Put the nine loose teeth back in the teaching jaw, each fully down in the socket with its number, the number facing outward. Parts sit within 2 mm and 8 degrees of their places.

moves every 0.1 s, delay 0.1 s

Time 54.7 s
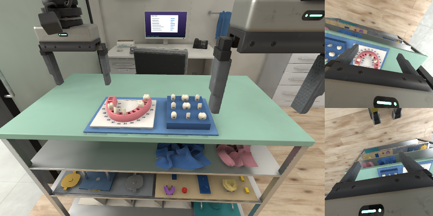C534 R534532293500600500400500500110e600489266 L452543338500600500400500500110e408501282 E500534

hold
B503500496
B511500484
B523499468
R501501502 L502501502 B534499453
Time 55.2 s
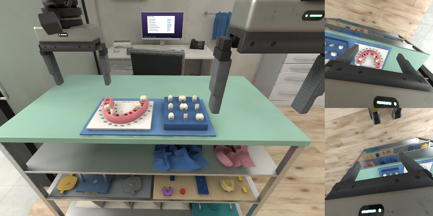C534 R534532293500600500400500500110e600489267 L452543339500600500400500500110e407501281 E500534

B542498442
B547497434
R501500500 L501500501 B550497429
B550497429
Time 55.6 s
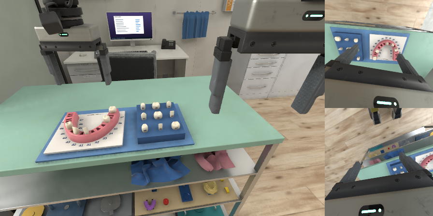C534 R534532293500600500400500500110e599489266 L452543338500600500400500500110e407501277 E500534

B547497433
B541497441
B533498452
B524499465
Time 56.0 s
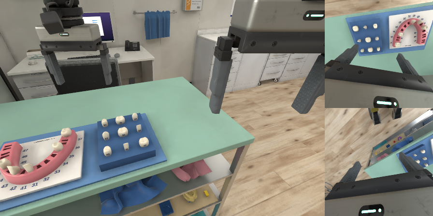C535 R534532293500600500400500500110e599489266 L452543339500600500400500500110e407501279 E500534

L498500498 B513500481
hold
R499499498 L498499498
hold
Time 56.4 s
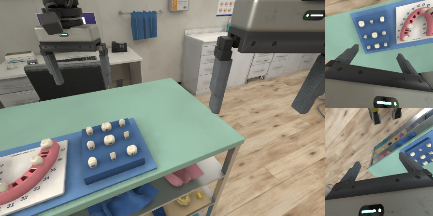C534 R534532293500600500400500500110e600489266 L452543338500600500400500500110e408501283 E500534

hold
hold
hold
hold
E508502
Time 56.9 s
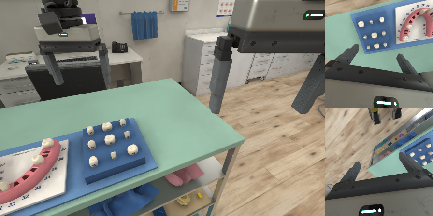C534 R534532293500600500400500500110e600489266 L452543338500600500400500500110e408501282 E500534

E531507
E564514
E596521
E618525
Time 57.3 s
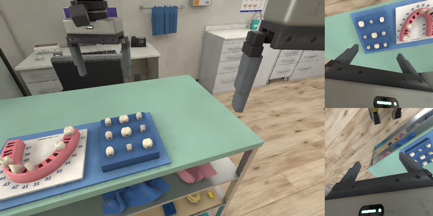C536 R544531287500600500401500516110e605488250 L470542345500600500401500516110e418500296 E509536

E622526
E609523
E579517
hold
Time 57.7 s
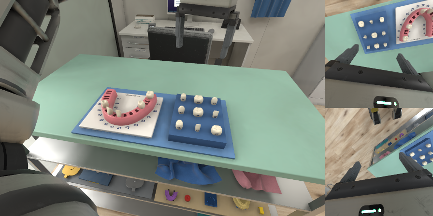C543 R569529259500600500421500561110e605486198 L531540346500600500421500561110e462497328 E537542

hold
hold
hold
hold
hold
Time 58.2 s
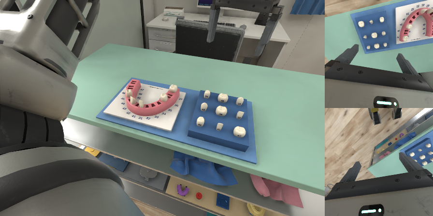C544 R572528252500600500428500569110e601485187 L544539342500600500428500569110e473497332 E543543

hold
L498505497500492500460
L496511495500484500460
L494514494500481500460
L494514494500481500460
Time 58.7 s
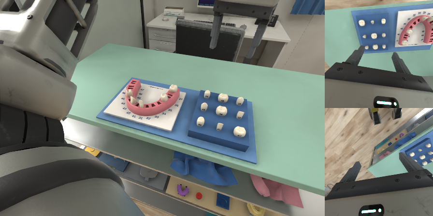C544 R572528252500600500428500569110e601485187 L543542341500600500418500558070e472497332 E543543

L495514494500481500468
L495514494500481500500
L494514494500480500500
L494513494499480500500e493499500
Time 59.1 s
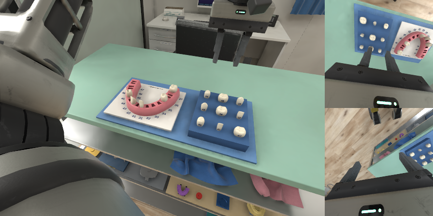C544 R572528252500600500428500569110e601485187 L540548338500600500405500532038e469499333 E543543

L495513494500481500500
L495513493500481500500
L494514494500481500500
L494514494500480500500
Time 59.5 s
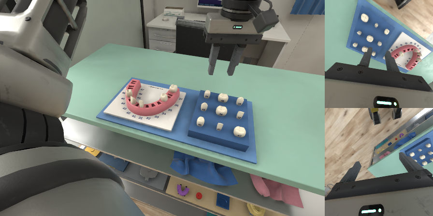C544 R572528252500600500428500569110e601485187 L538554335500600500400500503038e466499333 E543543

L495514494500480500500
L495513494500481500500
L495513494500481500500
L495514494500481500500e495499500
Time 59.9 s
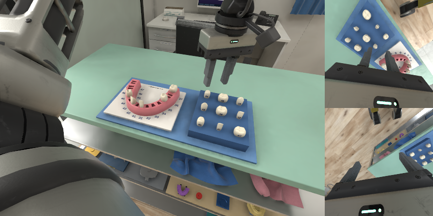C544 R572528252500600500428500569110e601485187 L536560333500600500403500474038e464500334 E543543

L495514494500481500500e496499500
L495514494500480500500e496500500
L495514494500480500500e496501500
L495514495500481500500e497500500
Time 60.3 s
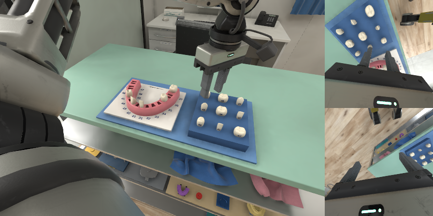C544 R572528252500600500428500569110e601485187 L533566330500600500415500447038e463500334 E543543

L495514495500481500500
L496514496500481499500
L496515496500481500500
L496515496500480500500
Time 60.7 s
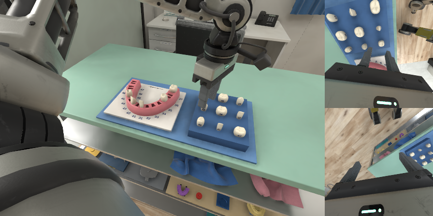C544 R572528252500600500428500569110e601485187 L532572329500600500431500428038e462500334 E543543

L497516496500480500500
L498516497500481500500
L499515498500484500500e500512505
L499514499500487500500
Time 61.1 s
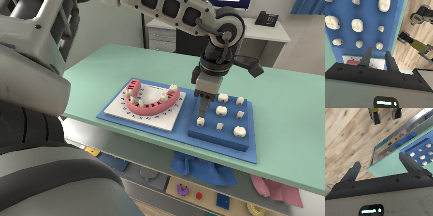C544 R572528252500600500428500569110e601485187 L530579327500600500457500410038e462502335 E543543

L499510500500492500500
hold
L500501500
hold
hold
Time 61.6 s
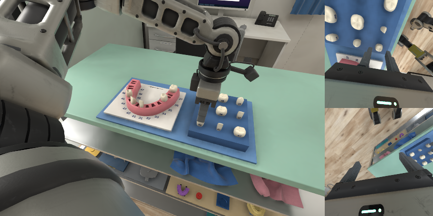C544 R572528252500600500428500569110e601485187 L530583327500600500466500406038e462505336 E543543

hold
L501509500
L501517500
L500521500
L500518500
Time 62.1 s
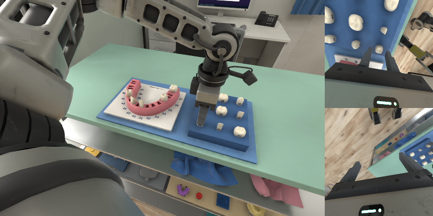C544 R572528252500600500428500569110e601485187 L530586327499600500466500406038e463507337 E543543

L500512500e500513504
L500505500e498510503
Le497506502
hold
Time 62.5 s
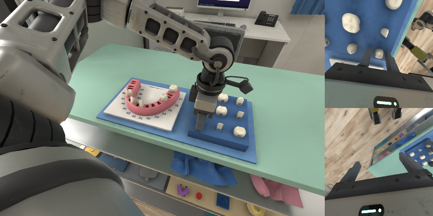C544 R572528252500600500428500569110e601485187 L530592327500600500466500406038e464511338 E543543

hold
L500500500500500500462
hold
hold
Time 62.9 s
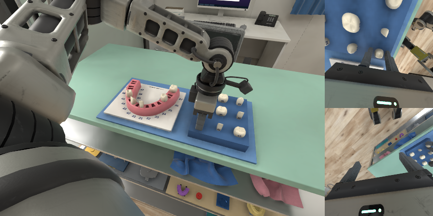C544 R572528252500600500428500569110e601485187 L530592327500600500466500406023e464512338 E543543

hold
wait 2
L500489500
L500477500
L499469500500503500500
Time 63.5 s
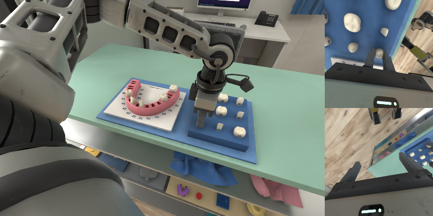C544 R572528252500600500428500569110e601485187 L530589327500600500466500406023e463511338 E543543

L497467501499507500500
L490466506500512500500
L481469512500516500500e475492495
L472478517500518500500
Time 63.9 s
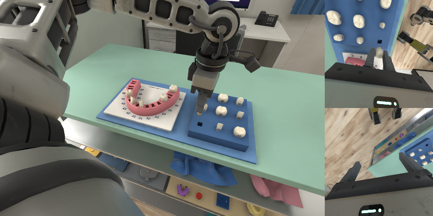C544 R572528252500600500428500569110e601485187 L527575329500600500454500411023e458507337 E543543

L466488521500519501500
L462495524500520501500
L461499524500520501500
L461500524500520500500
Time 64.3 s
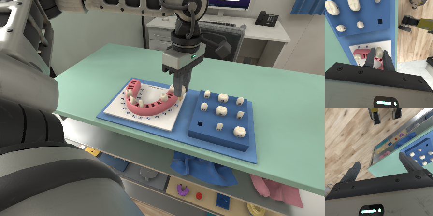C544 R572528252500600500428500569110e601485187 L512570338500600500431500428023e442509335 E543543

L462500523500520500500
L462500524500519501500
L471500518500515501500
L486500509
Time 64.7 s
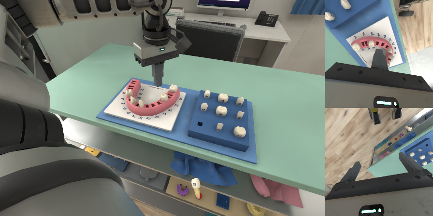C544 R572528252500600500428500569110e601485187 L496570348500600500413500450000e428518331 E543543

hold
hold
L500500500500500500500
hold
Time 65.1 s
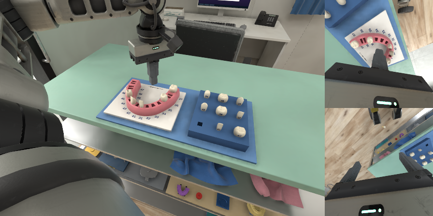C544 R572528252500600500428500569110e601485187 L494569349500600500412500453000e425519330 E543543

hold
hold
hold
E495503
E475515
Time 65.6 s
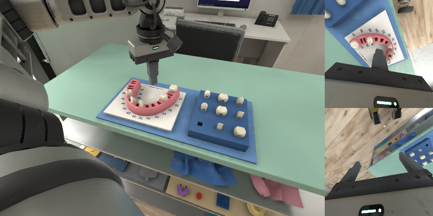C544 R572528252500600500428500569110e601485187 L494569349500600500411500453000e425519330 E543543

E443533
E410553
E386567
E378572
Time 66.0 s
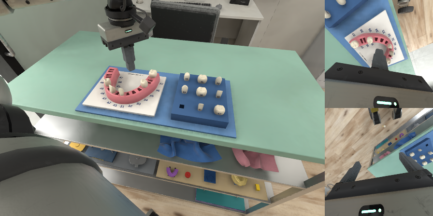C550 R566525267500600500416500554110e607483208 L471567347500600500422500438000e407517315 E533550

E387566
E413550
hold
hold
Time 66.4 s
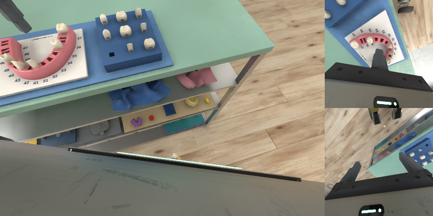C567 R540520297500600500400500509110e603477265 L419561325500600500460500408000e377511267 E505566

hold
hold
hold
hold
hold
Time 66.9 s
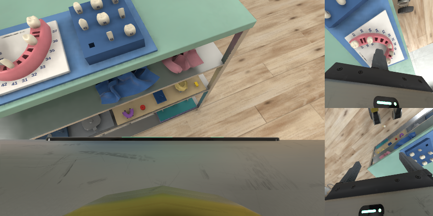C569 R535519301500600500400500501110e600476274 L412560319500600500467500406000e374510257 E500569

L512501496500501500540
L526502493500503500540
L539502489500505500540
L547502487500505500500
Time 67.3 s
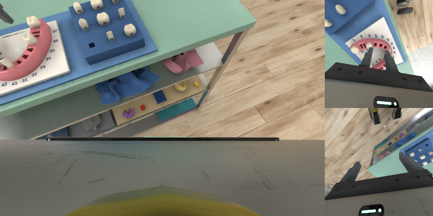C569 R535519301500600500400500501110e600476274 L419561317500600500465500407043e375509259 E500569

L551503486500505500500
L551503485500505500500e515483526
L551503485500506499500e519481528
L552502486500506499500e524481531
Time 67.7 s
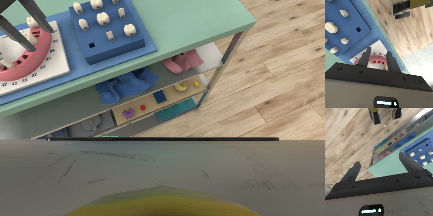C569 R535519301500600500400500501110e600476274 L441562310500600500457500410043e380504269 E500569

L552503485500505499500e530483534
L551503485500505499500e533484534
L551506485500506499500e538487535
L550511486500506499500e542489534
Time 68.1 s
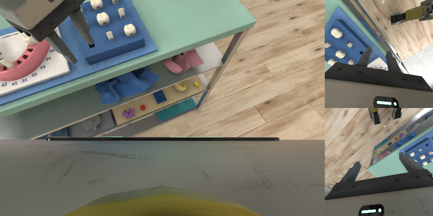C569 R535519301500600500400500501110e600476274 L460563304500600500451500413043e392496282 E500569

L547518487500506499500
L544524488500506499500
L539531488499507499500
L534536489499507499500
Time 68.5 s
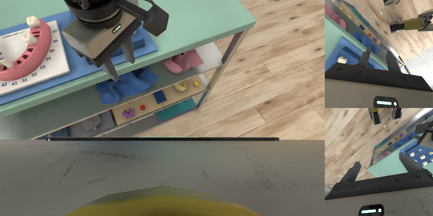C569 R535519301500600500400500501110e600476274 L482572298500600500442500418043e411494297 E500569

L531540491500507498500
L529541491500507498500
L528541491500507499500e538524516
L528542492500507499500e537526513
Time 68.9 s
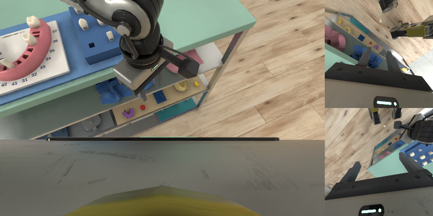C569 R535519301500600500400500501110e600476274 L495589293501600498434500425043e428503306 E500569

L527542494499507499500e536529509
L525541496499507498500
L523539497499504497500
L522539498497502496500
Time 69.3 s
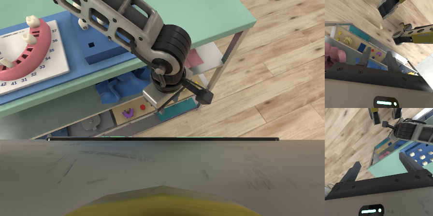C569 R535519301500600500400500501110e600476274 L506607290503600497427500432043e443514311 E500569

L522539501496501496500
L520538503496500496500
L519537503496500496500
L518537503496500496500
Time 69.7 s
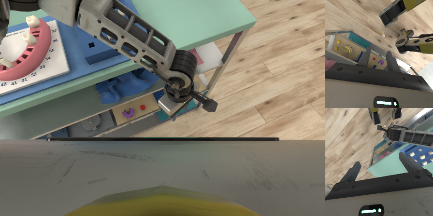C569 R535519301500600500400500501110e600476274 L515623290508599491426500433043e451529310 E500569

L519537504497500496500
L519537504497500495500
L518536504496500495500
L518536504496500496500
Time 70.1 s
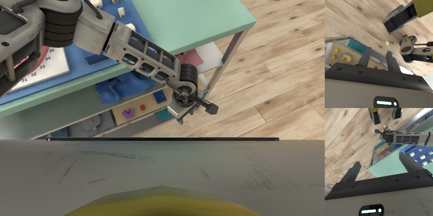C569 R535519301500600500400500501110e600476274 L523640292514598485426500433043e456543307 E500569

L519537504496500496500
L518536504497500496500
L516532504497499496500
L514526503498499497500
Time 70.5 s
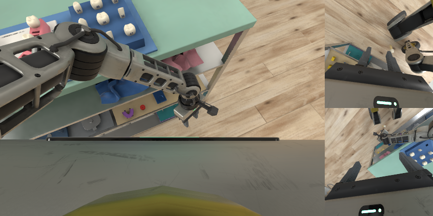C569 R535519301500600500400500501110e600476274 L531655293519596479426500433043e462558299 E500569

L508516502499500498500
Le502509492
L501501501
hold
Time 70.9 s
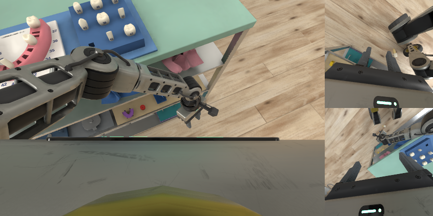C569 R535519301500600500400500501110e600476274 L534661294521595477426500433043e466566292 E500569

hold
hold
hold
L493505497500502501500
L486511494500505501500
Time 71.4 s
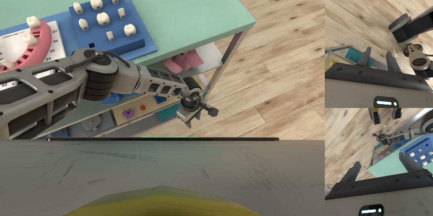C569 R535519301500600500400500501110e600476274 L534661294521595477426501433043e466566292 E500569

L482515491500506500500
L481517490501507500500
L480517490501507501500
L480517489501507501500
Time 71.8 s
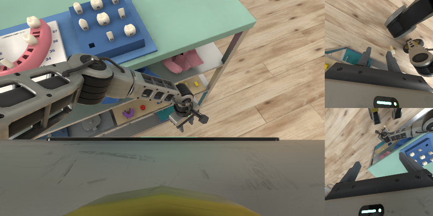C569 R535519301500600500400500501110e601476274 L526668290518595476420501440043e463569291 E500569

L480517489501507501500
L481517490501507501500
L480517490500507501500
L480517490500507501500
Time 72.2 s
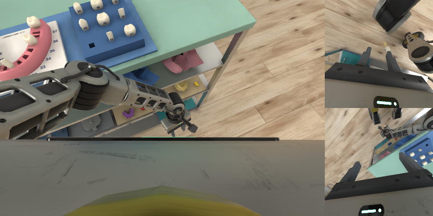C569 R535519301500600500400500501110e600476274 L518675286514596476414500449043e459572289 E500569

L482515491501507500500
L484513492501506500500
L490508496
hold
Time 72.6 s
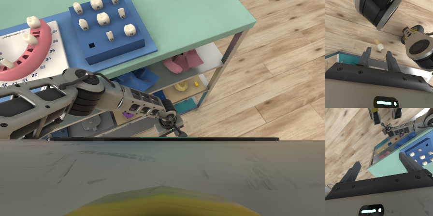C569 R535519301500600500400500501110e601476274 L510681282512596475410500457043e456575287 E500569

L500501500
hold
L500500499
hold
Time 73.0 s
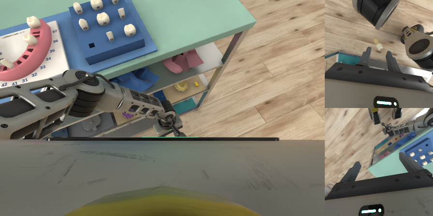C569 R535519301500600500400500501110e601476274 L510682282512596475410500457043e456575286 E500569

hold
hold
R500502500e500503500 L500502501e501502501
R500509500e500509500 L500509500e501509501
R500517500e500517500 L500517500e501517500
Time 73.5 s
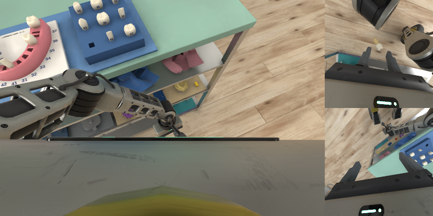C569 R535519301500600500400500501110e601476274 L510682282512596475410500457043e456575287 E500569

R500521500e500521500 L500521500e500521500
R500519500e500520500 L500519500e500520501
R500512500e500514499 L500512500e499513501
hold
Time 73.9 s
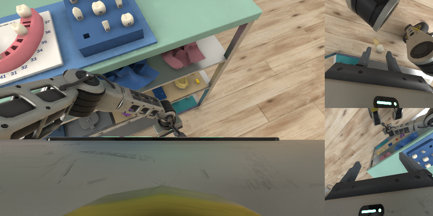C569 R535519301500600500400500501110e601475274 L510682282512596475410500457043e456575287 E500569

hold
hold
hold
hold
L500503499500503502493
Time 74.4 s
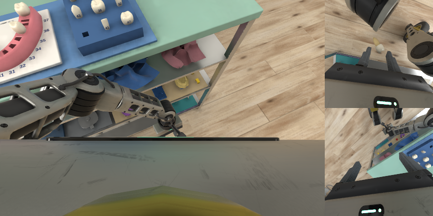C569 R535519301500600500400500501110e600476274 L510682282512596475410500457043e456575287 E500569

L499506498499506503500
L499508498e507509489
L499509499500501501500e503509489
L499508499e504507491
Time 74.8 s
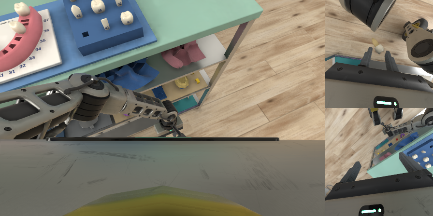C569 R535519301500600500400500501110e600476274 L510684282508596474408497462036e459577284 E500569

L500506500
L500504501
L500503500
hold
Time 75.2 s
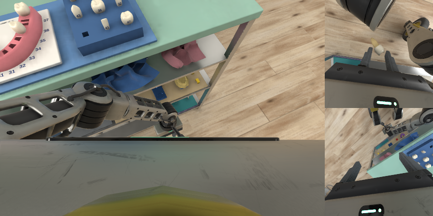C569 R535519301500600500400500501110e600476274 L509686281507596474408497462036e460579281 E500569

hold
hold
L500500501500500500497
L500500500500500500496
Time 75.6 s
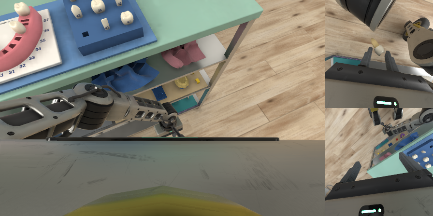C569 R535519301500600500400500501110e600476274 L509687281507596474408497462035e461579281 E500569

hold
L500500500500500500497
hold
L500500500500500500497
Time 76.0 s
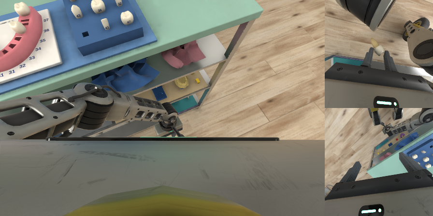C569 R535519301500600500400500501110e600476274 L509687281507596474408497462030e461579281 E500569

hold
hold
L500500500500500500496
L500500500500500500509
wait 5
Le497505495
Le494508491
Le494508490
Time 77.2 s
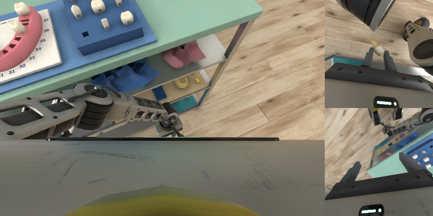C569 R535519301500600500400500501110e600476274 L510687281507596474408497462030e460580280 E500569

Le496507491
Le497507491
L500500501500501500500e498506492
L500500501500504500500e501503496
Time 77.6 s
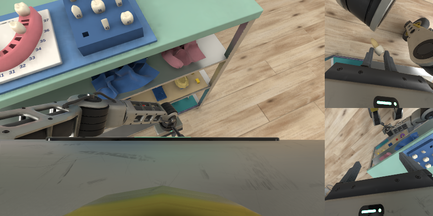C569 R535519301500600500400500501110e600476274 L510687281507596474408497462030e458583276 E500569

L500500502500507500500
L500500503500510500500
L499499504500513500500
L500499504500515500500
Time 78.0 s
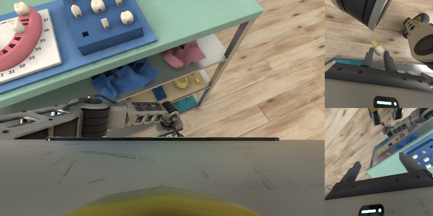C569 R535519301500600500400500501110e600476274 L509687282505596474404497471030e460584275 E500569

L499500505500516500500
L500500505500517500500
L499500505500516500500
L499500504500515500500
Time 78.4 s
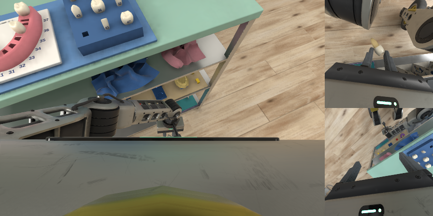C569 R535519301500600500400500501110e600476274 L509687284499596473400497491030e466582274 E500569

L499500503500514500500
L501500501500512500500
L501501500500510500500
L501501500500507500500
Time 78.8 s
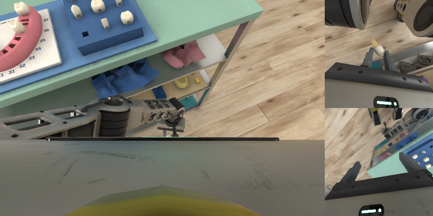C569 R535519301500600500400500501110e600476274 L509687286493596474401497515030e472581273 E500569

L501500501501504500500
hold
hold
L500500500
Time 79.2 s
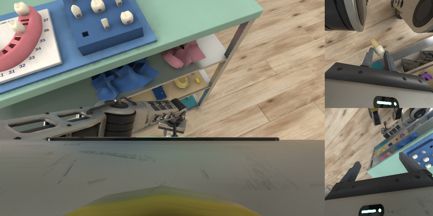C569 R535519301500600500400500501110e600476274 L509687286491596475403497522030e475580271 E500569

hold
hold
L500500500500500500510
hold
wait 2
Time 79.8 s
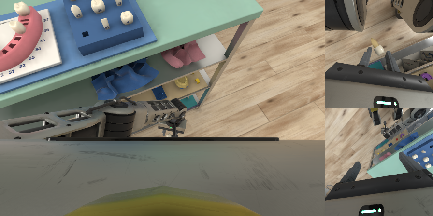C569 R535519301500600500400500501110e600476274 L509687286491596475402497522040e474580271 E500569

L500500500499498500500
L500500499498494500500
L501500498497490499500
L501500498495486499500
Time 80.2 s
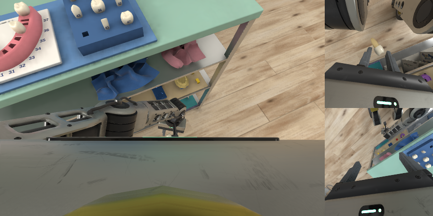C569 R535519301500600500400500501110e600476274 L509687286492596474402497520040e475580271 E500569

L500500498495484498500e498500501
L502499497495483498500e488503505
L500499498495482498500
L501499497494482498500
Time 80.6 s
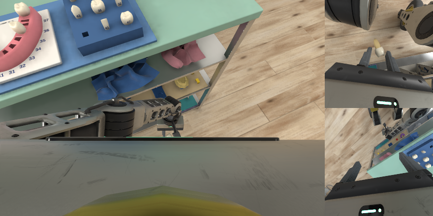C569 R535519301500600500400500501110e600476274 L509687285501594466400500496040e474580272 E500569

L500500498494483498500
L502500497495483498500
L501500497495483499500
L501500498495484498500
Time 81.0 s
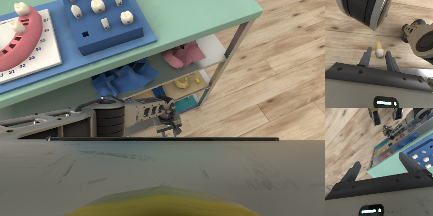C569 R535519301500600500400500501110e600476274 L510687283514591461405501470040e468582273 E500569

L501500498495485498500
L500500498496488499500
L501500498497491499500
hold
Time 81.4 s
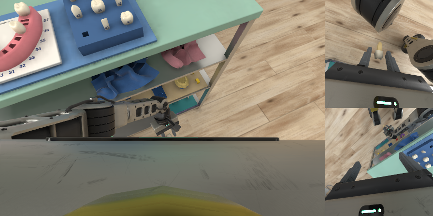C569 R535519301500600500400500501110e600476274 L510687283524588458414500450040e462584273 E500569

hold
L501500500500499500500
hold
hold
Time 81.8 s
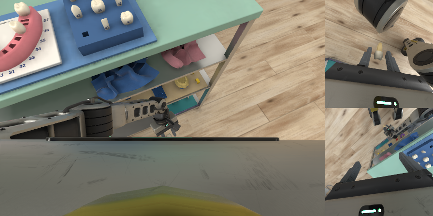C569 R535519301500600500400500501110e600476274 L511687282527587458416500446040e461584273 E500569

L500500500500500500496
hold
L500500500500500500496
hold
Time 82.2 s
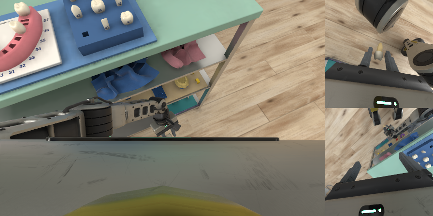C569 R535519301500600500400500501110e600476274 L511687282527587458416500446036e461584273 E500569

L500500500500500500496
hold
L500500500500500500496
hold
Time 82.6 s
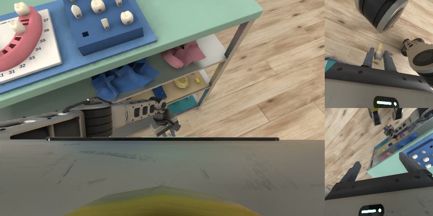C569 R535519301500600500400500501110e600476274 L511687282527587458416500446028e461584273 E500569

L500500500500500500496
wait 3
L500499500
L500498500
L499497501
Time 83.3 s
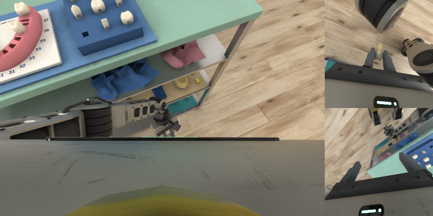C569 R535519301500600500400500501110e600476274 L511687282527587458416500446023e461584273 E500569

L499496500
L500495500
L500496500
hold
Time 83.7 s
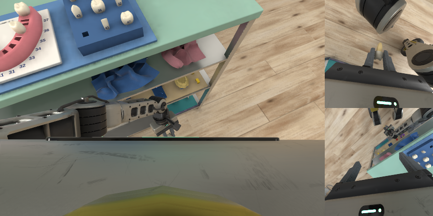C569 R535519301500600500400500501110e600476274 L511685282527587459416500445023e457585274 E500569

L500499499
hold
hold
hold
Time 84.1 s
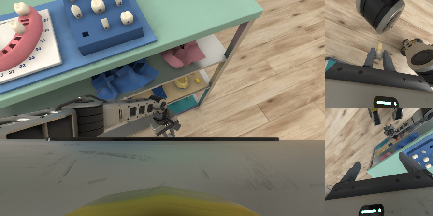C569 R535519301500600500400500501110e600476274 L510684282527587458416500446023e456585274 E500569

R500498500 L500497500e499498499
R500491500e500491500 L500491500e499492499
R500483500e500484500 L500484500e500484499
R500480500e500480500 L500479500e500480500
R500482500e500480500 L500480500e501480500
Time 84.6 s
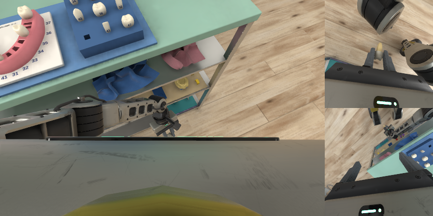C569 R535518301500600500400500501110e600476274 L510684282527587458416500446023e456585274 E500569

R500488500e500486500 L500487500e502486500
Le502494500
hold
hold
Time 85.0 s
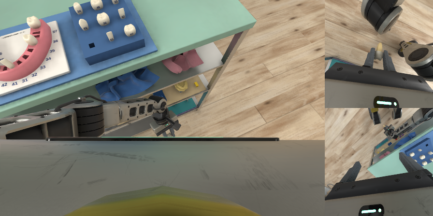C569 R535519301500600500400500501110e601476274 L511684282527587458416500446023e456585274 E500569

R500499500
hold
L501497501501500500500
L504491503503501501500
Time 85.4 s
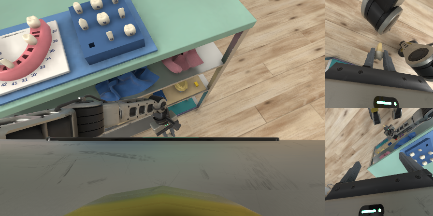C569 R535519301500600500400500501110e601476274 L511684282527587458416500446023e456585274 E500569

L506486504504501503500
L507483504505501503500
L507482504505501503500
L507482505505500503500
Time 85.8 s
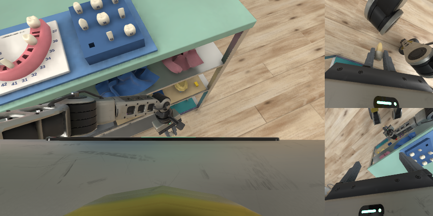C569 R535519301500600500400500501110e600476274 L513679284523590463415500447023e451583277 E500569

L508481505505500503500
L507481505505501504500
L507479505505501504500
L506477505506501504500
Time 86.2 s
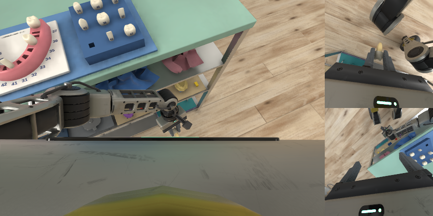C569 R535519301500600500400500501110e600476274 L516671286519594470415500447023e448580282 E500569

L503475504506500504500
L500472502505500503500
L496470502504499503500
L493468501503498503500
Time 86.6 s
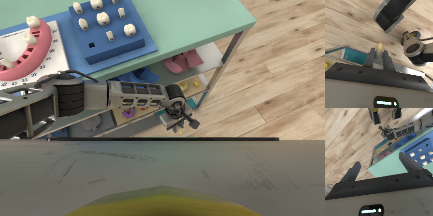C569 R535519301500600500400500501110e600476274 L517660287514597479415500448023e446576287 E500569

L491467500503498503500
L491467500504499503500
L490467500504499503500e487490507
L490466500504498503500
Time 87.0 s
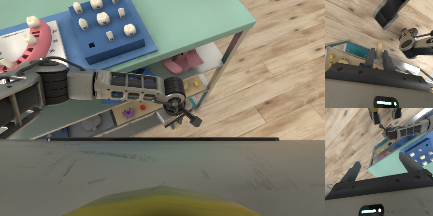C569 R535519301500600500400500501110e601476274 L514646288510598485416500445023e439571292 E500569

L490466500504498503500
L490467500504499503500
L490467499504499503500
L490467500504498503500
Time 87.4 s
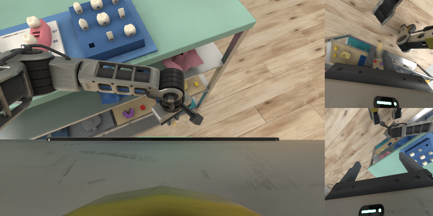C569 R535519301500600500400500501110e601476274 L509631288506599491418500443023e434566295 E500569

L489467500504498503500
L488467501504498504500
L487468501503498503500
L486468501502495502500
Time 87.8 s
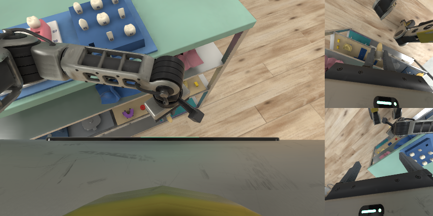C569 R535519301500600500400500501110e601476274 L505617288502600498419501441023e432560299 E500569

L485468502501493501500
L484469502500491501500
L483470503500490501500
L482470503500490500500e485483503
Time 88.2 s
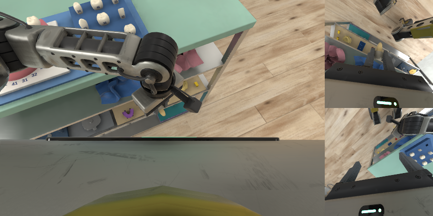C569 R535519301500600500400500501110e601476274 L498603289501600500425501434023e427554301 E500569

L482471503499491500500e483476505
L481471504499491500500e482475503
L481471505500490500500e481471502
L480472504500490501500e481470501
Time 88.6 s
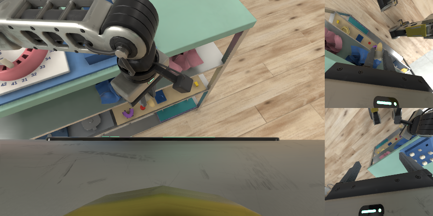C569 R535519301500600500400500501110e600476274 L490590290501600500435500424023e419545302 E500569

L481471504500490501500
L481471504500490500500
L480472504500491500500e480475493
L480473505499491500500e480470492
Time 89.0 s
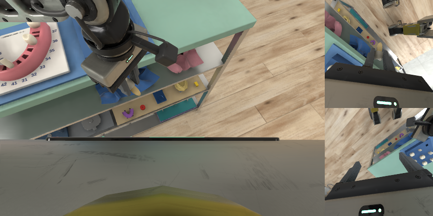C569 R535519301500600500400500501110e600476274 L482577292500600501448501415023e411535302 E500569

L481474508499490500500
L480476511500490501500
L479479513500490503500e486482491
L479484515500489506500e489476492
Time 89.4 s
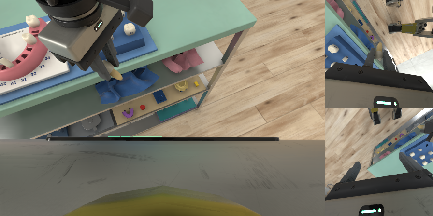C569 R535518301500600500400500501110e600476274 L473566295500600500460500408023e402524298 E500569

L479488518500488509500e495472495
L480491520500488509500e499474496
L481494521500489509500e499480497
L482496521500489509500e501482498
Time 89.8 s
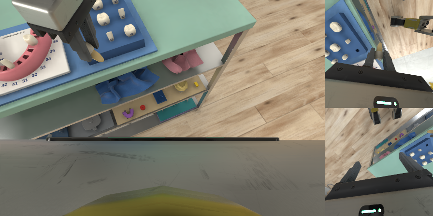C569 R535519301500600500400500501110e600476274 L465561303489599499477497403023e399514295 E500569

L484498521500489509500e504482500
L485499521500489508500e505483500
L487500521500490508500e508484502
L489502519500490510500e514485506
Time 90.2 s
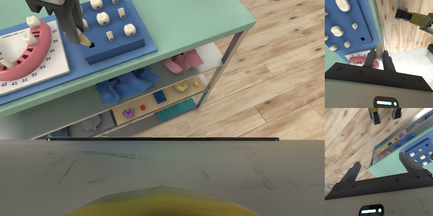C569 R535519301500600500400500501110e600476274 L457560312477597496494494400023e401507294 E500569

L492504517499490513500e521484510
L495505514499490515500e527480511
L497505512499490515500e532479511
L498504510499491514500e532483510
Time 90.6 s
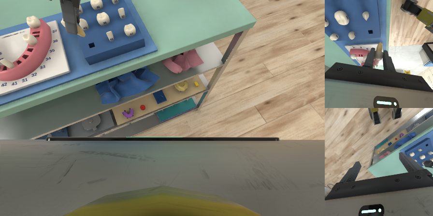C569 R535519301500600500400500501110e600476274 L454561319461592490510493401023e409499298 E500569

L499504508499491513500e530490510
L500505507499492512500e526498510
L500505507499493511500e525503510
L500505507498493511500e527500508
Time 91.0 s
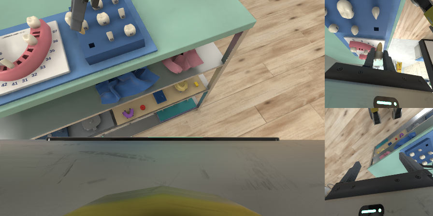C569 R535519301500600500400500501110e600476274 L453563323446582482525495403023e422495302 E500569

L500504507499493511500e529499507
L501504507499493512500e527504507
L501504506499494510500
hold
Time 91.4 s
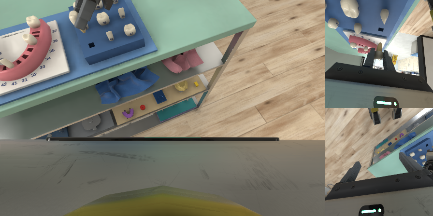C569 R535519301500600500400500501110e600476274 L453565326435571474536499407023e434496305 E500569

L500501501500499501500
hold
L500501501
hold
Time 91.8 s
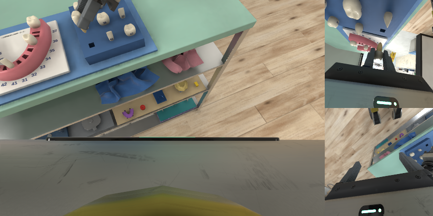C569 R535519301500600500400500501110e600476274 L454565327433568472539500408023e436497306 E500569

L500500500
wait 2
E505497
E526485
E558467
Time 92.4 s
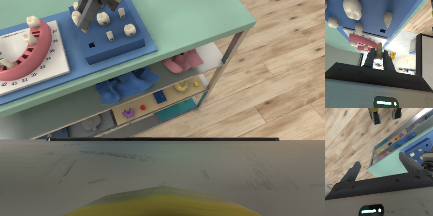C569 R535519301500600500400500502110e601476273 L454566327433568472538500408023e437497307 E500569

E592447
E616432
E623428
E612434
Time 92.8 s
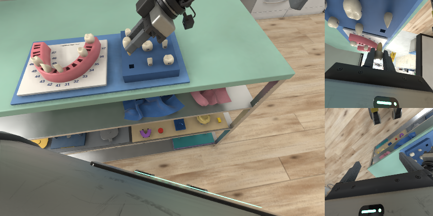C558 R555522283500600500406500533110e608479237 L486569334427568494508500400023e463501319 E519558

E584451
hold
hold
hold
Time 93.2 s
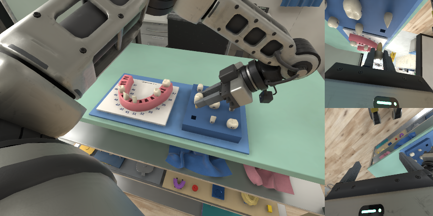C545 R571528254500600500426500567110e602485190 L528574328431568523468500405023e501506323 E542544

hold
hold
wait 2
L499505500500495500500
L499510500500490500500
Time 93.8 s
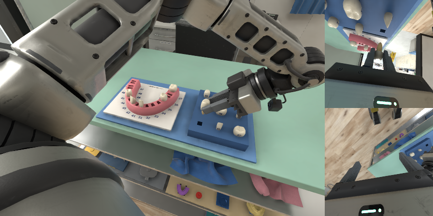C544 R572528252500600500428500569110e601485187 L530575327431568525465500406023e504507323 E543543

L499514501500488500500
L499516501500490500500
L500516501500494500500
L500514500
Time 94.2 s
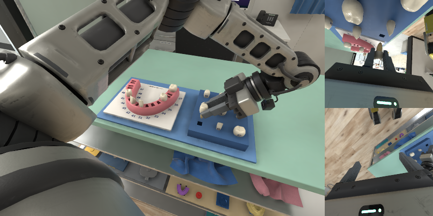C544 R572528252500600500428500569110e601485187 L530580327428568514480500402023e504511324 E543543

L500513500
L500512500
L500511500
L500509500
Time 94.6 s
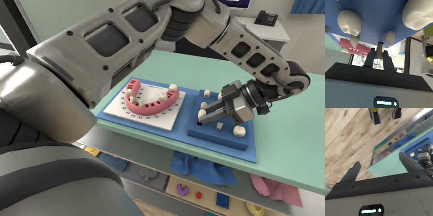C544 R572528252500600500428500569110e601485188 L530586327428568513482500402023e506515325 E543543

L500507500
L500506500
L501505501
L501504501
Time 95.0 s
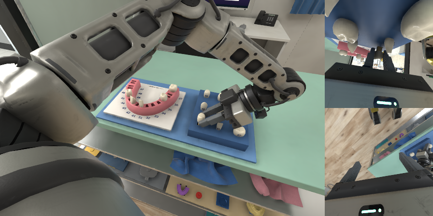C544 R572528252500600500428500569110e601485188 L530589327428568513482500402023e506517325 E543543

hold
hold
hold
L500500501500500499510
hold
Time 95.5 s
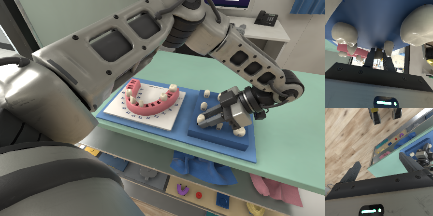C544 R572528252500600500428500569110e601485188 L530590327428568513482499402023e507518325 E543543

hold
hold
L500496500500501499500
L500492500500501497500
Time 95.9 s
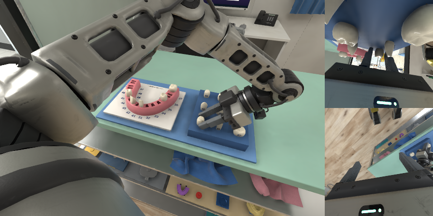C544 R572528252500600500428500569110e601485188 L530590327429569513482500402033e506518325 E543543

L500488500498501493500
L500487500497502488500
L500488500496503485504
L500489500495504483500
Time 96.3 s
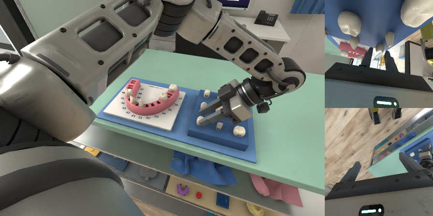C544 R572528252500600500428500569110e601485187 L530586327436576513480499402033e500512327 E543543

L500492500495504482500
L500497500495503482500e466491511
L500500500495503482500
L500500500495503482500
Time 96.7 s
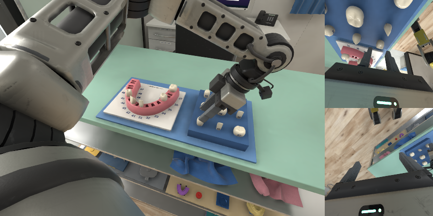C544 R572528252500600500428500569110e601485187 L530583327459591510474498403037e486507333 E543543

L500500500495503482500
L500500500495504483500
L500500500496503485500
L500500500497502487500
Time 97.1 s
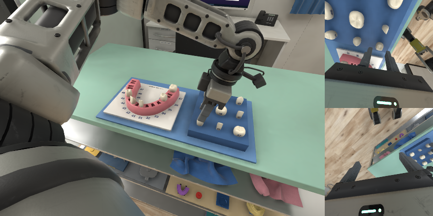C544 R572528252500600500428500569110e601485187 L530583327484599504469499405037e470508337 E543543

L500500500497502491500
L500500500498501494500
L500500500499501497500
hold
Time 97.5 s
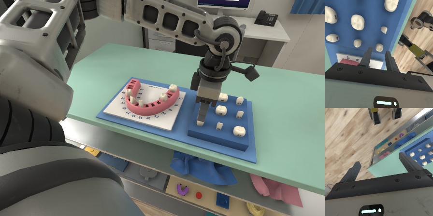C544 R572528252500600500428500569110e601485187 L530583327499600500466500406037e461510338 E543543

hold
hold
L500509499
L500518499
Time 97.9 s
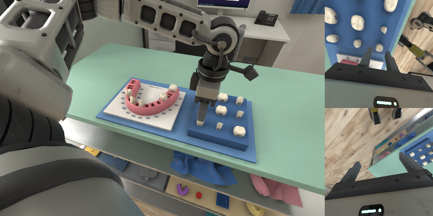C544 R572528252500600500428500569110e601485187 L530583327500600500465500406037e461510338 E543543

L500521500e506504501
L500518500e504504501
L501512500e502503501
Le501503501
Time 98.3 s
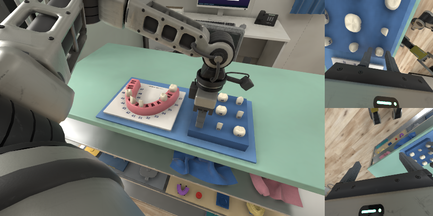C544 R572528252500600500428500569110e601485188 L530590327500600500465500406037e463512338 E543543

L500501500
hold
hold
L500500500500500500462
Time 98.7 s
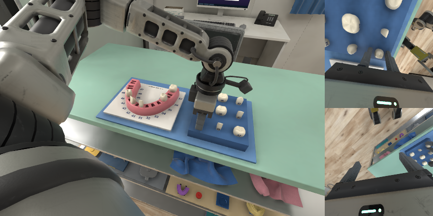C544 R572528252500600500428500569110e601485188 L530592327500600500465500406037e463513339 E543543

hold
hold
hold
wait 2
L500489500
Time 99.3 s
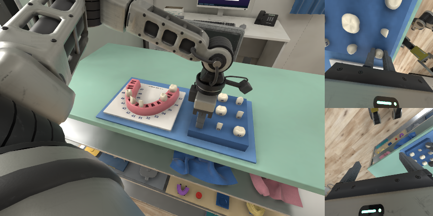C544 R572528252500600500428500569110e601485188 L530592327500600500465500406023e463513339 E543543

L500478500
L500472501500497500500
L499472501500494500500
L496473502500488500500
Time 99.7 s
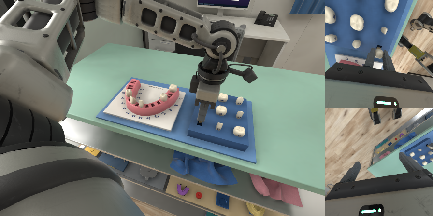C544 R572528252500600500428500569110e601485188 L530583327500600500468500405023e461510338 E543543

L493475504500483500500
L489480507500481500500e485491496
L486484509500481500500e483493496
L482488511499482500500e480497496
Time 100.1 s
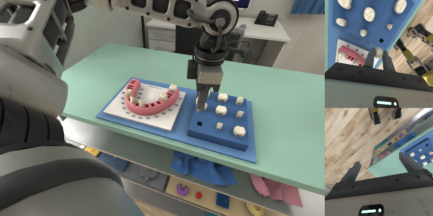C544 R572528252500600500428500569110e601485188 L526573329501600500492500400022e456506336 E543543

L480492512499482501500
L479496513500481501500
L479498513501481500500
L479500513500481500500
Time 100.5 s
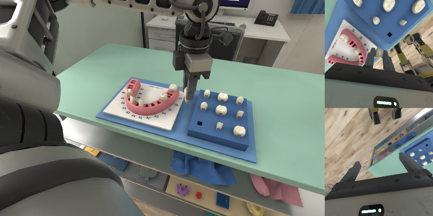C544 R572528252500600500428500569110e601485187 L518570335500600500520500402022e447506335 E543543

L478500513500481500500
L478500514500481500500
L479500513500482500500
L479500514500482501500
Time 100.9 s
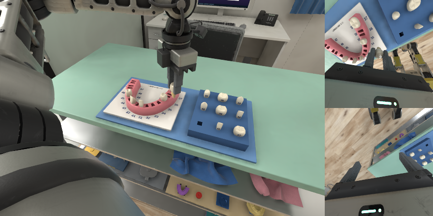C544 R572528252500600500428500569110e601485188 L509570340501600500547499412023e438510333 E543543

L479500514500481501500
L478500513500481500500
L479500513500481500500
L479500513500481500500
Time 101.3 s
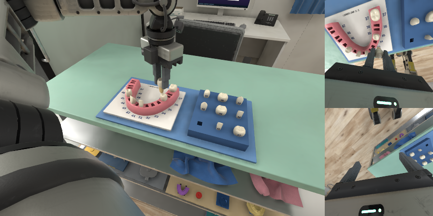C544 R572528252500600500428500569110e601485187 L499570346501600500569499428023e430514331 E543543

L479500513500481501500
L478500513500482501500
L478500514500482500500
L479500514500481500500
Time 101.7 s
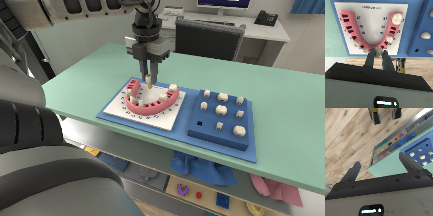C544 R572528252500600500428500569110e601485188 L490570352500600500587500450023e423519329 E543543

L479500513500481500500
L479500513500481500500
L479501513500481501500
L479502513500481501500
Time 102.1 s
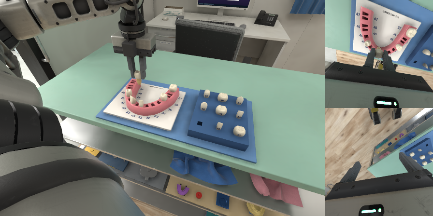C544 R572528252500600500428500569110e601485188 L481570358501600500597499477023e418523326 E543543

L479503513500482500500
L480505512501484500500
L484506510500487501500
L491505506500492501500
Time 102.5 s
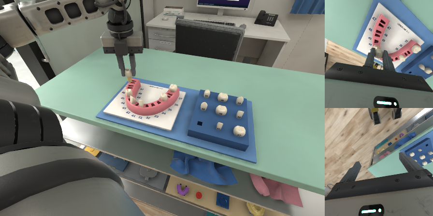C544 R572528252500600500428500569110e601485187 L473571363500600500600500502023e414527323 E543543

L497503502
hold
hold
hold
L500508500
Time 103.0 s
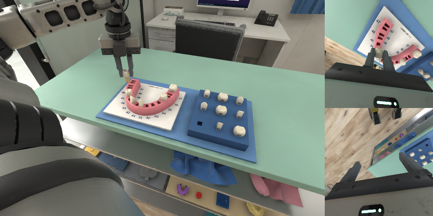C544 R572528252500600500428500569110e601485188 L471572364500600500600500507023e413528322 E543543

L500517500
L500524499
L500525499
L500523500
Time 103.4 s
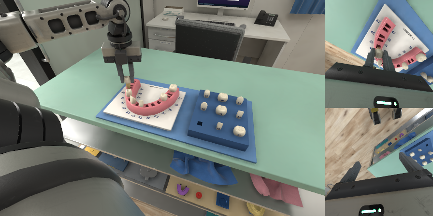C544 R572528252500600500428500569110e601485187 L471580364500600500600500507023e413529322 E543543

L500519501
L500516500
L500513501
L500508501
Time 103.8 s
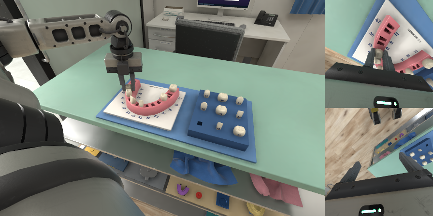C544 R572528252500600500428500569110e601485188 L471588364500600500600500507023e413530322 E543543

hold
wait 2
L500502501500500499510
L500502501500500499508
L500502501500500500500
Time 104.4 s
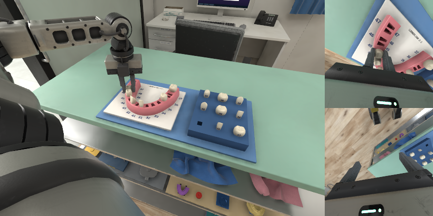C544 R572528252500600500428500569110e601485188 L471589364500600500600500507022e412530322 E543543

hold
hold
hold
hold
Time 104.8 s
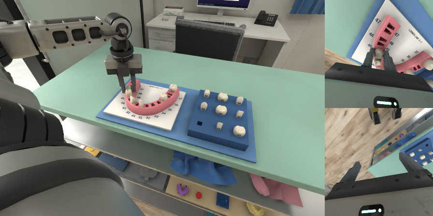C544 R572528252500600500428500569110e601485188 L471589364500600500600500507030e412530322 E543543

hold
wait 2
L500489500
L501478500500501500505
L503473499500504500500
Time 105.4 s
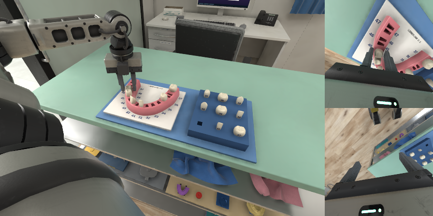C544 R572528252500600500428500569110e601485187 L471586364500600500600500507033e412530322 E543543

L505474499500508500500
L511481497500513500500
L518489495500517500500
L522495493500519500500
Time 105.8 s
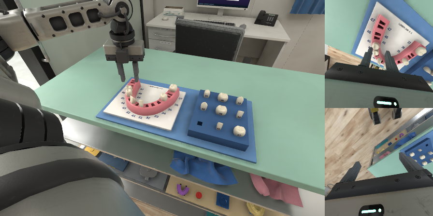C544 R572528252500600500428500569110e601485188 L475577363500600500600500492035e414528323 E543543

L523498493500519500500
L522500493500519500500
L522501493500519500500
L522501493500519500500
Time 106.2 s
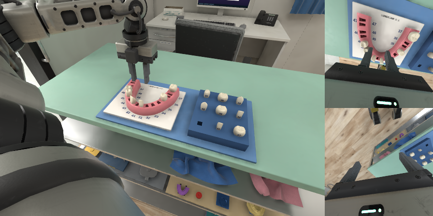C544 R572528252500600500428500569110e601485188 L484576360500600500593500464035e419524327 E543543

L522500493500518500500
L523500493500518500500
L523500493500519500500
L522500493500519499500
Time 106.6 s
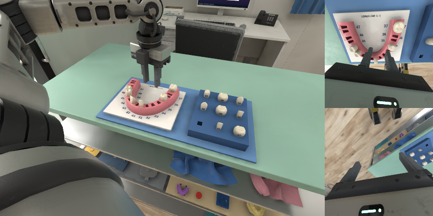C544 R572528252500600500428500569110e601485188 L494576357499600500580500440035e426521331 E543543

L522500493500518499500
L522500493500518500500
L523500494500519500500e520491507
L523500493500519500500e519491506
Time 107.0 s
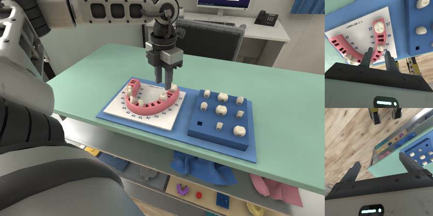C544 R572528252500600500428500569110e601485188 L503576354500600500560500420035e433518334 E543543

L522500493500518500500e518492505
L522501493500518500500
L522501493500519500500
L522500493500519500500
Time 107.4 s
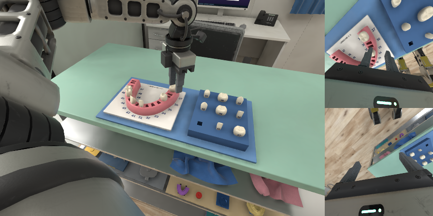C544 R572528252500600500428500569110e601485188 L513576351500600500535500406035e442515336 E543543

L522500494500518499500
L523500494500518499500
L523500493500519500500
L522501493500519500500
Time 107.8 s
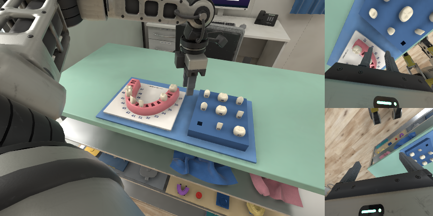C544 R572528252500600500428500569110e601485188 L523576348500600500508500400035e450514338 E543543

L522503493500518500500
L521505493500518500500
L521507493500518500500
L516511495500516499500
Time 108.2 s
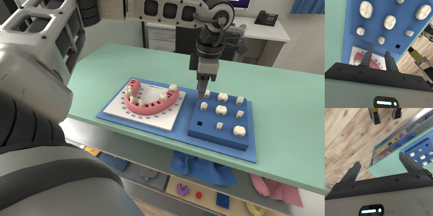C544 R572528252500600500428500569110e601485187 L532578345500600500480500402035e460514339 E543543

L511514497500513499500
L505511499500507500500
hold
L500501500
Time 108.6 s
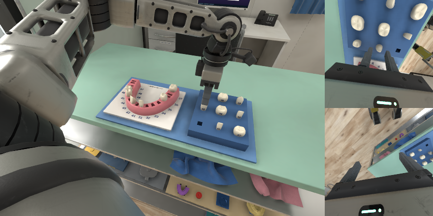C544 R572528252500600500428500569110e601485187 L536583343500600500466500406035e465516339 E543543

hold
hold
L500509500e501500500
L500518500
L500521500
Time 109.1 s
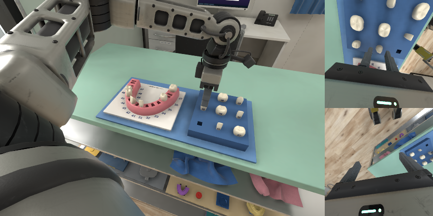C544 R572528252500600500428500569110e601485188 L536585343500600500466500406035e465516339 E543543

L500518500
L500511500
L500505500
hold
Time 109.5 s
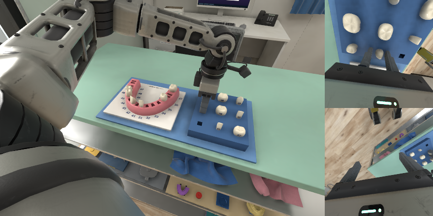C544 R572528252500600500428500569110e601485188 L536592343500600500466500406035e466519340 E543543

hold
L500500500500500500464
hold
hold
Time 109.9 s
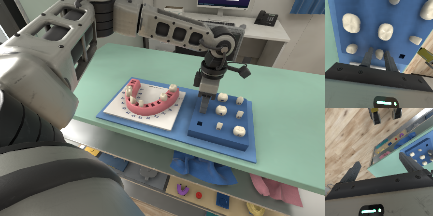C544 R572528252500600500428500569110e601485188 L536592343500600500466500406022e466519340 E543543

hold
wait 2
L500491500
L500480500
L500471500500502500500
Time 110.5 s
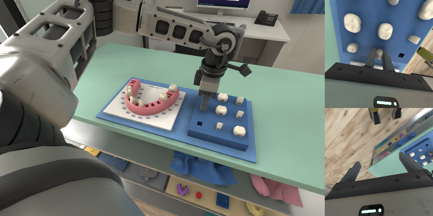C544 R572528252500600500428500569110e601485187 L536589343500600500466500406020e466518339 E543543

L498469500500504500500
L492467501500507500500
L483469503500510500500
L471476504500513500500e470493497
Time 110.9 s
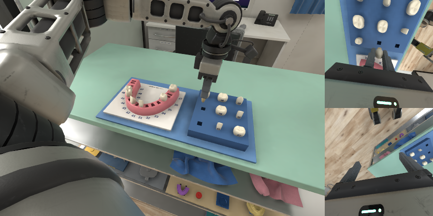C544 R572528252500600500428500569110e601485188 L534576344500600500458500409020e463514339 E543543

L460485506500514500500e462498496
L453493507500515500500e455505494
L449498507499516501500e452509491
L448500507499517501500e452513488
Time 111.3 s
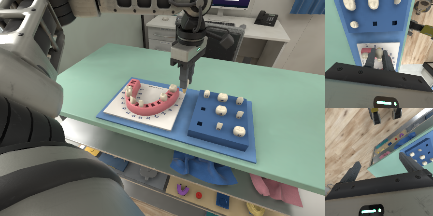C544 R572528252500600500428500569110e601485187 L516570346501600500440501420020e447513337 E543543

L448500508500516501500
L448500508500516501500
L449500508500516500500
L450501507500516500500
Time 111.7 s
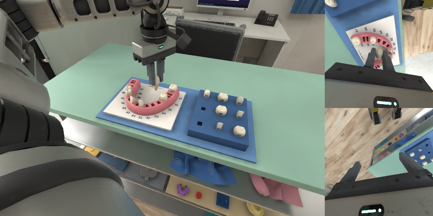C544 R572528252500600500428500569110e601485187 L494570350501600500422500437020e427520331 E543543

L453503507500515501500
L463505506500512501500
L474507504500508501500
L487506502500504501500
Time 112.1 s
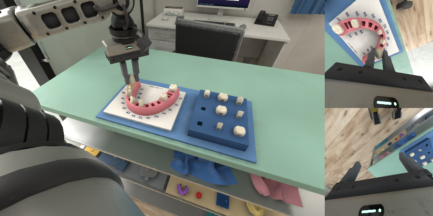C544 R572528252500600500428500569110e601485187 L476571353501600500411500454020e413529322 E543543

L496503501
hold
hold
L500500500
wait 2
L500508500
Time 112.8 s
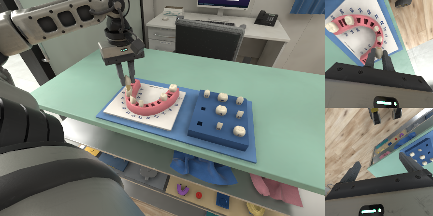C544 R572528252500600500428500569110e601485188 L474572353500600500410500455020e411530320 E543543

L500517500
L500523500
L500524500
L500522500
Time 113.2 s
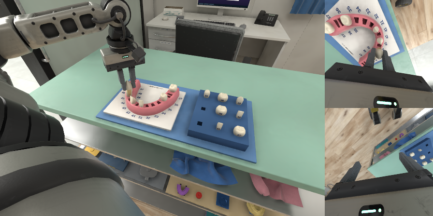C544 R572528252500600500428500569110e601485187 L474579353500600500411500455020e410531320 E543543

L500519500
L500515500
L500512501
L500508501
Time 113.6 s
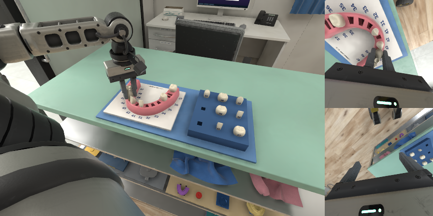C544 R572528252500600500428500569110e601485188 L474587353500600499410500455020e410532320 E543543

L500503501
hold
hold
L500501501500500500510
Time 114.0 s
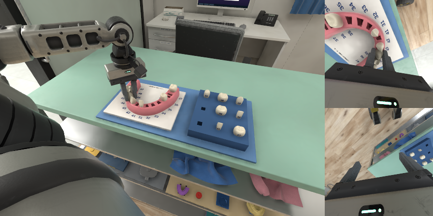C544 R572528252500600500428500569110e601485188 L474588353500600500410500455020e410532320 E543543

L500501501500500500509
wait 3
L500500500
hold
hold
L500488500
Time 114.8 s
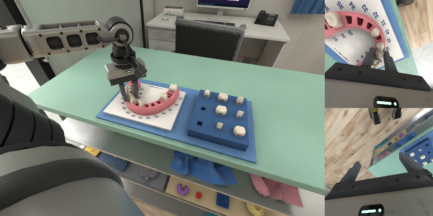C544 R572528252500600500428500569110e601485188 L474589353500600500410500455029e410532320 E543543

L502476500500499500506
L511470501500496500500
L522472502500492500500
L537482504500487500500
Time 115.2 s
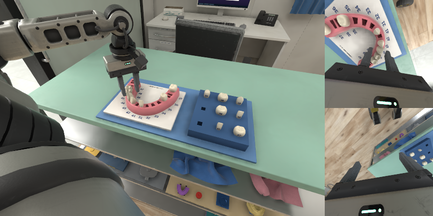C544 R572528252500600500428500569110e601485188 L476581353500600500412500453035e411530321 E543543

L550493506500484500500e540474527
L556500506500483500500
L556500507501483500500
L556501506500483500500
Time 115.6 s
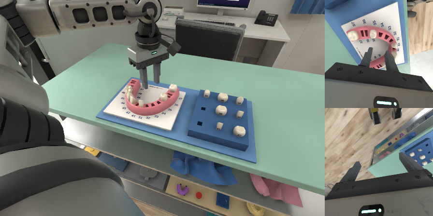C544 R572528252500600500428500569110e601485187 L495576355500600500424500435035e427521331 E543543

L557501506500483499500
L557501506500483499500
L556502506500483499500
L554504506501483499500
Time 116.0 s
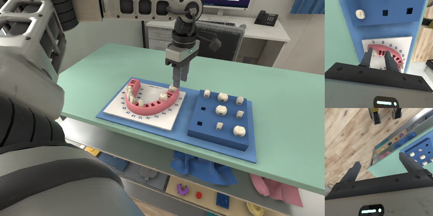C544 R572528252500600500428500569110e601485188 L519576357500600499442499418035e450515338 E543543

L549507506501485500500
L536513505500488500500
L523517503500491499500
L510513502
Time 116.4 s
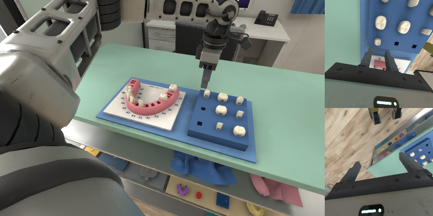C544 R572528252500600500428500569110e601485188 L539579359499600499462499408035e471516339 E543543

L503506501
hold
hold
hold
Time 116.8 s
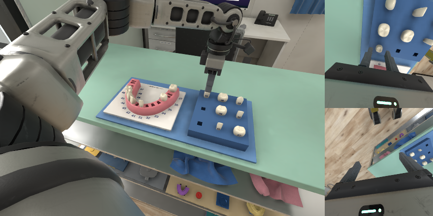C544 R572528252500600500428500569110e601485188 L542583360500600500465500406035e474518339 E543543

L499509500e501500500
L499518500
L500521500
L500519500
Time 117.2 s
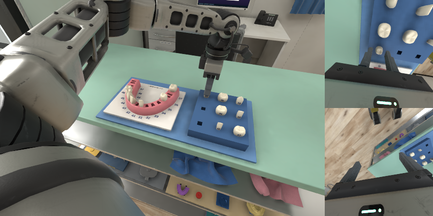C544 R572528252500600500428500569110e601485188 L542587360500600500465500406035e474518339 E543543

L500512500
L500505500
hold
hold
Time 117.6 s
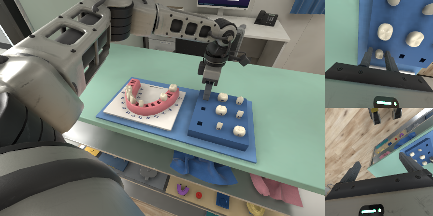C544 R572528252500600500428500569110e601485188 L542592360500600500465500406035e475521339 E543543

L500500501500500500465
hold
L500501500
hold
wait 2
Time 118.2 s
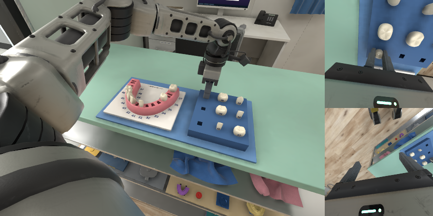C544 R572528252500600500428500569110e601485188 L542591360500600500465500406020e475521339 E543543

L500490500
L500479500500499500500
L500470500500497500500
L498468499500494500500
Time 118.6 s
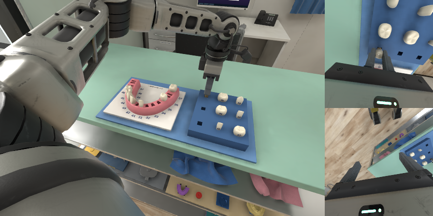C544 R572528252500600500428500569110e601485188 L542586360500600500466500406019e474519339 E543543

L492468498500488500500
L486471496500484500500
L478478494500482500500
L472485492499481501500
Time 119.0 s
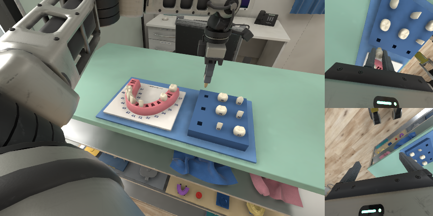C544 R572528252500600500428500569110e601485188 L538573359501600501484501401019e470513338 E543543

L468492492499481501500
L467496492500481500500e467494497
L467499491500481500500e466497496
L467500491499481500500
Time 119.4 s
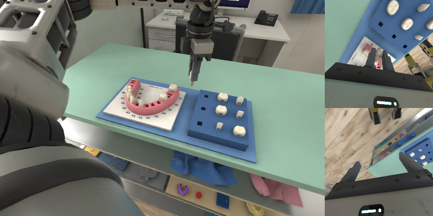C544 R572528252500600500428500569110e601485187 L524570355501600501513501401019e456510338 E543543

L467501491499482501500
L467500491500482501500
L467501491500481500500
L467503492500482500500
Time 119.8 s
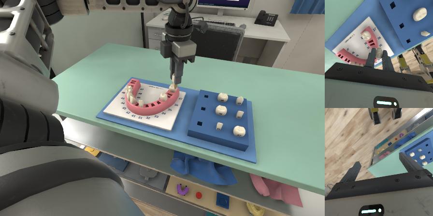C544 R572528252500600500428500569110e601485188 L510570351500600500540500408019e441512335 E543543

L471505493499484500500
L478507494499488501500
L488506496500493501500
L496503499
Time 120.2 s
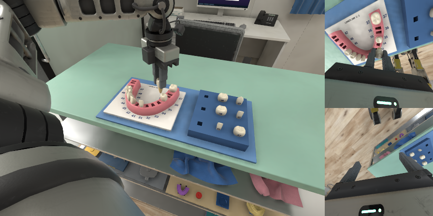C544 R572528252500600500428500569110e601485188 L499572349500600500558500419019e429517332 E543543

hold
hold
L500500500
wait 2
L500508500
L500517501
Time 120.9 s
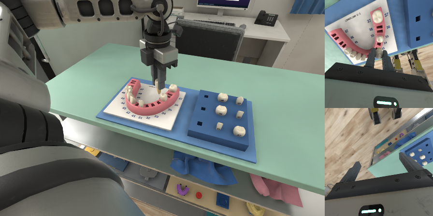C544 R572528252500600500428500569110e601485187 L498573349500600500559500419019e428518331 E543543

L500523500
L500524500
L500522500
L500518500
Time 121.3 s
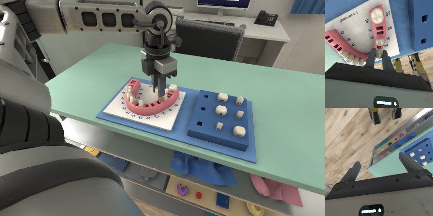C544 R572528252500600500428500569110e601485188 L498581349500600500559500419019e429520332 E543543

L500515500e502501501
L501513500e502499501
L501507501
hold
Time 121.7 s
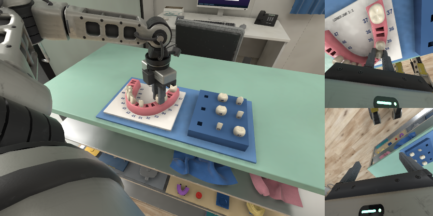C544 R572528252500600500428500569110e601485188 L498588349500600500559500419019e429521333 E543543

L500501501
hold
L501501501500500499510
hold
L500501500500500500500
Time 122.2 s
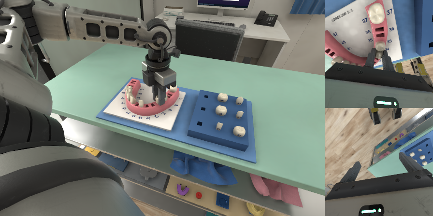C544 R572528252500600500428500569110e601485188 L498589349500600500559500419029e429521333 E543543

hold
hold
hold
L500488500
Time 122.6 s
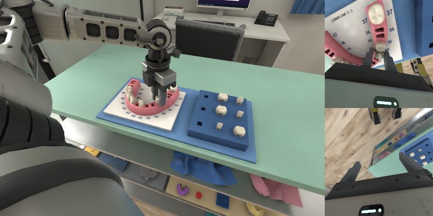C544 R572528252500600500428500569110e601485188 L498589349500600500559500419029e429521332 E543543

L501477500500501500503
L506471497500505500500
L511473493500509500500
L520481489500513500500
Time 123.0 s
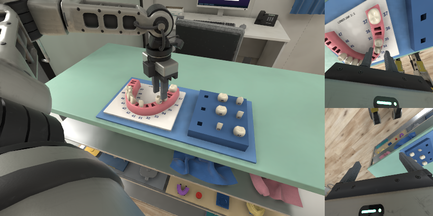C544 R572528252500600500428500569110e601485188 L500580348500600500555500417032e429520332 E543543

L527492484500517500500
L531498482500518500500e528486508
L531500482500518500500
L531500482500518500500
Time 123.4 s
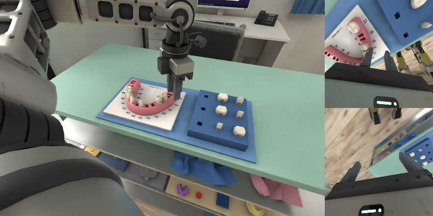C544 R572528252500600500428500569110e601485187 L511576341500600500533500406032e438515335 E543543

L531501482500519500500
L531501482500519500500
L531501482499518500500
L531501482499518500500e532493501
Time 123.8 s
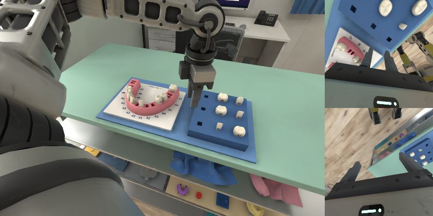C544 R572528252500600500428500569110e601485188 L525576333500600500506500400032e452511337 E543543

L530501482500518499500
L530503482500518499500
L529507483500517500500
L523513487500515500500
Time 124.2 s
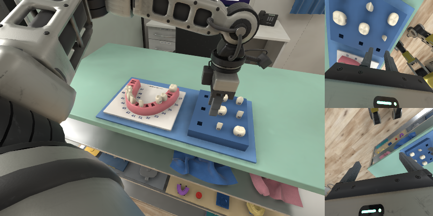C544 R572528252500600500428500569110e601485188 L538577325500600500479500402032e466509337 E543543

L515516492500512499500
L507512496
L502505499
L500501500500500500500
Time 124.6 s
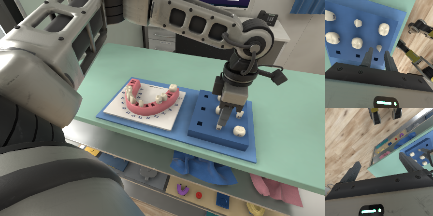C544 R572528252500600500428500569110e601485187 L543583322500600500466500406032e474512337 E543543

hold
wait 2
L500508500
L500517500
L500521500
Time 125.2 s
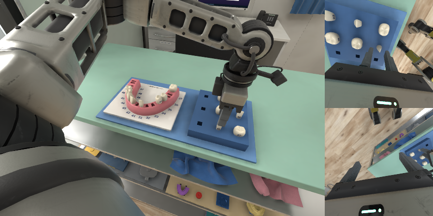C544 R572528252500600500428500569110e601485188 L543584322500600500466500406032e475512337 E543543

L500519500
L500512500
L500505500
hold
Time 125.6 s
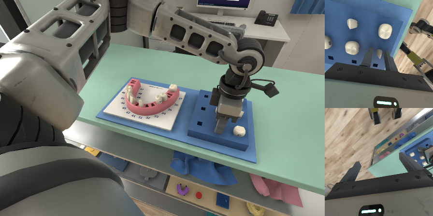C544 R572528252500600500428500569110e601485187 L543591322500600500466500406032e476516338 E543543

hold
L500500500500500500468
hold
hold
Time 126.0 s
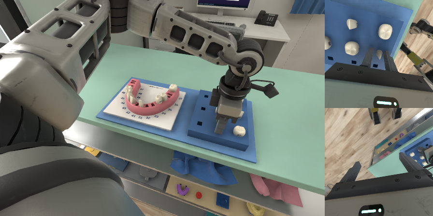C544 R572528252500600500428500569110e601485187 L543592322500600500466500406017e476516338 E543543

hold
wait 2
L500490500
L500478500e496487498
L499470500
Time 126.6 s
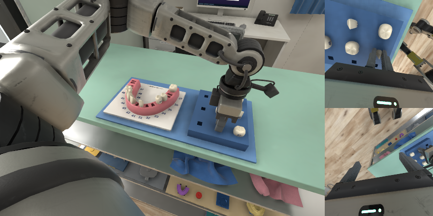C544 R572528252500600500428500569110e601485187 L543590322500600500466500406016e476515338 E543543

L497468501500501500500
L490467504500502500500
L481468507500502500500
L469477512500503500500
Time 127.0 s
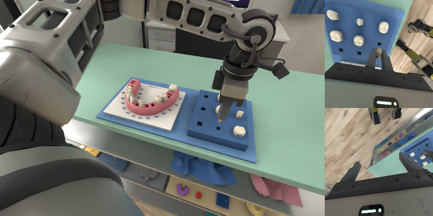C544 R572528252500600500428500569110e601485188 L542579323501600500465500406016e471509337 E543543

L459486516500503500500
L452495518500503501500
L449499518500503501500e448509495
L449500519500504501500e448513492
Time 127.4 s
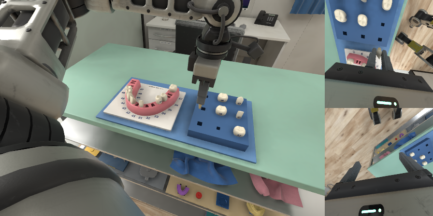C544 R572528252500600500428500569110e601485187 L525570329501600500460500408016e453510337 E543543

L449500519500504501500e448515488
L448501519500503501500
L449501519500503501500
L450501519500503501500
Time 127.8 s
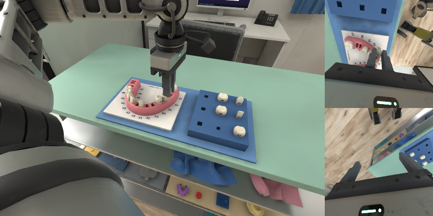C544 R572528252500600500428500569110e601485187 L503570337501600500456500410016e431516332 E543543

L453502518500503500500
L462505514500503500500
L474507510
L487506506
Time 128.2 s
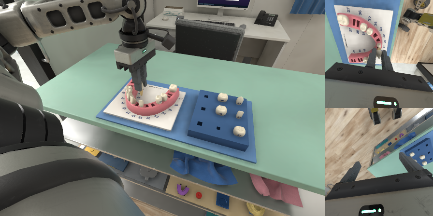C544 R572528252500600500428500569110e602485187 L484571345501600499452500413016e415527324 E543543

hold
L499501501
hold
hold
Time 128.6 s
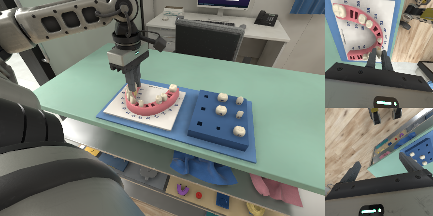C544 R572528252500600500428500569110e601485188 L480573346500600500451500413016e413529322 E543543

hold
L501508500
L501517500
L500523500
L500525500
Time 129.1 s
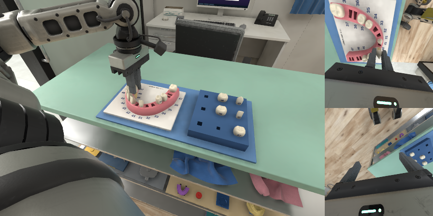C544 R572528252500600500428500569110e601485188 L480576346500600500451500413016e413529322 E543543

L500522500
L500519500
L500515500
L500512501501500500500
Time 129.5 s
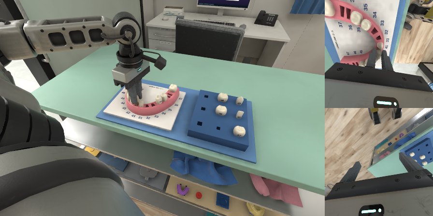C544 R572528252500600500428500569110e601485188 L480586346500600499451499413016e412530322 E543543

L500508501
hold
hold
hold
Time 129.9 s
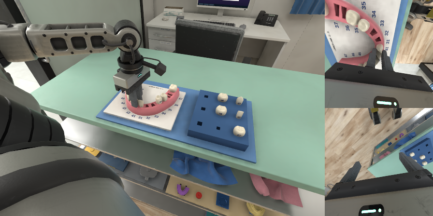C544 R572528252500600500428500569110e601485188 L480589346500600500451500413016e412530322 E543543

L500502501500500500510
L500502501500500500509
hold
hold
hold
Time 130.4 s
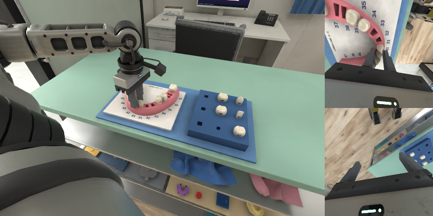C544 R572528252500600500428500569110e601485187 L480589346500600500451500413025e412530322 E543543

hold
L500489500
L501478500500500500521
L506471500
L514471499500499500500
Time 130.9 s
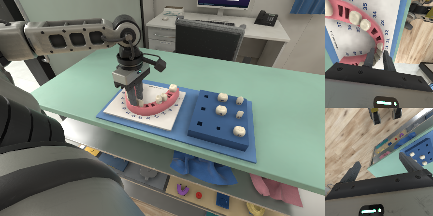C544 R572528252500600500428500569110e601485188 L480585346500600500451500413034e412530322 E543543

L529480497500498500500
L542491495500497500500e533475522
L549498495500497500500
L550499496500496500500
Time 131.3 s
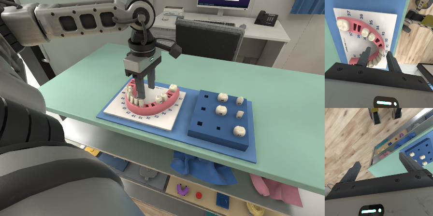C544 R572528252500600500428500569110e601485188 L492576345500600500453500412046e421523328 E543543

L551502495499496500500
L551501495500497500500
L551500495500497499500
L550500494500497499500
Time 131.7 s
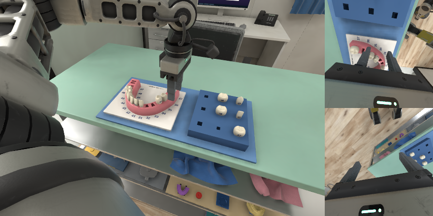C544 R572528252500600500428500569110e601485187 L513576343499600500458500409046e442515336 E543543

L550501495500497499500e550491504
L550502495500497500500e550491500
L547504495501497499500
L542508495501497499500
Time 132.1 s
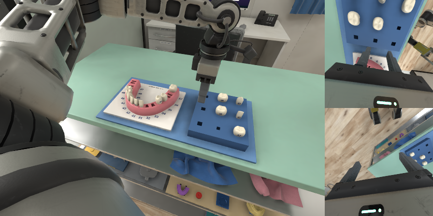C544 R572528252500600500428500569110e601485188 L535577340500600499462499407046e464511338 E543543

L531513497
L518516499500499500500
L507511500
L502505500
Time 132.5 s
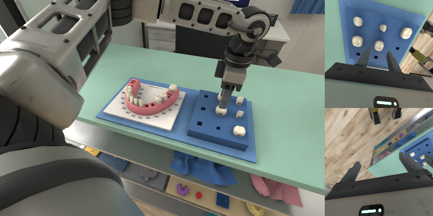C544 R572528252500600500428500569110e601485188 L549581339500600500465500406046e478513337 E543543

hold
hold
hold
L500509500
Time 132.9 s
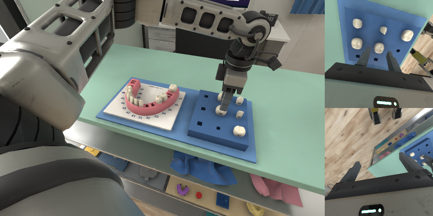C544 R572528252500600500428500569110e601485188 L549583339500600500465500406046e479514337 E543543

L501517500
L500521500
L500518500
L500512500
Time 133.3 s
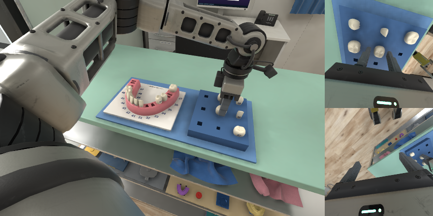C544 R572528252500600500428500569110e601485187 L549589339500600500465500406046e479516337 E543543

L501505500
hold
hold
L500500500500500500460
L500500500500500500460
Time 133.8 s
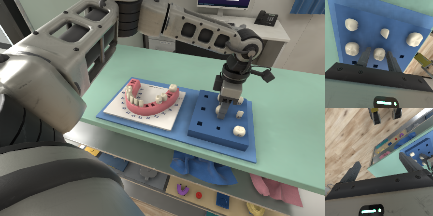C544 R572528252500600500428500569110e601485188 L550592339500600500465500406046e480518337 E543543

L500500500500500500460
L500500500500500500490
L500500500500500500490
L500500500500500500490
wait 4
L500489500
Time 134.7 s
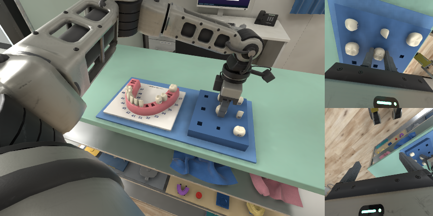C544 R572528252500600500428500569110e601485187 L550592339500600500465500406029e480518337 E543543

L500478500500499500500
L500471500500496499500
L498470501500493500500
L495471503500488500500
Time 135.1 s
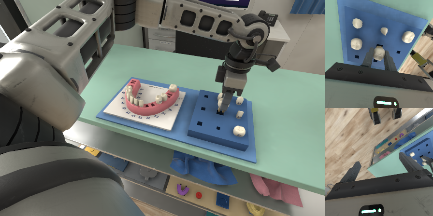C544 R572528252500600500428500569110e601485188 L549582339501600500469500405029e479515337 E543543

L491475504500483500500
L486480506500481500500e486487499
L482484508499481501500
L478489510499480500500
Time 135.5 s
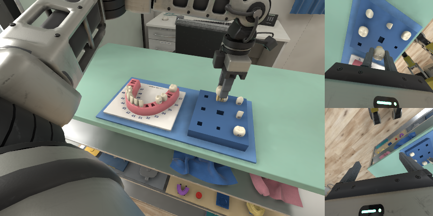C544 R572528252500600500428500569110e601485188 L545572341501600500493500400029e474509337 E543543

L476494511500480500500
L476497512500481500500
L476499511500481501500
L475500511500481501500
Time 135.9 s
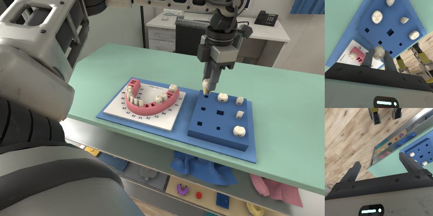C544 R572528252500600500428500569110e601485188 L535570346501600500522500403029e464508337 E543543

L475500511500481500500
L475500512500481500500
L476500511500481500500
L476500511500481500500e479501497
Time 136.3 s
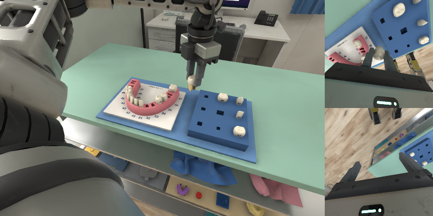C544 R572528252500600500428500569110e601485187 L525570350500600500546500411029e454509337 E543543

L475500511500480501500e480500496
L475501511500480501500
L476502511500481500500
L479505510500483500500
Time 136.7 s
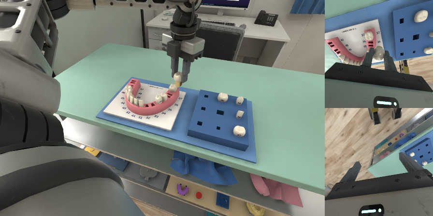C544 R572528252500600500428500569110e601485188 L514570355500600500572500431029e445510336 E543543

L482507509500486500500
L489505505
L496503502500498500500
L500501500
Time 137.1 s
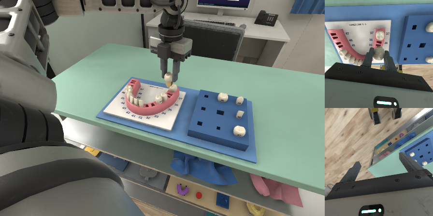C544 R572528252500600500428500569110e601485187 L507572358501600500583499443029e439512335 E543543

hold
hold
hold
L501508501
L501517501
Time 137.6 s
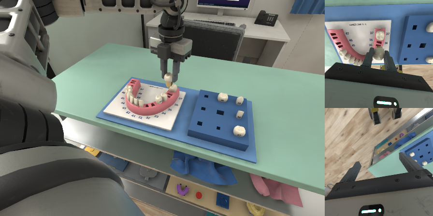C544 R572528252500600500428500569110e601485188 L507573358500600500583500444029e439512335 E543543

L500523501
L500525500
L500523500
L500519500
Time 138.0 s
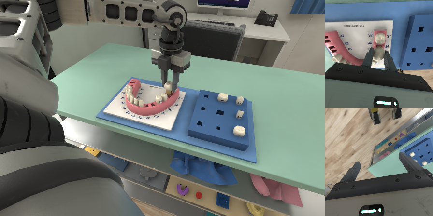C544 R572528252500600500428500569110e601485188 L508583359500600500583500443029e440515336 E543543

L500515501
L501513501
L501507501
L501502501
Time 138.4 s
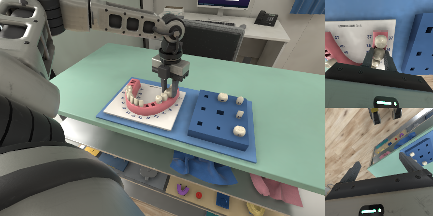C544 R572528252500600500428500569110e601485188 L508589358500600500583500444029e441517336 E543543

hold
hold
L501502501500500500510
hold
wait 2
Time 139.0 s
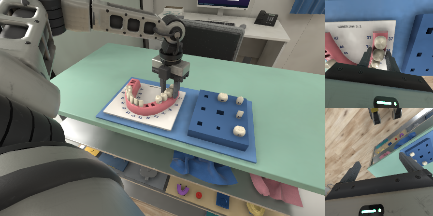C544 R572528252500600500428500569110e601485187 L508589359500600500583500444039e441518336 E543543

hold
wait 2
L500488500
L500476500500500500507
L503471500500504500500
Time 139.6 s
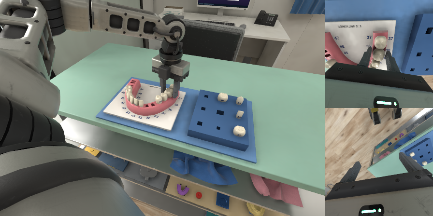C544 R572528252500600500428500569110e601485187 L508587359500600500583500444039e441517336 E543543

L507474499500510500500
L515482499500515500500
L522491499500518500500
L525497498500519500500
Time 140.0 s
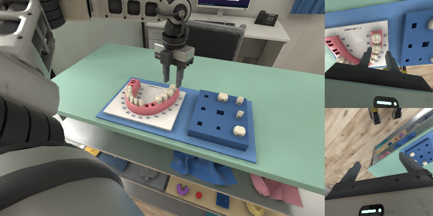C544 R572528252500600500428500569110e601485188 L511577358500600500575500433039e443514336 E543543

L526499498500519500500
L526500498500519500500
L526500498500519500500
L525501499500519500500
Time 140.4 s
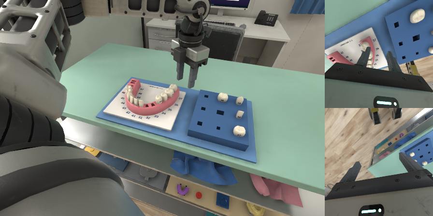C544 R572528252500600500428500569110e601485188 L522576357500600500553500415046e453513338 E543543

L525501499500519499500
L526500498500519499500
L526500498501519500500
L526500498501519500500
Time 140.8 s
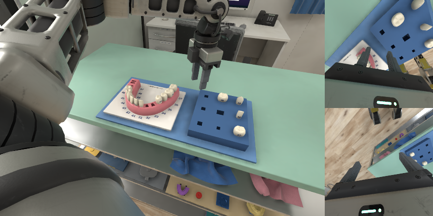C544 R572528252500600500428500569110e601485187 L533576357500600499527499404046e464513339 E543543

L525501499500519500500
L525501499500519500500
L525503498500519500500
L525505498500519499500
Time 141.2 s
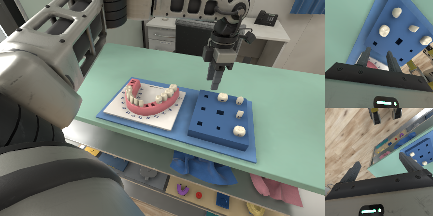C544 R572528252500600500428500569110e601485187 L544576356500600500498500400046e475514338 E543543

L524507498500518499500
L519511499500516500500
L513515499500513500500
L506511500501507499500
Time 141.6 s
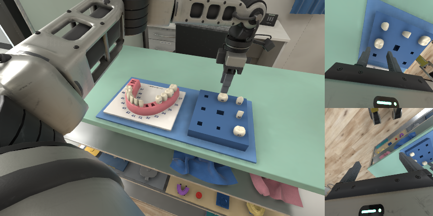C544 R572528252500600500428500569110e601485188 L554579355500600499472499404046e485517336 E543543

L502505501
L500501500500500500500
hold
L500500500
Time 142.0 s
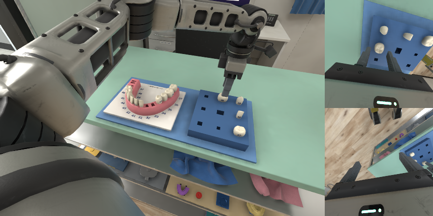C544 R572528252500600500428500569110e601485188 L555583355500600500466500406046e486519336 E543543

hold
hold
L500509500
L500517500
L500521500
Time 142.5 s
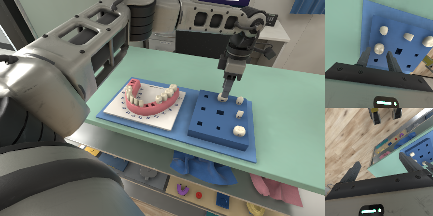C544 R572528252500600500428500569110e601485188 L555584355500600500466500406046e486520336 E543543

L500518500
L500512500
L500505500
hold
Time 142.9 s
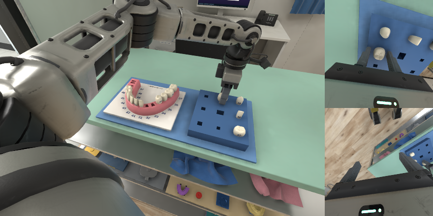C544 R572528252500600500428500569110e601485187 L555591355500600500466500406046e487523336 E543543

hold
L500500500500500500460
L500500500500500500460
L500500500500500500469
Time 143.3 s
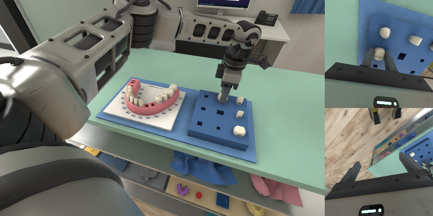C544 R572528252500600500428500569110e601485188 L555592355500600500466500406030e487523336 E543543

hold
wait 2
L500489500
L500479500
L499471500500502500500e498482498
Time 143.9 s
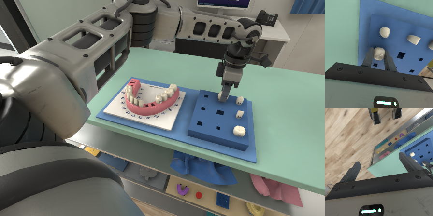C544 R572528252500600500428500569110e601485187 L555589355500600500466500406029e487523336 E543543

L498468500500505500500e496482498
L491466502500510500500
L483469503500514500500
L471476506500516500500
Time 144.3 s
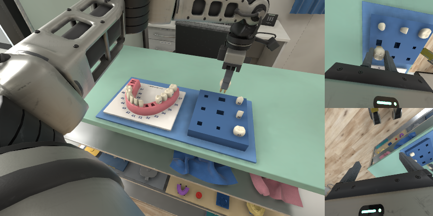C544 R572528252500600500428500569110e601485188 L553575356500600500456500410029e484516336 E543543

L462485507500518500500
L458493508500518500500
L457498508500518501500
L456500508499518501500
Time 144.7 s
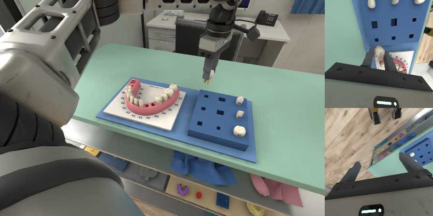C544 R572528252500600500428500569110e601485187 L537569359501600501434501425029e469513338 E543543

L456500508499518501500
L456500509500518500500
L457501508500519500500
L457500508500519500500e463504493
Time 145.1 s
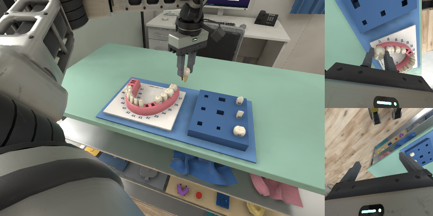C544 R572528252500600500428500569110e601485187 L518570362501600500416501446029e452515338 E543543

L456500508500518501500
L456500508500518501500
L456500509500518500500
L457500509500518500500
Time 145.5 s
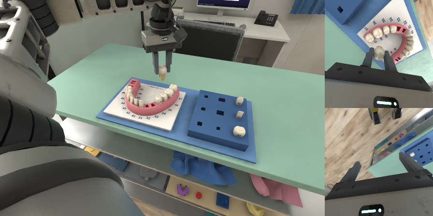C544 R572528252500600500428500569110e601485187 L499570366500600500404500471029e436519335 E543543

L457500508500518501500
L457501508500519501500
L458502508500518500500
L465505507500514500500
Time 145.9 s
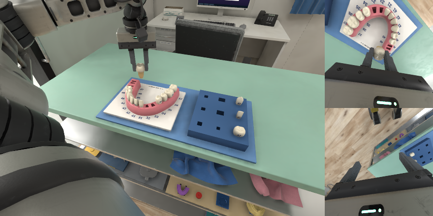C544 R572528252500600500428500569110e601485187 L480570370500600500400500498029e423524329 E543543

L474507505500510501500
L486506502500506501500
L496503501
hold
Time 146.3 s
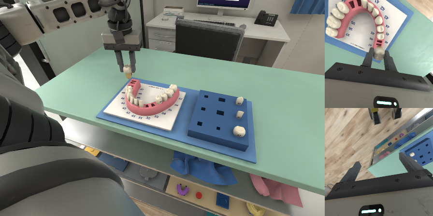C544 R572528252500600500428500569110e601485187 L471573371500600500401500511029e417527325 E543543

hold
hold
L500509499
L500517499
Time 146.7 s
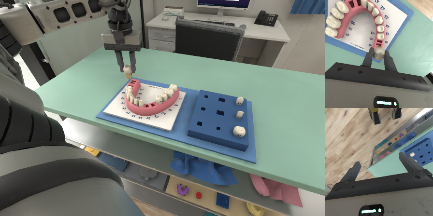C544 R572528252500600500428500569110e601485188 L471573372500600500401500511029e417527325 E543543

L500523500
L501525500
L500523499
L500519500
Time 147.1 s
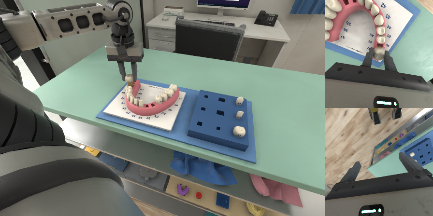C544 R572528252500600500428500569110e601485188 L471583371500600500401500511029e416528325 E543543

L500515501
L501513502
L501508502
hold
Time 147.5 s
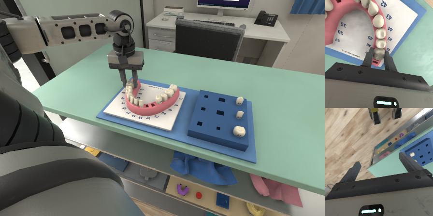C544 R572528252500600500428500569110e601485188 L471589371500600499401500510029e416529325 E543543

hold
hold
L501502502500500500510
hold
hold
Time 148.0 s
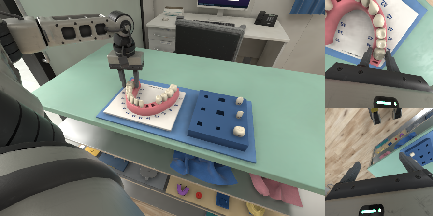C544 R572528252500600500428500569110e601485188 L471589371500600500401500510039e416529325 E543543

hold
hold
hold
L500488500
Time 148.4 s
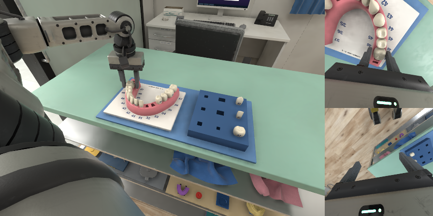C544 R572528252500600500428500569110e601485188 L471589371500600500401500510039e417529325 E543543

L501475499500499499504
L508469494500495500500
L518471488500490500500
L532482481500485500500
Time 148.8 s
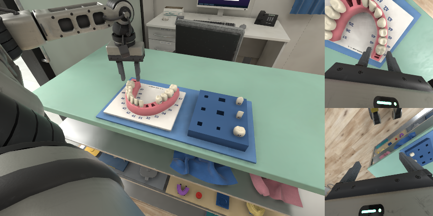C544 R572528252500600500428500569110e602485188 L474579370500600500400500505043e417528325 E543543

L541493475500482500500e518488511
L545499472500481500500
L545499472500480500500
L545501471499480500500
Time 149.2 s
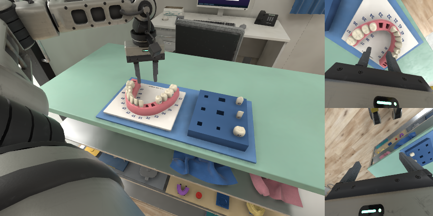C544 R572528252500600500428500569110e601485188 L491576359500600500402500479043e423524330 E543543

L546501471499480500500
L546501472500480499500e534486512
L546500472500480499500
L545500472500480500500
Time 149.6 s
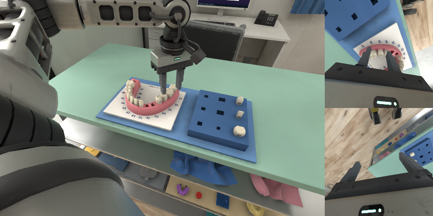C544 R572528252500600500428500569110e601485188 L510576347500600500413500452043e437519335 E543543

L545500471500480500500
L546500472500480499500
L545500472500480499500
L545500472500481499500e547490498
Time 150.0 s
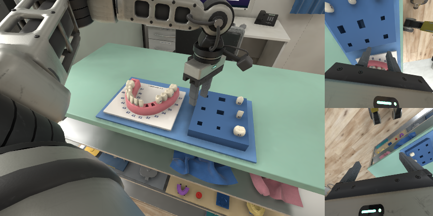C544 R572528252500600500428500569110e601485188 L530576334500600500430500428043e456514339 E543543

L545501471500481499500
L544503472500481500500
L541507474500481500500
L531512481500485499500
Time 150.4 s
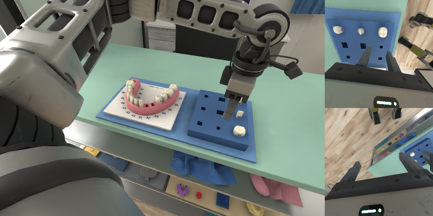C544 R572528252500600500428500569110e601485188 L549577322499600500453500412043e477511337 E543543

L520517488500490499500
L509513495500495499500
hold
hold
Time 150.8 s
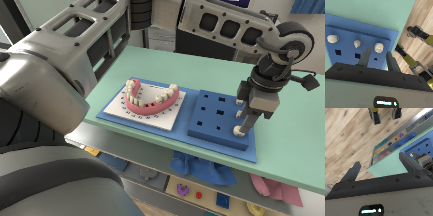C544 R572528252500600500428500569110e601485188 L556582317500600500465500406043e488513334 E543543

L500500501500500500500
hold
hold
hold
L500509500
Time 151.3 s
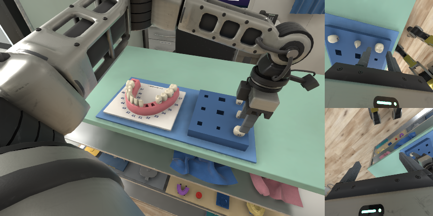C544 R572528252500600500428500569110e601485188 L557583317500600500466500406043e488513334 E543543

L500517500
L500521500
L500519500
L500512500
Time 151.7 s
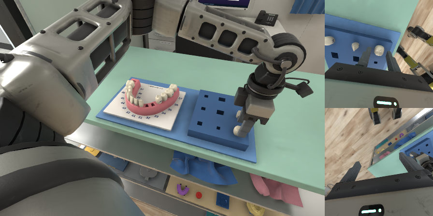C544 R572528252500600500428500569110e601485187 L557588317500600500465500406043e488516334 E543543

L500505500
hold
hold
L500500500500500500460
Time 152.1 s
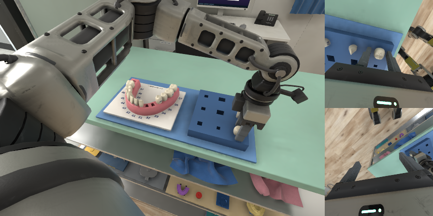C544 R572528252500600500428500569110e601485188 L557592317500600500465500406043e489518335 E543543

L500500500500500500460
L500500500500500500460
hold
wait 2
L500489501e499492499
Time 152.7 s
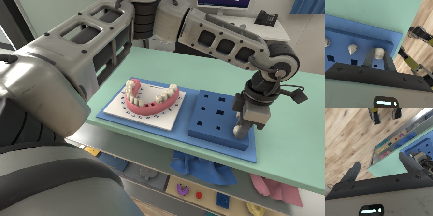C544 R572528252500600500428500569110e601485188 L557592317500600500465500406027e489518335 E543543

L500478501e498486498
L500470501500502500500
L498467501500505500500
L491466506500509500500
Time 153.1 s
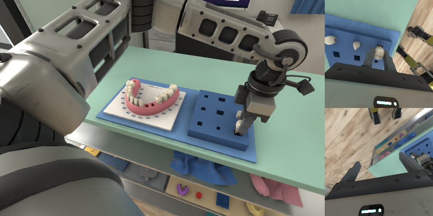C544 R572528252500600500428500569110e601485188 L556584318500600500464500407027e488514334 E543543

L484469512500514500500
L474477519500517500500
L466486525500518500500
L461494528500518501500
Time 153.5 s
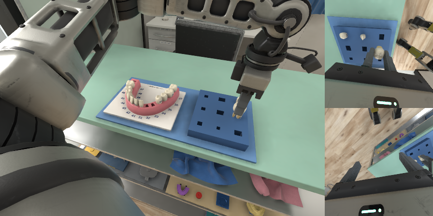C544 R572528252500600500428500569110e601485188 L550571323501600500448501415027e479509336 E543543

L461499528500519501500
L461500529500519501500e460505503
L461500529500519500500e460505500
L461500529500519500500
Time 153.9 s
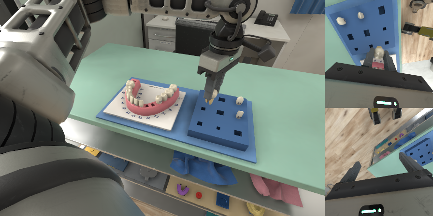C544 R572528252500600500428500569110e601485187 L533570335500600500426500433027e461512338 E543543

L461501529500519501500
L461500529500519501500
L461500528500519500500
L461500529500519500500
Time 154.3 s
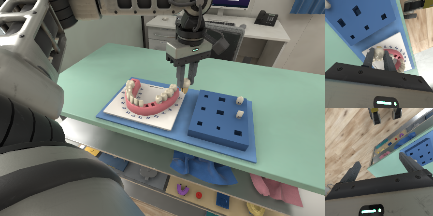C544 R572528252500600500428500569110e601485187 L517570347500600500410500456027e445516337 E543543

L461500529500519500500
L461500529501519501500
L461500529501519501500e478505491
L460500529500519501500e480505491
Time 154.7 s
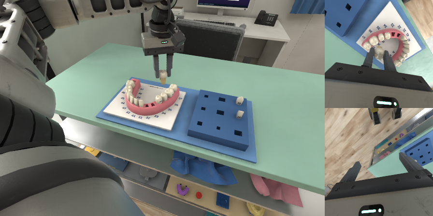C544 R572528252500600500428500569110e601485187 L502570358501600500402501479027e432520334 E543543

L461500529500519500500e483506492
L461502528500519500500e486506493
L463503527501518500500
L469505522501515500500
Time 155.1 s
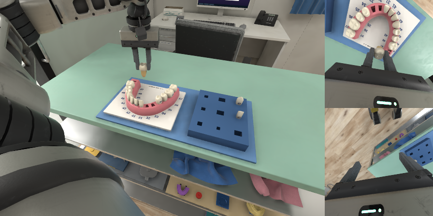C544 R572528252500600500428500569110e601485187 L483570373501600499401501511027e425523330 E543543

L478507516500511501500
L489505509500506501500
L497503503
hold
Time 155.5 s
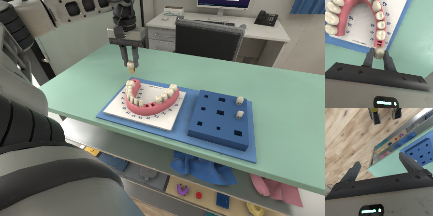C544 R572528252500600500428500569110e601485187 L473572380500600500404500527027e422524329 E543543

hold
L500500500
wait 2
L500508500
L500517499
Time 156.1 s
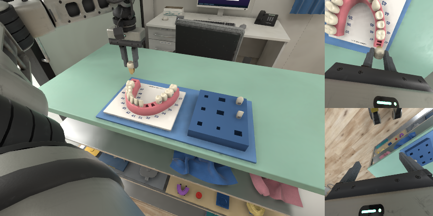C544 R572528252500600500428500569110e601485188 L473573380500600500404500527027e422525329 E543543

L500523499
L500525500
L500523500
L500519500
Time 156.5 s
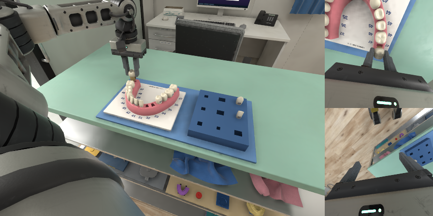C544 R572528252500600500428500569110e601485188 L473583380500600500404500527027e422526329 E543543

L500515501
L500513501
L501507501
L501502501
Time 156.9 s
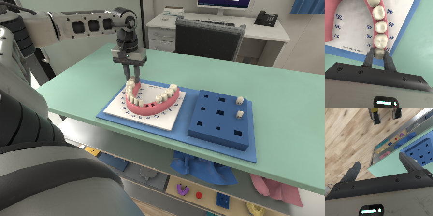C544 R572528252500600500428500569110e601485188 L473589379500600499404500527027e422528329 E543543

hold
hold
L501502501500500500510
L501502501500500500509
hold
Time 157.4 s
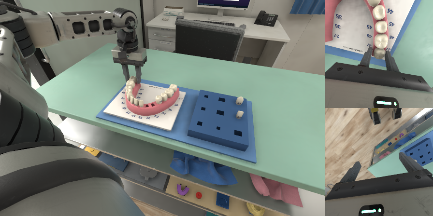C544 R572528252500600500428500569110e601485188 L473589380500600500404500527037e422528329 E543543

hold
hold
hold
L500488500
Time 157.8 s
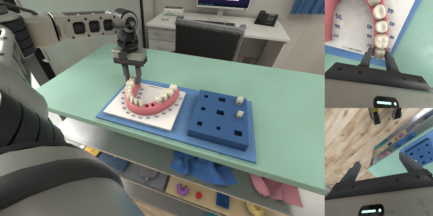C544 R572528252500600500428500569110e601485188 L473589380500600500404500527036e422528329 E543543

L501475499500499500497
L509469496501494500500
L518471491500489500500
L530481485500485500500e511491506
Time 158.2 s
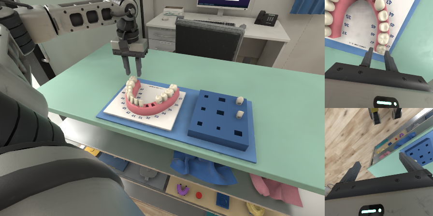C544 R572528252500600500428500569110e601485188 L475579378500600500402500521033e422526329 E543543

L538493481500482500500e517490509
L542499479500480500500e520491510
L542501479499480500500e522492510
L543501478499480499500
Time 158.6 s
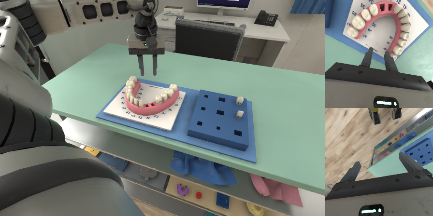C544 R572528252500600500428500569110e601485188 L492576370500600500400500494033e428523332 E543543

L542500479500481500500
L542500479500481500500
L543501479500480499500
L543501478500480499500
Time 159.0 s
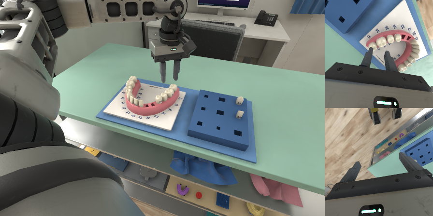C544 R572528252500600500428500569110e601485188 L510576361500600500406500466033e440519337 E543543

L542500478500480500500
L542500479500480500500e537491504
L542500479500480499500e538490502
L542500479500480499500
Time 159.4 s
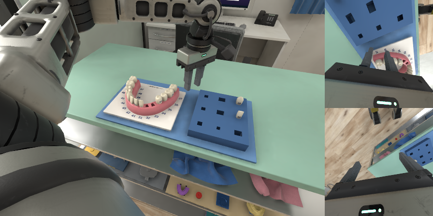C544 R572528252500600500428500569110e601485188 L526576353500600500418500443033e455517339 E543543

L542500479500481500500
L543500479500481500500
L543500478500480499500
L542503479500480499500
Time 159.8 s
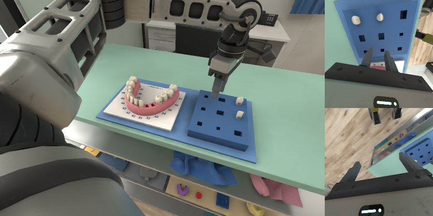C544 R572528252500600500428500569110e601485188 L546577342500600500440500420033e472514338 E543543

L540506480500481499500
L531513484500485500500
L520517490500489500500
L509513496500494499500
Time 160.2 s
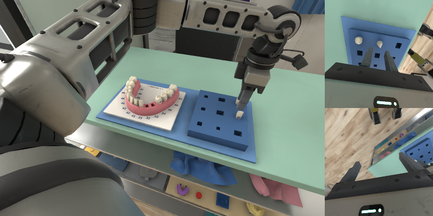C544 R572528252500600500428500569110e601485188 L561581334499600500462500407033e488516334 E543543

hold
hold
L500500501
hold
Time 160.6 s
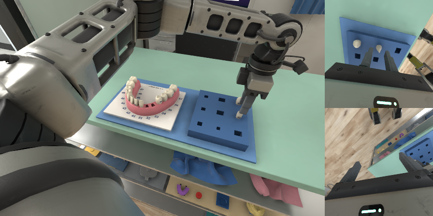C544 R572528252500600500428500569110e601485188 L562583334500600500466500406033e491517334 E543543

hold
hold
L500509500
L500517500
L500521500e504507500
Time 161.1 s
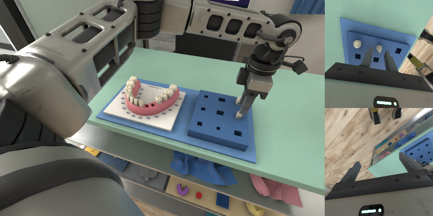C544 R572528252500600500428500569110e601485188 L563584334501600500465500406033e491518334 E543543

L500519500e505504499
L500512500e502505500
L500505500e501502500
hold
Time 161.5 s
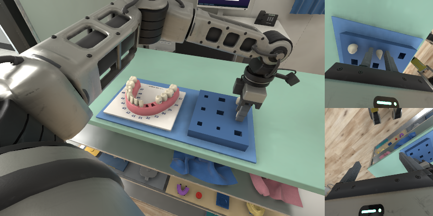C544 R572528252500600500428500569110e601485188 L563592334500600500465500406033e492520334 E543543

hold
hold
L500500500500500500467
hold
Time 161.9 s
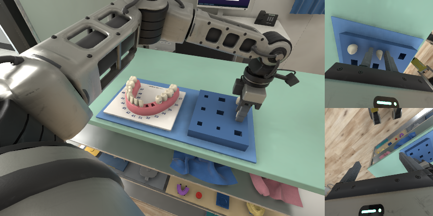C544 R572528252500600500428500569110e601485188 L563592334501600500465500406033e492520334 E543543

hold
hold
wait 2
L500490500
L500480500
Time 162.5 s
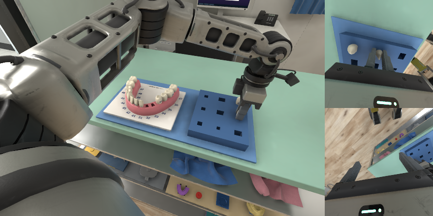C544 R572528252500600500428500569110e601485188 L563591334500600500465500406018e492520334 E543543

L500471500500499500500
L498469500500498501500
L492467501500496500500
L483469503500494500500
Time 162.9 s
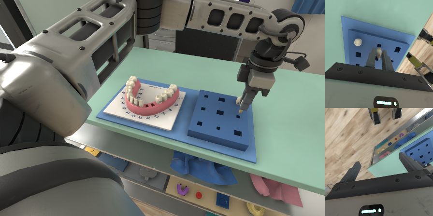C544 R572528252500600500428500569110e601485188 L562579334500600500467500405018e491515333 E543543

L470476504500493500500
L459484505500493501500
L452493507500492500500
L449498507499491500500
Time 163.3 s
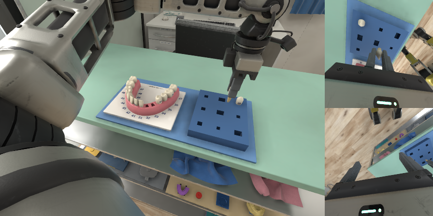C544 R572528252500600500428500569110e601485187 L548570336501600501477501403018e478510336 E543543

L448500507499491501500
L448500507500491501500
L448501507500491501500
L447501507499491501500e449508493
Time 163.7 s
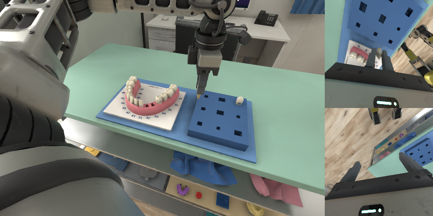C544 R572528252500600500428500569110e601485187 L526570339501600500491501400018e456511338 E543543

L447500508500491501500e449510489
L448500507500492500500e451514486
L450501506500492500500
L453503507500492501500
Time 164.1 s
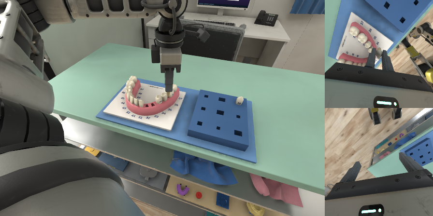C544 R572528252500600500428500569110e601485187 L503570342501600500504500400018e434516334 E543543

L463506505500494501500
L474507504500496501500
L486505502
L496503501500499500500
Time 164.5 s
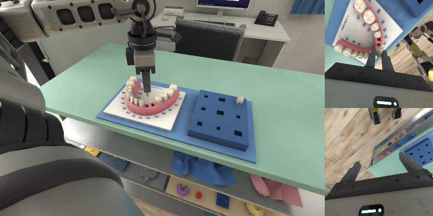C544 R572528252500600500428500569110e601485187 L489572344500600500512500401018e420524327 E543543

hold
hold
L500500500
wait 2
L500508500
L501517500
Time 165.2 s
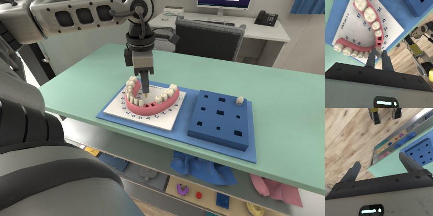C544 R572528252500600500428500569110e601485188 L489573344500600500512500401018e419524327 E543543

L500523500
L500524500500500500500
L500522500
L501519500
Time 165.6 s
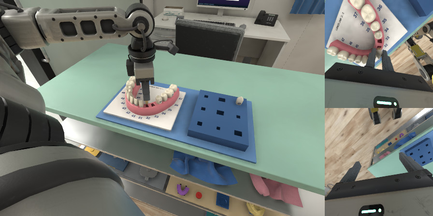C544 R572528252500600500428500569110e601485187 L489580344500600500512500401018e419526327 E543543

L500516500
L500512500
L500507500
hold
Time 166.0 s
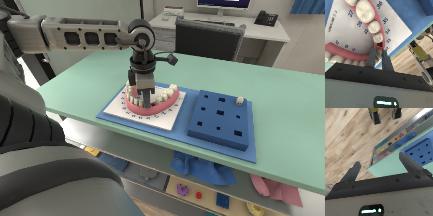C544 R572528252500600500428500569110e601485188 L489588344500600500512500401018e419527327 E543543

hold
L500502501500500500510
L500502501500500500509
hold
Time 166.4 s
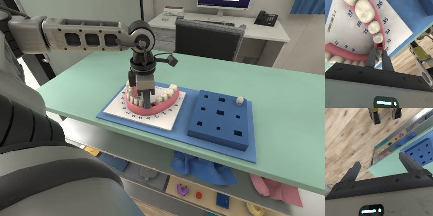C544 R572528252500600500428500569110e601485188 L489589345500600500512500401028e419527327 E543543

hold
hold
hold
L500488500
L502475500500500500509
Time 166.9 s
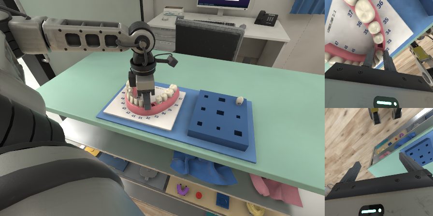C544 R572528252500600500428500569110e601485187 L489589345500600500512500401027e419527327 E543543

L511469500500502500500
L522472501499505500500e519482511
L537482503500507500500
L549493505500508500500
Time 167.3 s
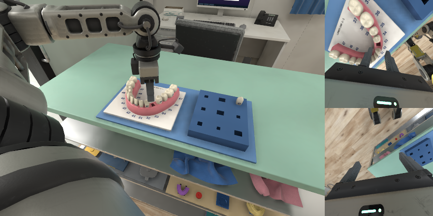C544 R572528252500600500428500569110e601485188 L493578345500600500509500400036e423523329 E543543

L556500504500509500500
L557501505500509500500
L556500505500509500500
L556500504500509499500
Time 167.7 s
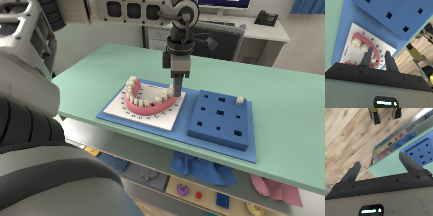C544 R572528252500600500428500569110e601485187 L516576347500600500496500400036e445515337 E543543

L556501504500509499500
L556501505500510499500e555496498
L556501505501510499500e556498494
L556501505501509500500
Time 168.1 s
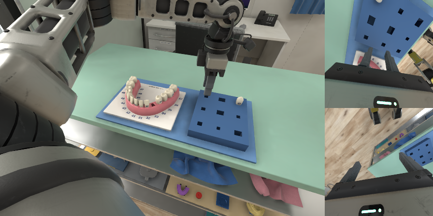C544 R572528252500600500428500569110e601485187 L540576348500600499482499402036e469513338 E543543

L554504505500509500500
L549507504500508499500
L536513504501506499500
L522517503501505499500
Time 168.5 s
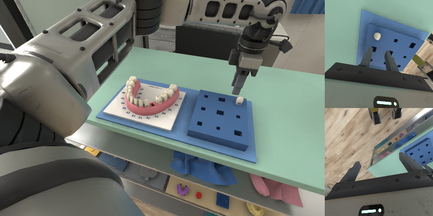C544 R572528252500600500428500569110e601485188 L562578350500600499470499405036e493516332 E543543

L510513502
L503506501
hold
hold
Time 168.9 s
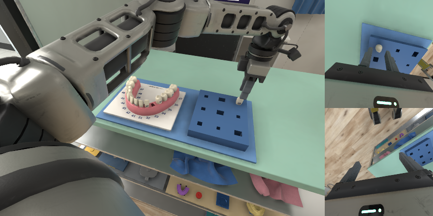C544 R572528252500600500428500569110e601485187 L569582350500600500465500406036e500520330 E543543

hold
L500509501
L500518501
L500521500
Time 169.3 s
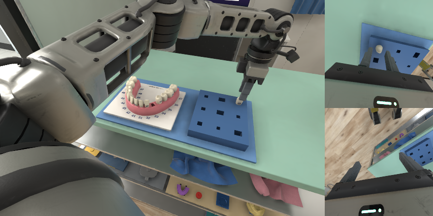C544 R572528252500600500428500569110e601485188 L568585350500600500466500406036e499521330 E543543

L500518500
L500512500
L501505500
L500501500
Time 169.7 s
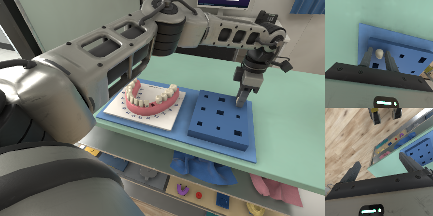C544 R572528252500600500428500569110e601485187 L569592350501600500466500406036e500525330 E543543

hold
hold
L500500500500500500464
hold
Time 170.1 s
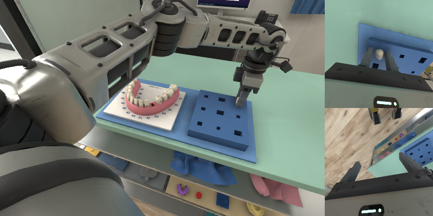C544 R572528252500600500428500569110e601485187 L568592350501600500466500406030e500525330 E543543

hold
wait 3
L500490500
L500479500
L500471500500499500500
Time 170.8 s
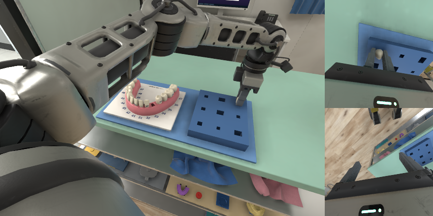C544 R572528252500600500428500569110e601485187 L568590350500600500466500406021e500524330 E543543

L498469500500497500500
L492467500500494500500
L483469499500491501500
L470476498500489501500
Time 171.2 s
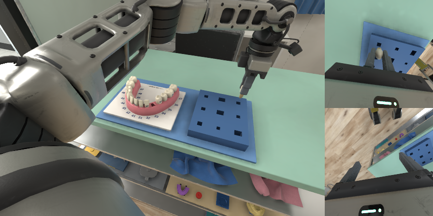C544 R572528252500600500428500569110e601485188 L567577350501600500470500405021e497518330 E543543

L459484497500487500500
L451492497499486500500
L448498497499486500500e447491510
L447501496499486501500
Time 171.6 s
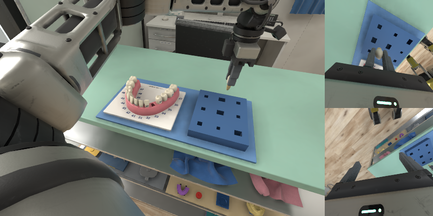C544 R572528252500600500428500569110e601485188 L551570349501600501488501401021e480511336 E543543

L447501496499486501500
L446501497500486500500
L446501497500486500500
L446500496499486501500
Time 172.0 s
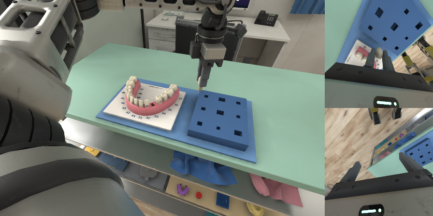C544 R572528252500600500428500569110e601485187 L528570348501600500509500400021e457510338 E543543

L447500496499486501500
L448502497500486501500
L452503497500487501500
L462506498499490501500
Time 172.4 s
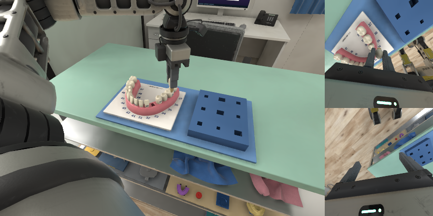C544 R572528252500600500428500569110e601485187 L506570347501600500529500404021e434516334 E543543

L473508498499493500500
L486506499
L495503500
L500501501500500501500
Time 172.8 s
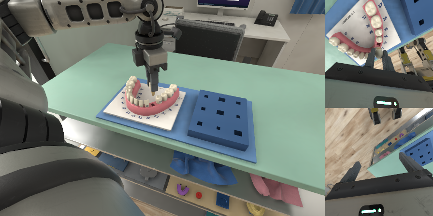C544 R572528252500600500428500569110e602485187 L494572346501600500540499408021e423522329 E543543

hold
L500500500
hold
hold
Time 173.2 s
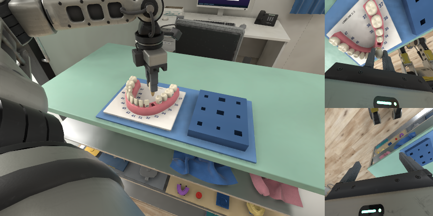C544 R572528252500600500428500569110e601485187 L493573346500600500540500408021e423521329 E543543

hold
L500508500
L500517500
L500523500
L500524500
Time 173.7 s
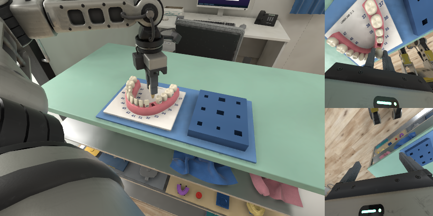C544 R572528252500600500428500569110e601485188 L493576346500600500540500408021e423522329 E543543

L500522500e499502500
L500519500
L501515500
L500513500
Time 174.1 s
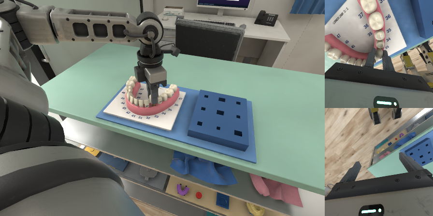C544 R572528252500600500428500569110e601485188 L494586346500600500539500408021e424524330 E543543

L500507500
hold
hold
L500501500500500500510
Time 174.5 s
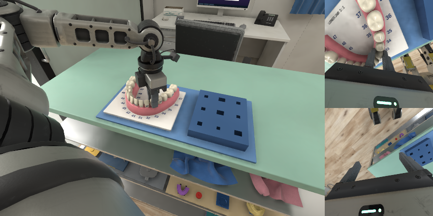C544 R572528252500600500428500569110e601485188 L494589346500600500540500408021e424524330 E543543

L500501501500500500508
hold
L500500500
hold
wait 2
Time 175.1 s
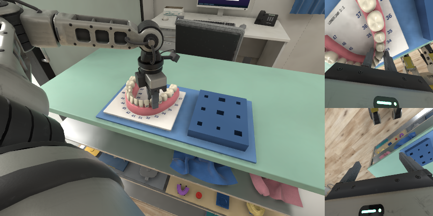C544 R572528252500600500428500569110e601485187 L493589346500600500539500408029e424524330 E543543

L500488500
L500475500500500500531
L500462500
L500453500
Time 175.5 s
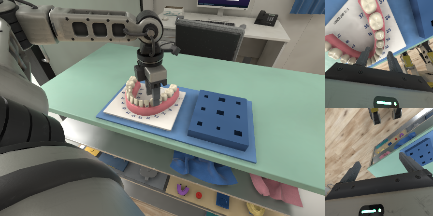C544 R572528252500600500428500569110e601485188 L493582346500600500539500408060e423524330 E543543

L500448500e501486499
L500449500e504484500
L500458500e506487501
L500470500e505491501
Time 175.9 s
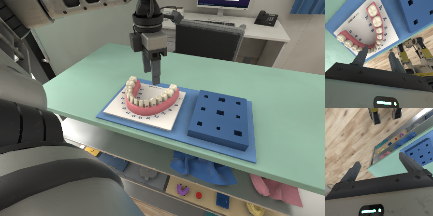C544 R572528252500600500428500569110e601485188 L493560346500600500540500408060e424519329 E543543

L500484500e502494500
L500494500
L500499500
hold
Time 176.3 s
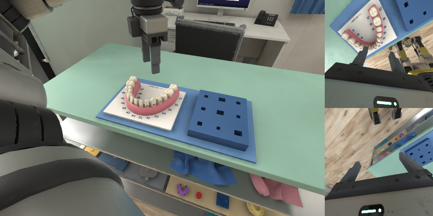C544 R572528252500600500428500569110e601485188 L493554346500600500540500408060e425516329 E543543

hold
hold
hold
hold
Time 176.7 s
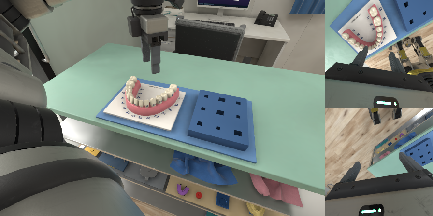C544 R572528252500600500428500569110e601485188 L493554346500600500540500408060e425516329 E543543

hold
hold
hold
hold
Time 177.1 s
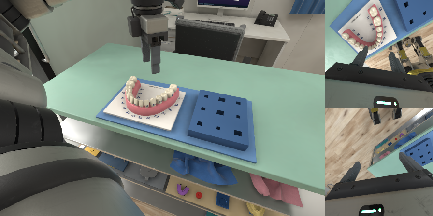C544 R572528252500600500428500569110e601485187 L493554346500600500540500408060e425516329 E543543

done
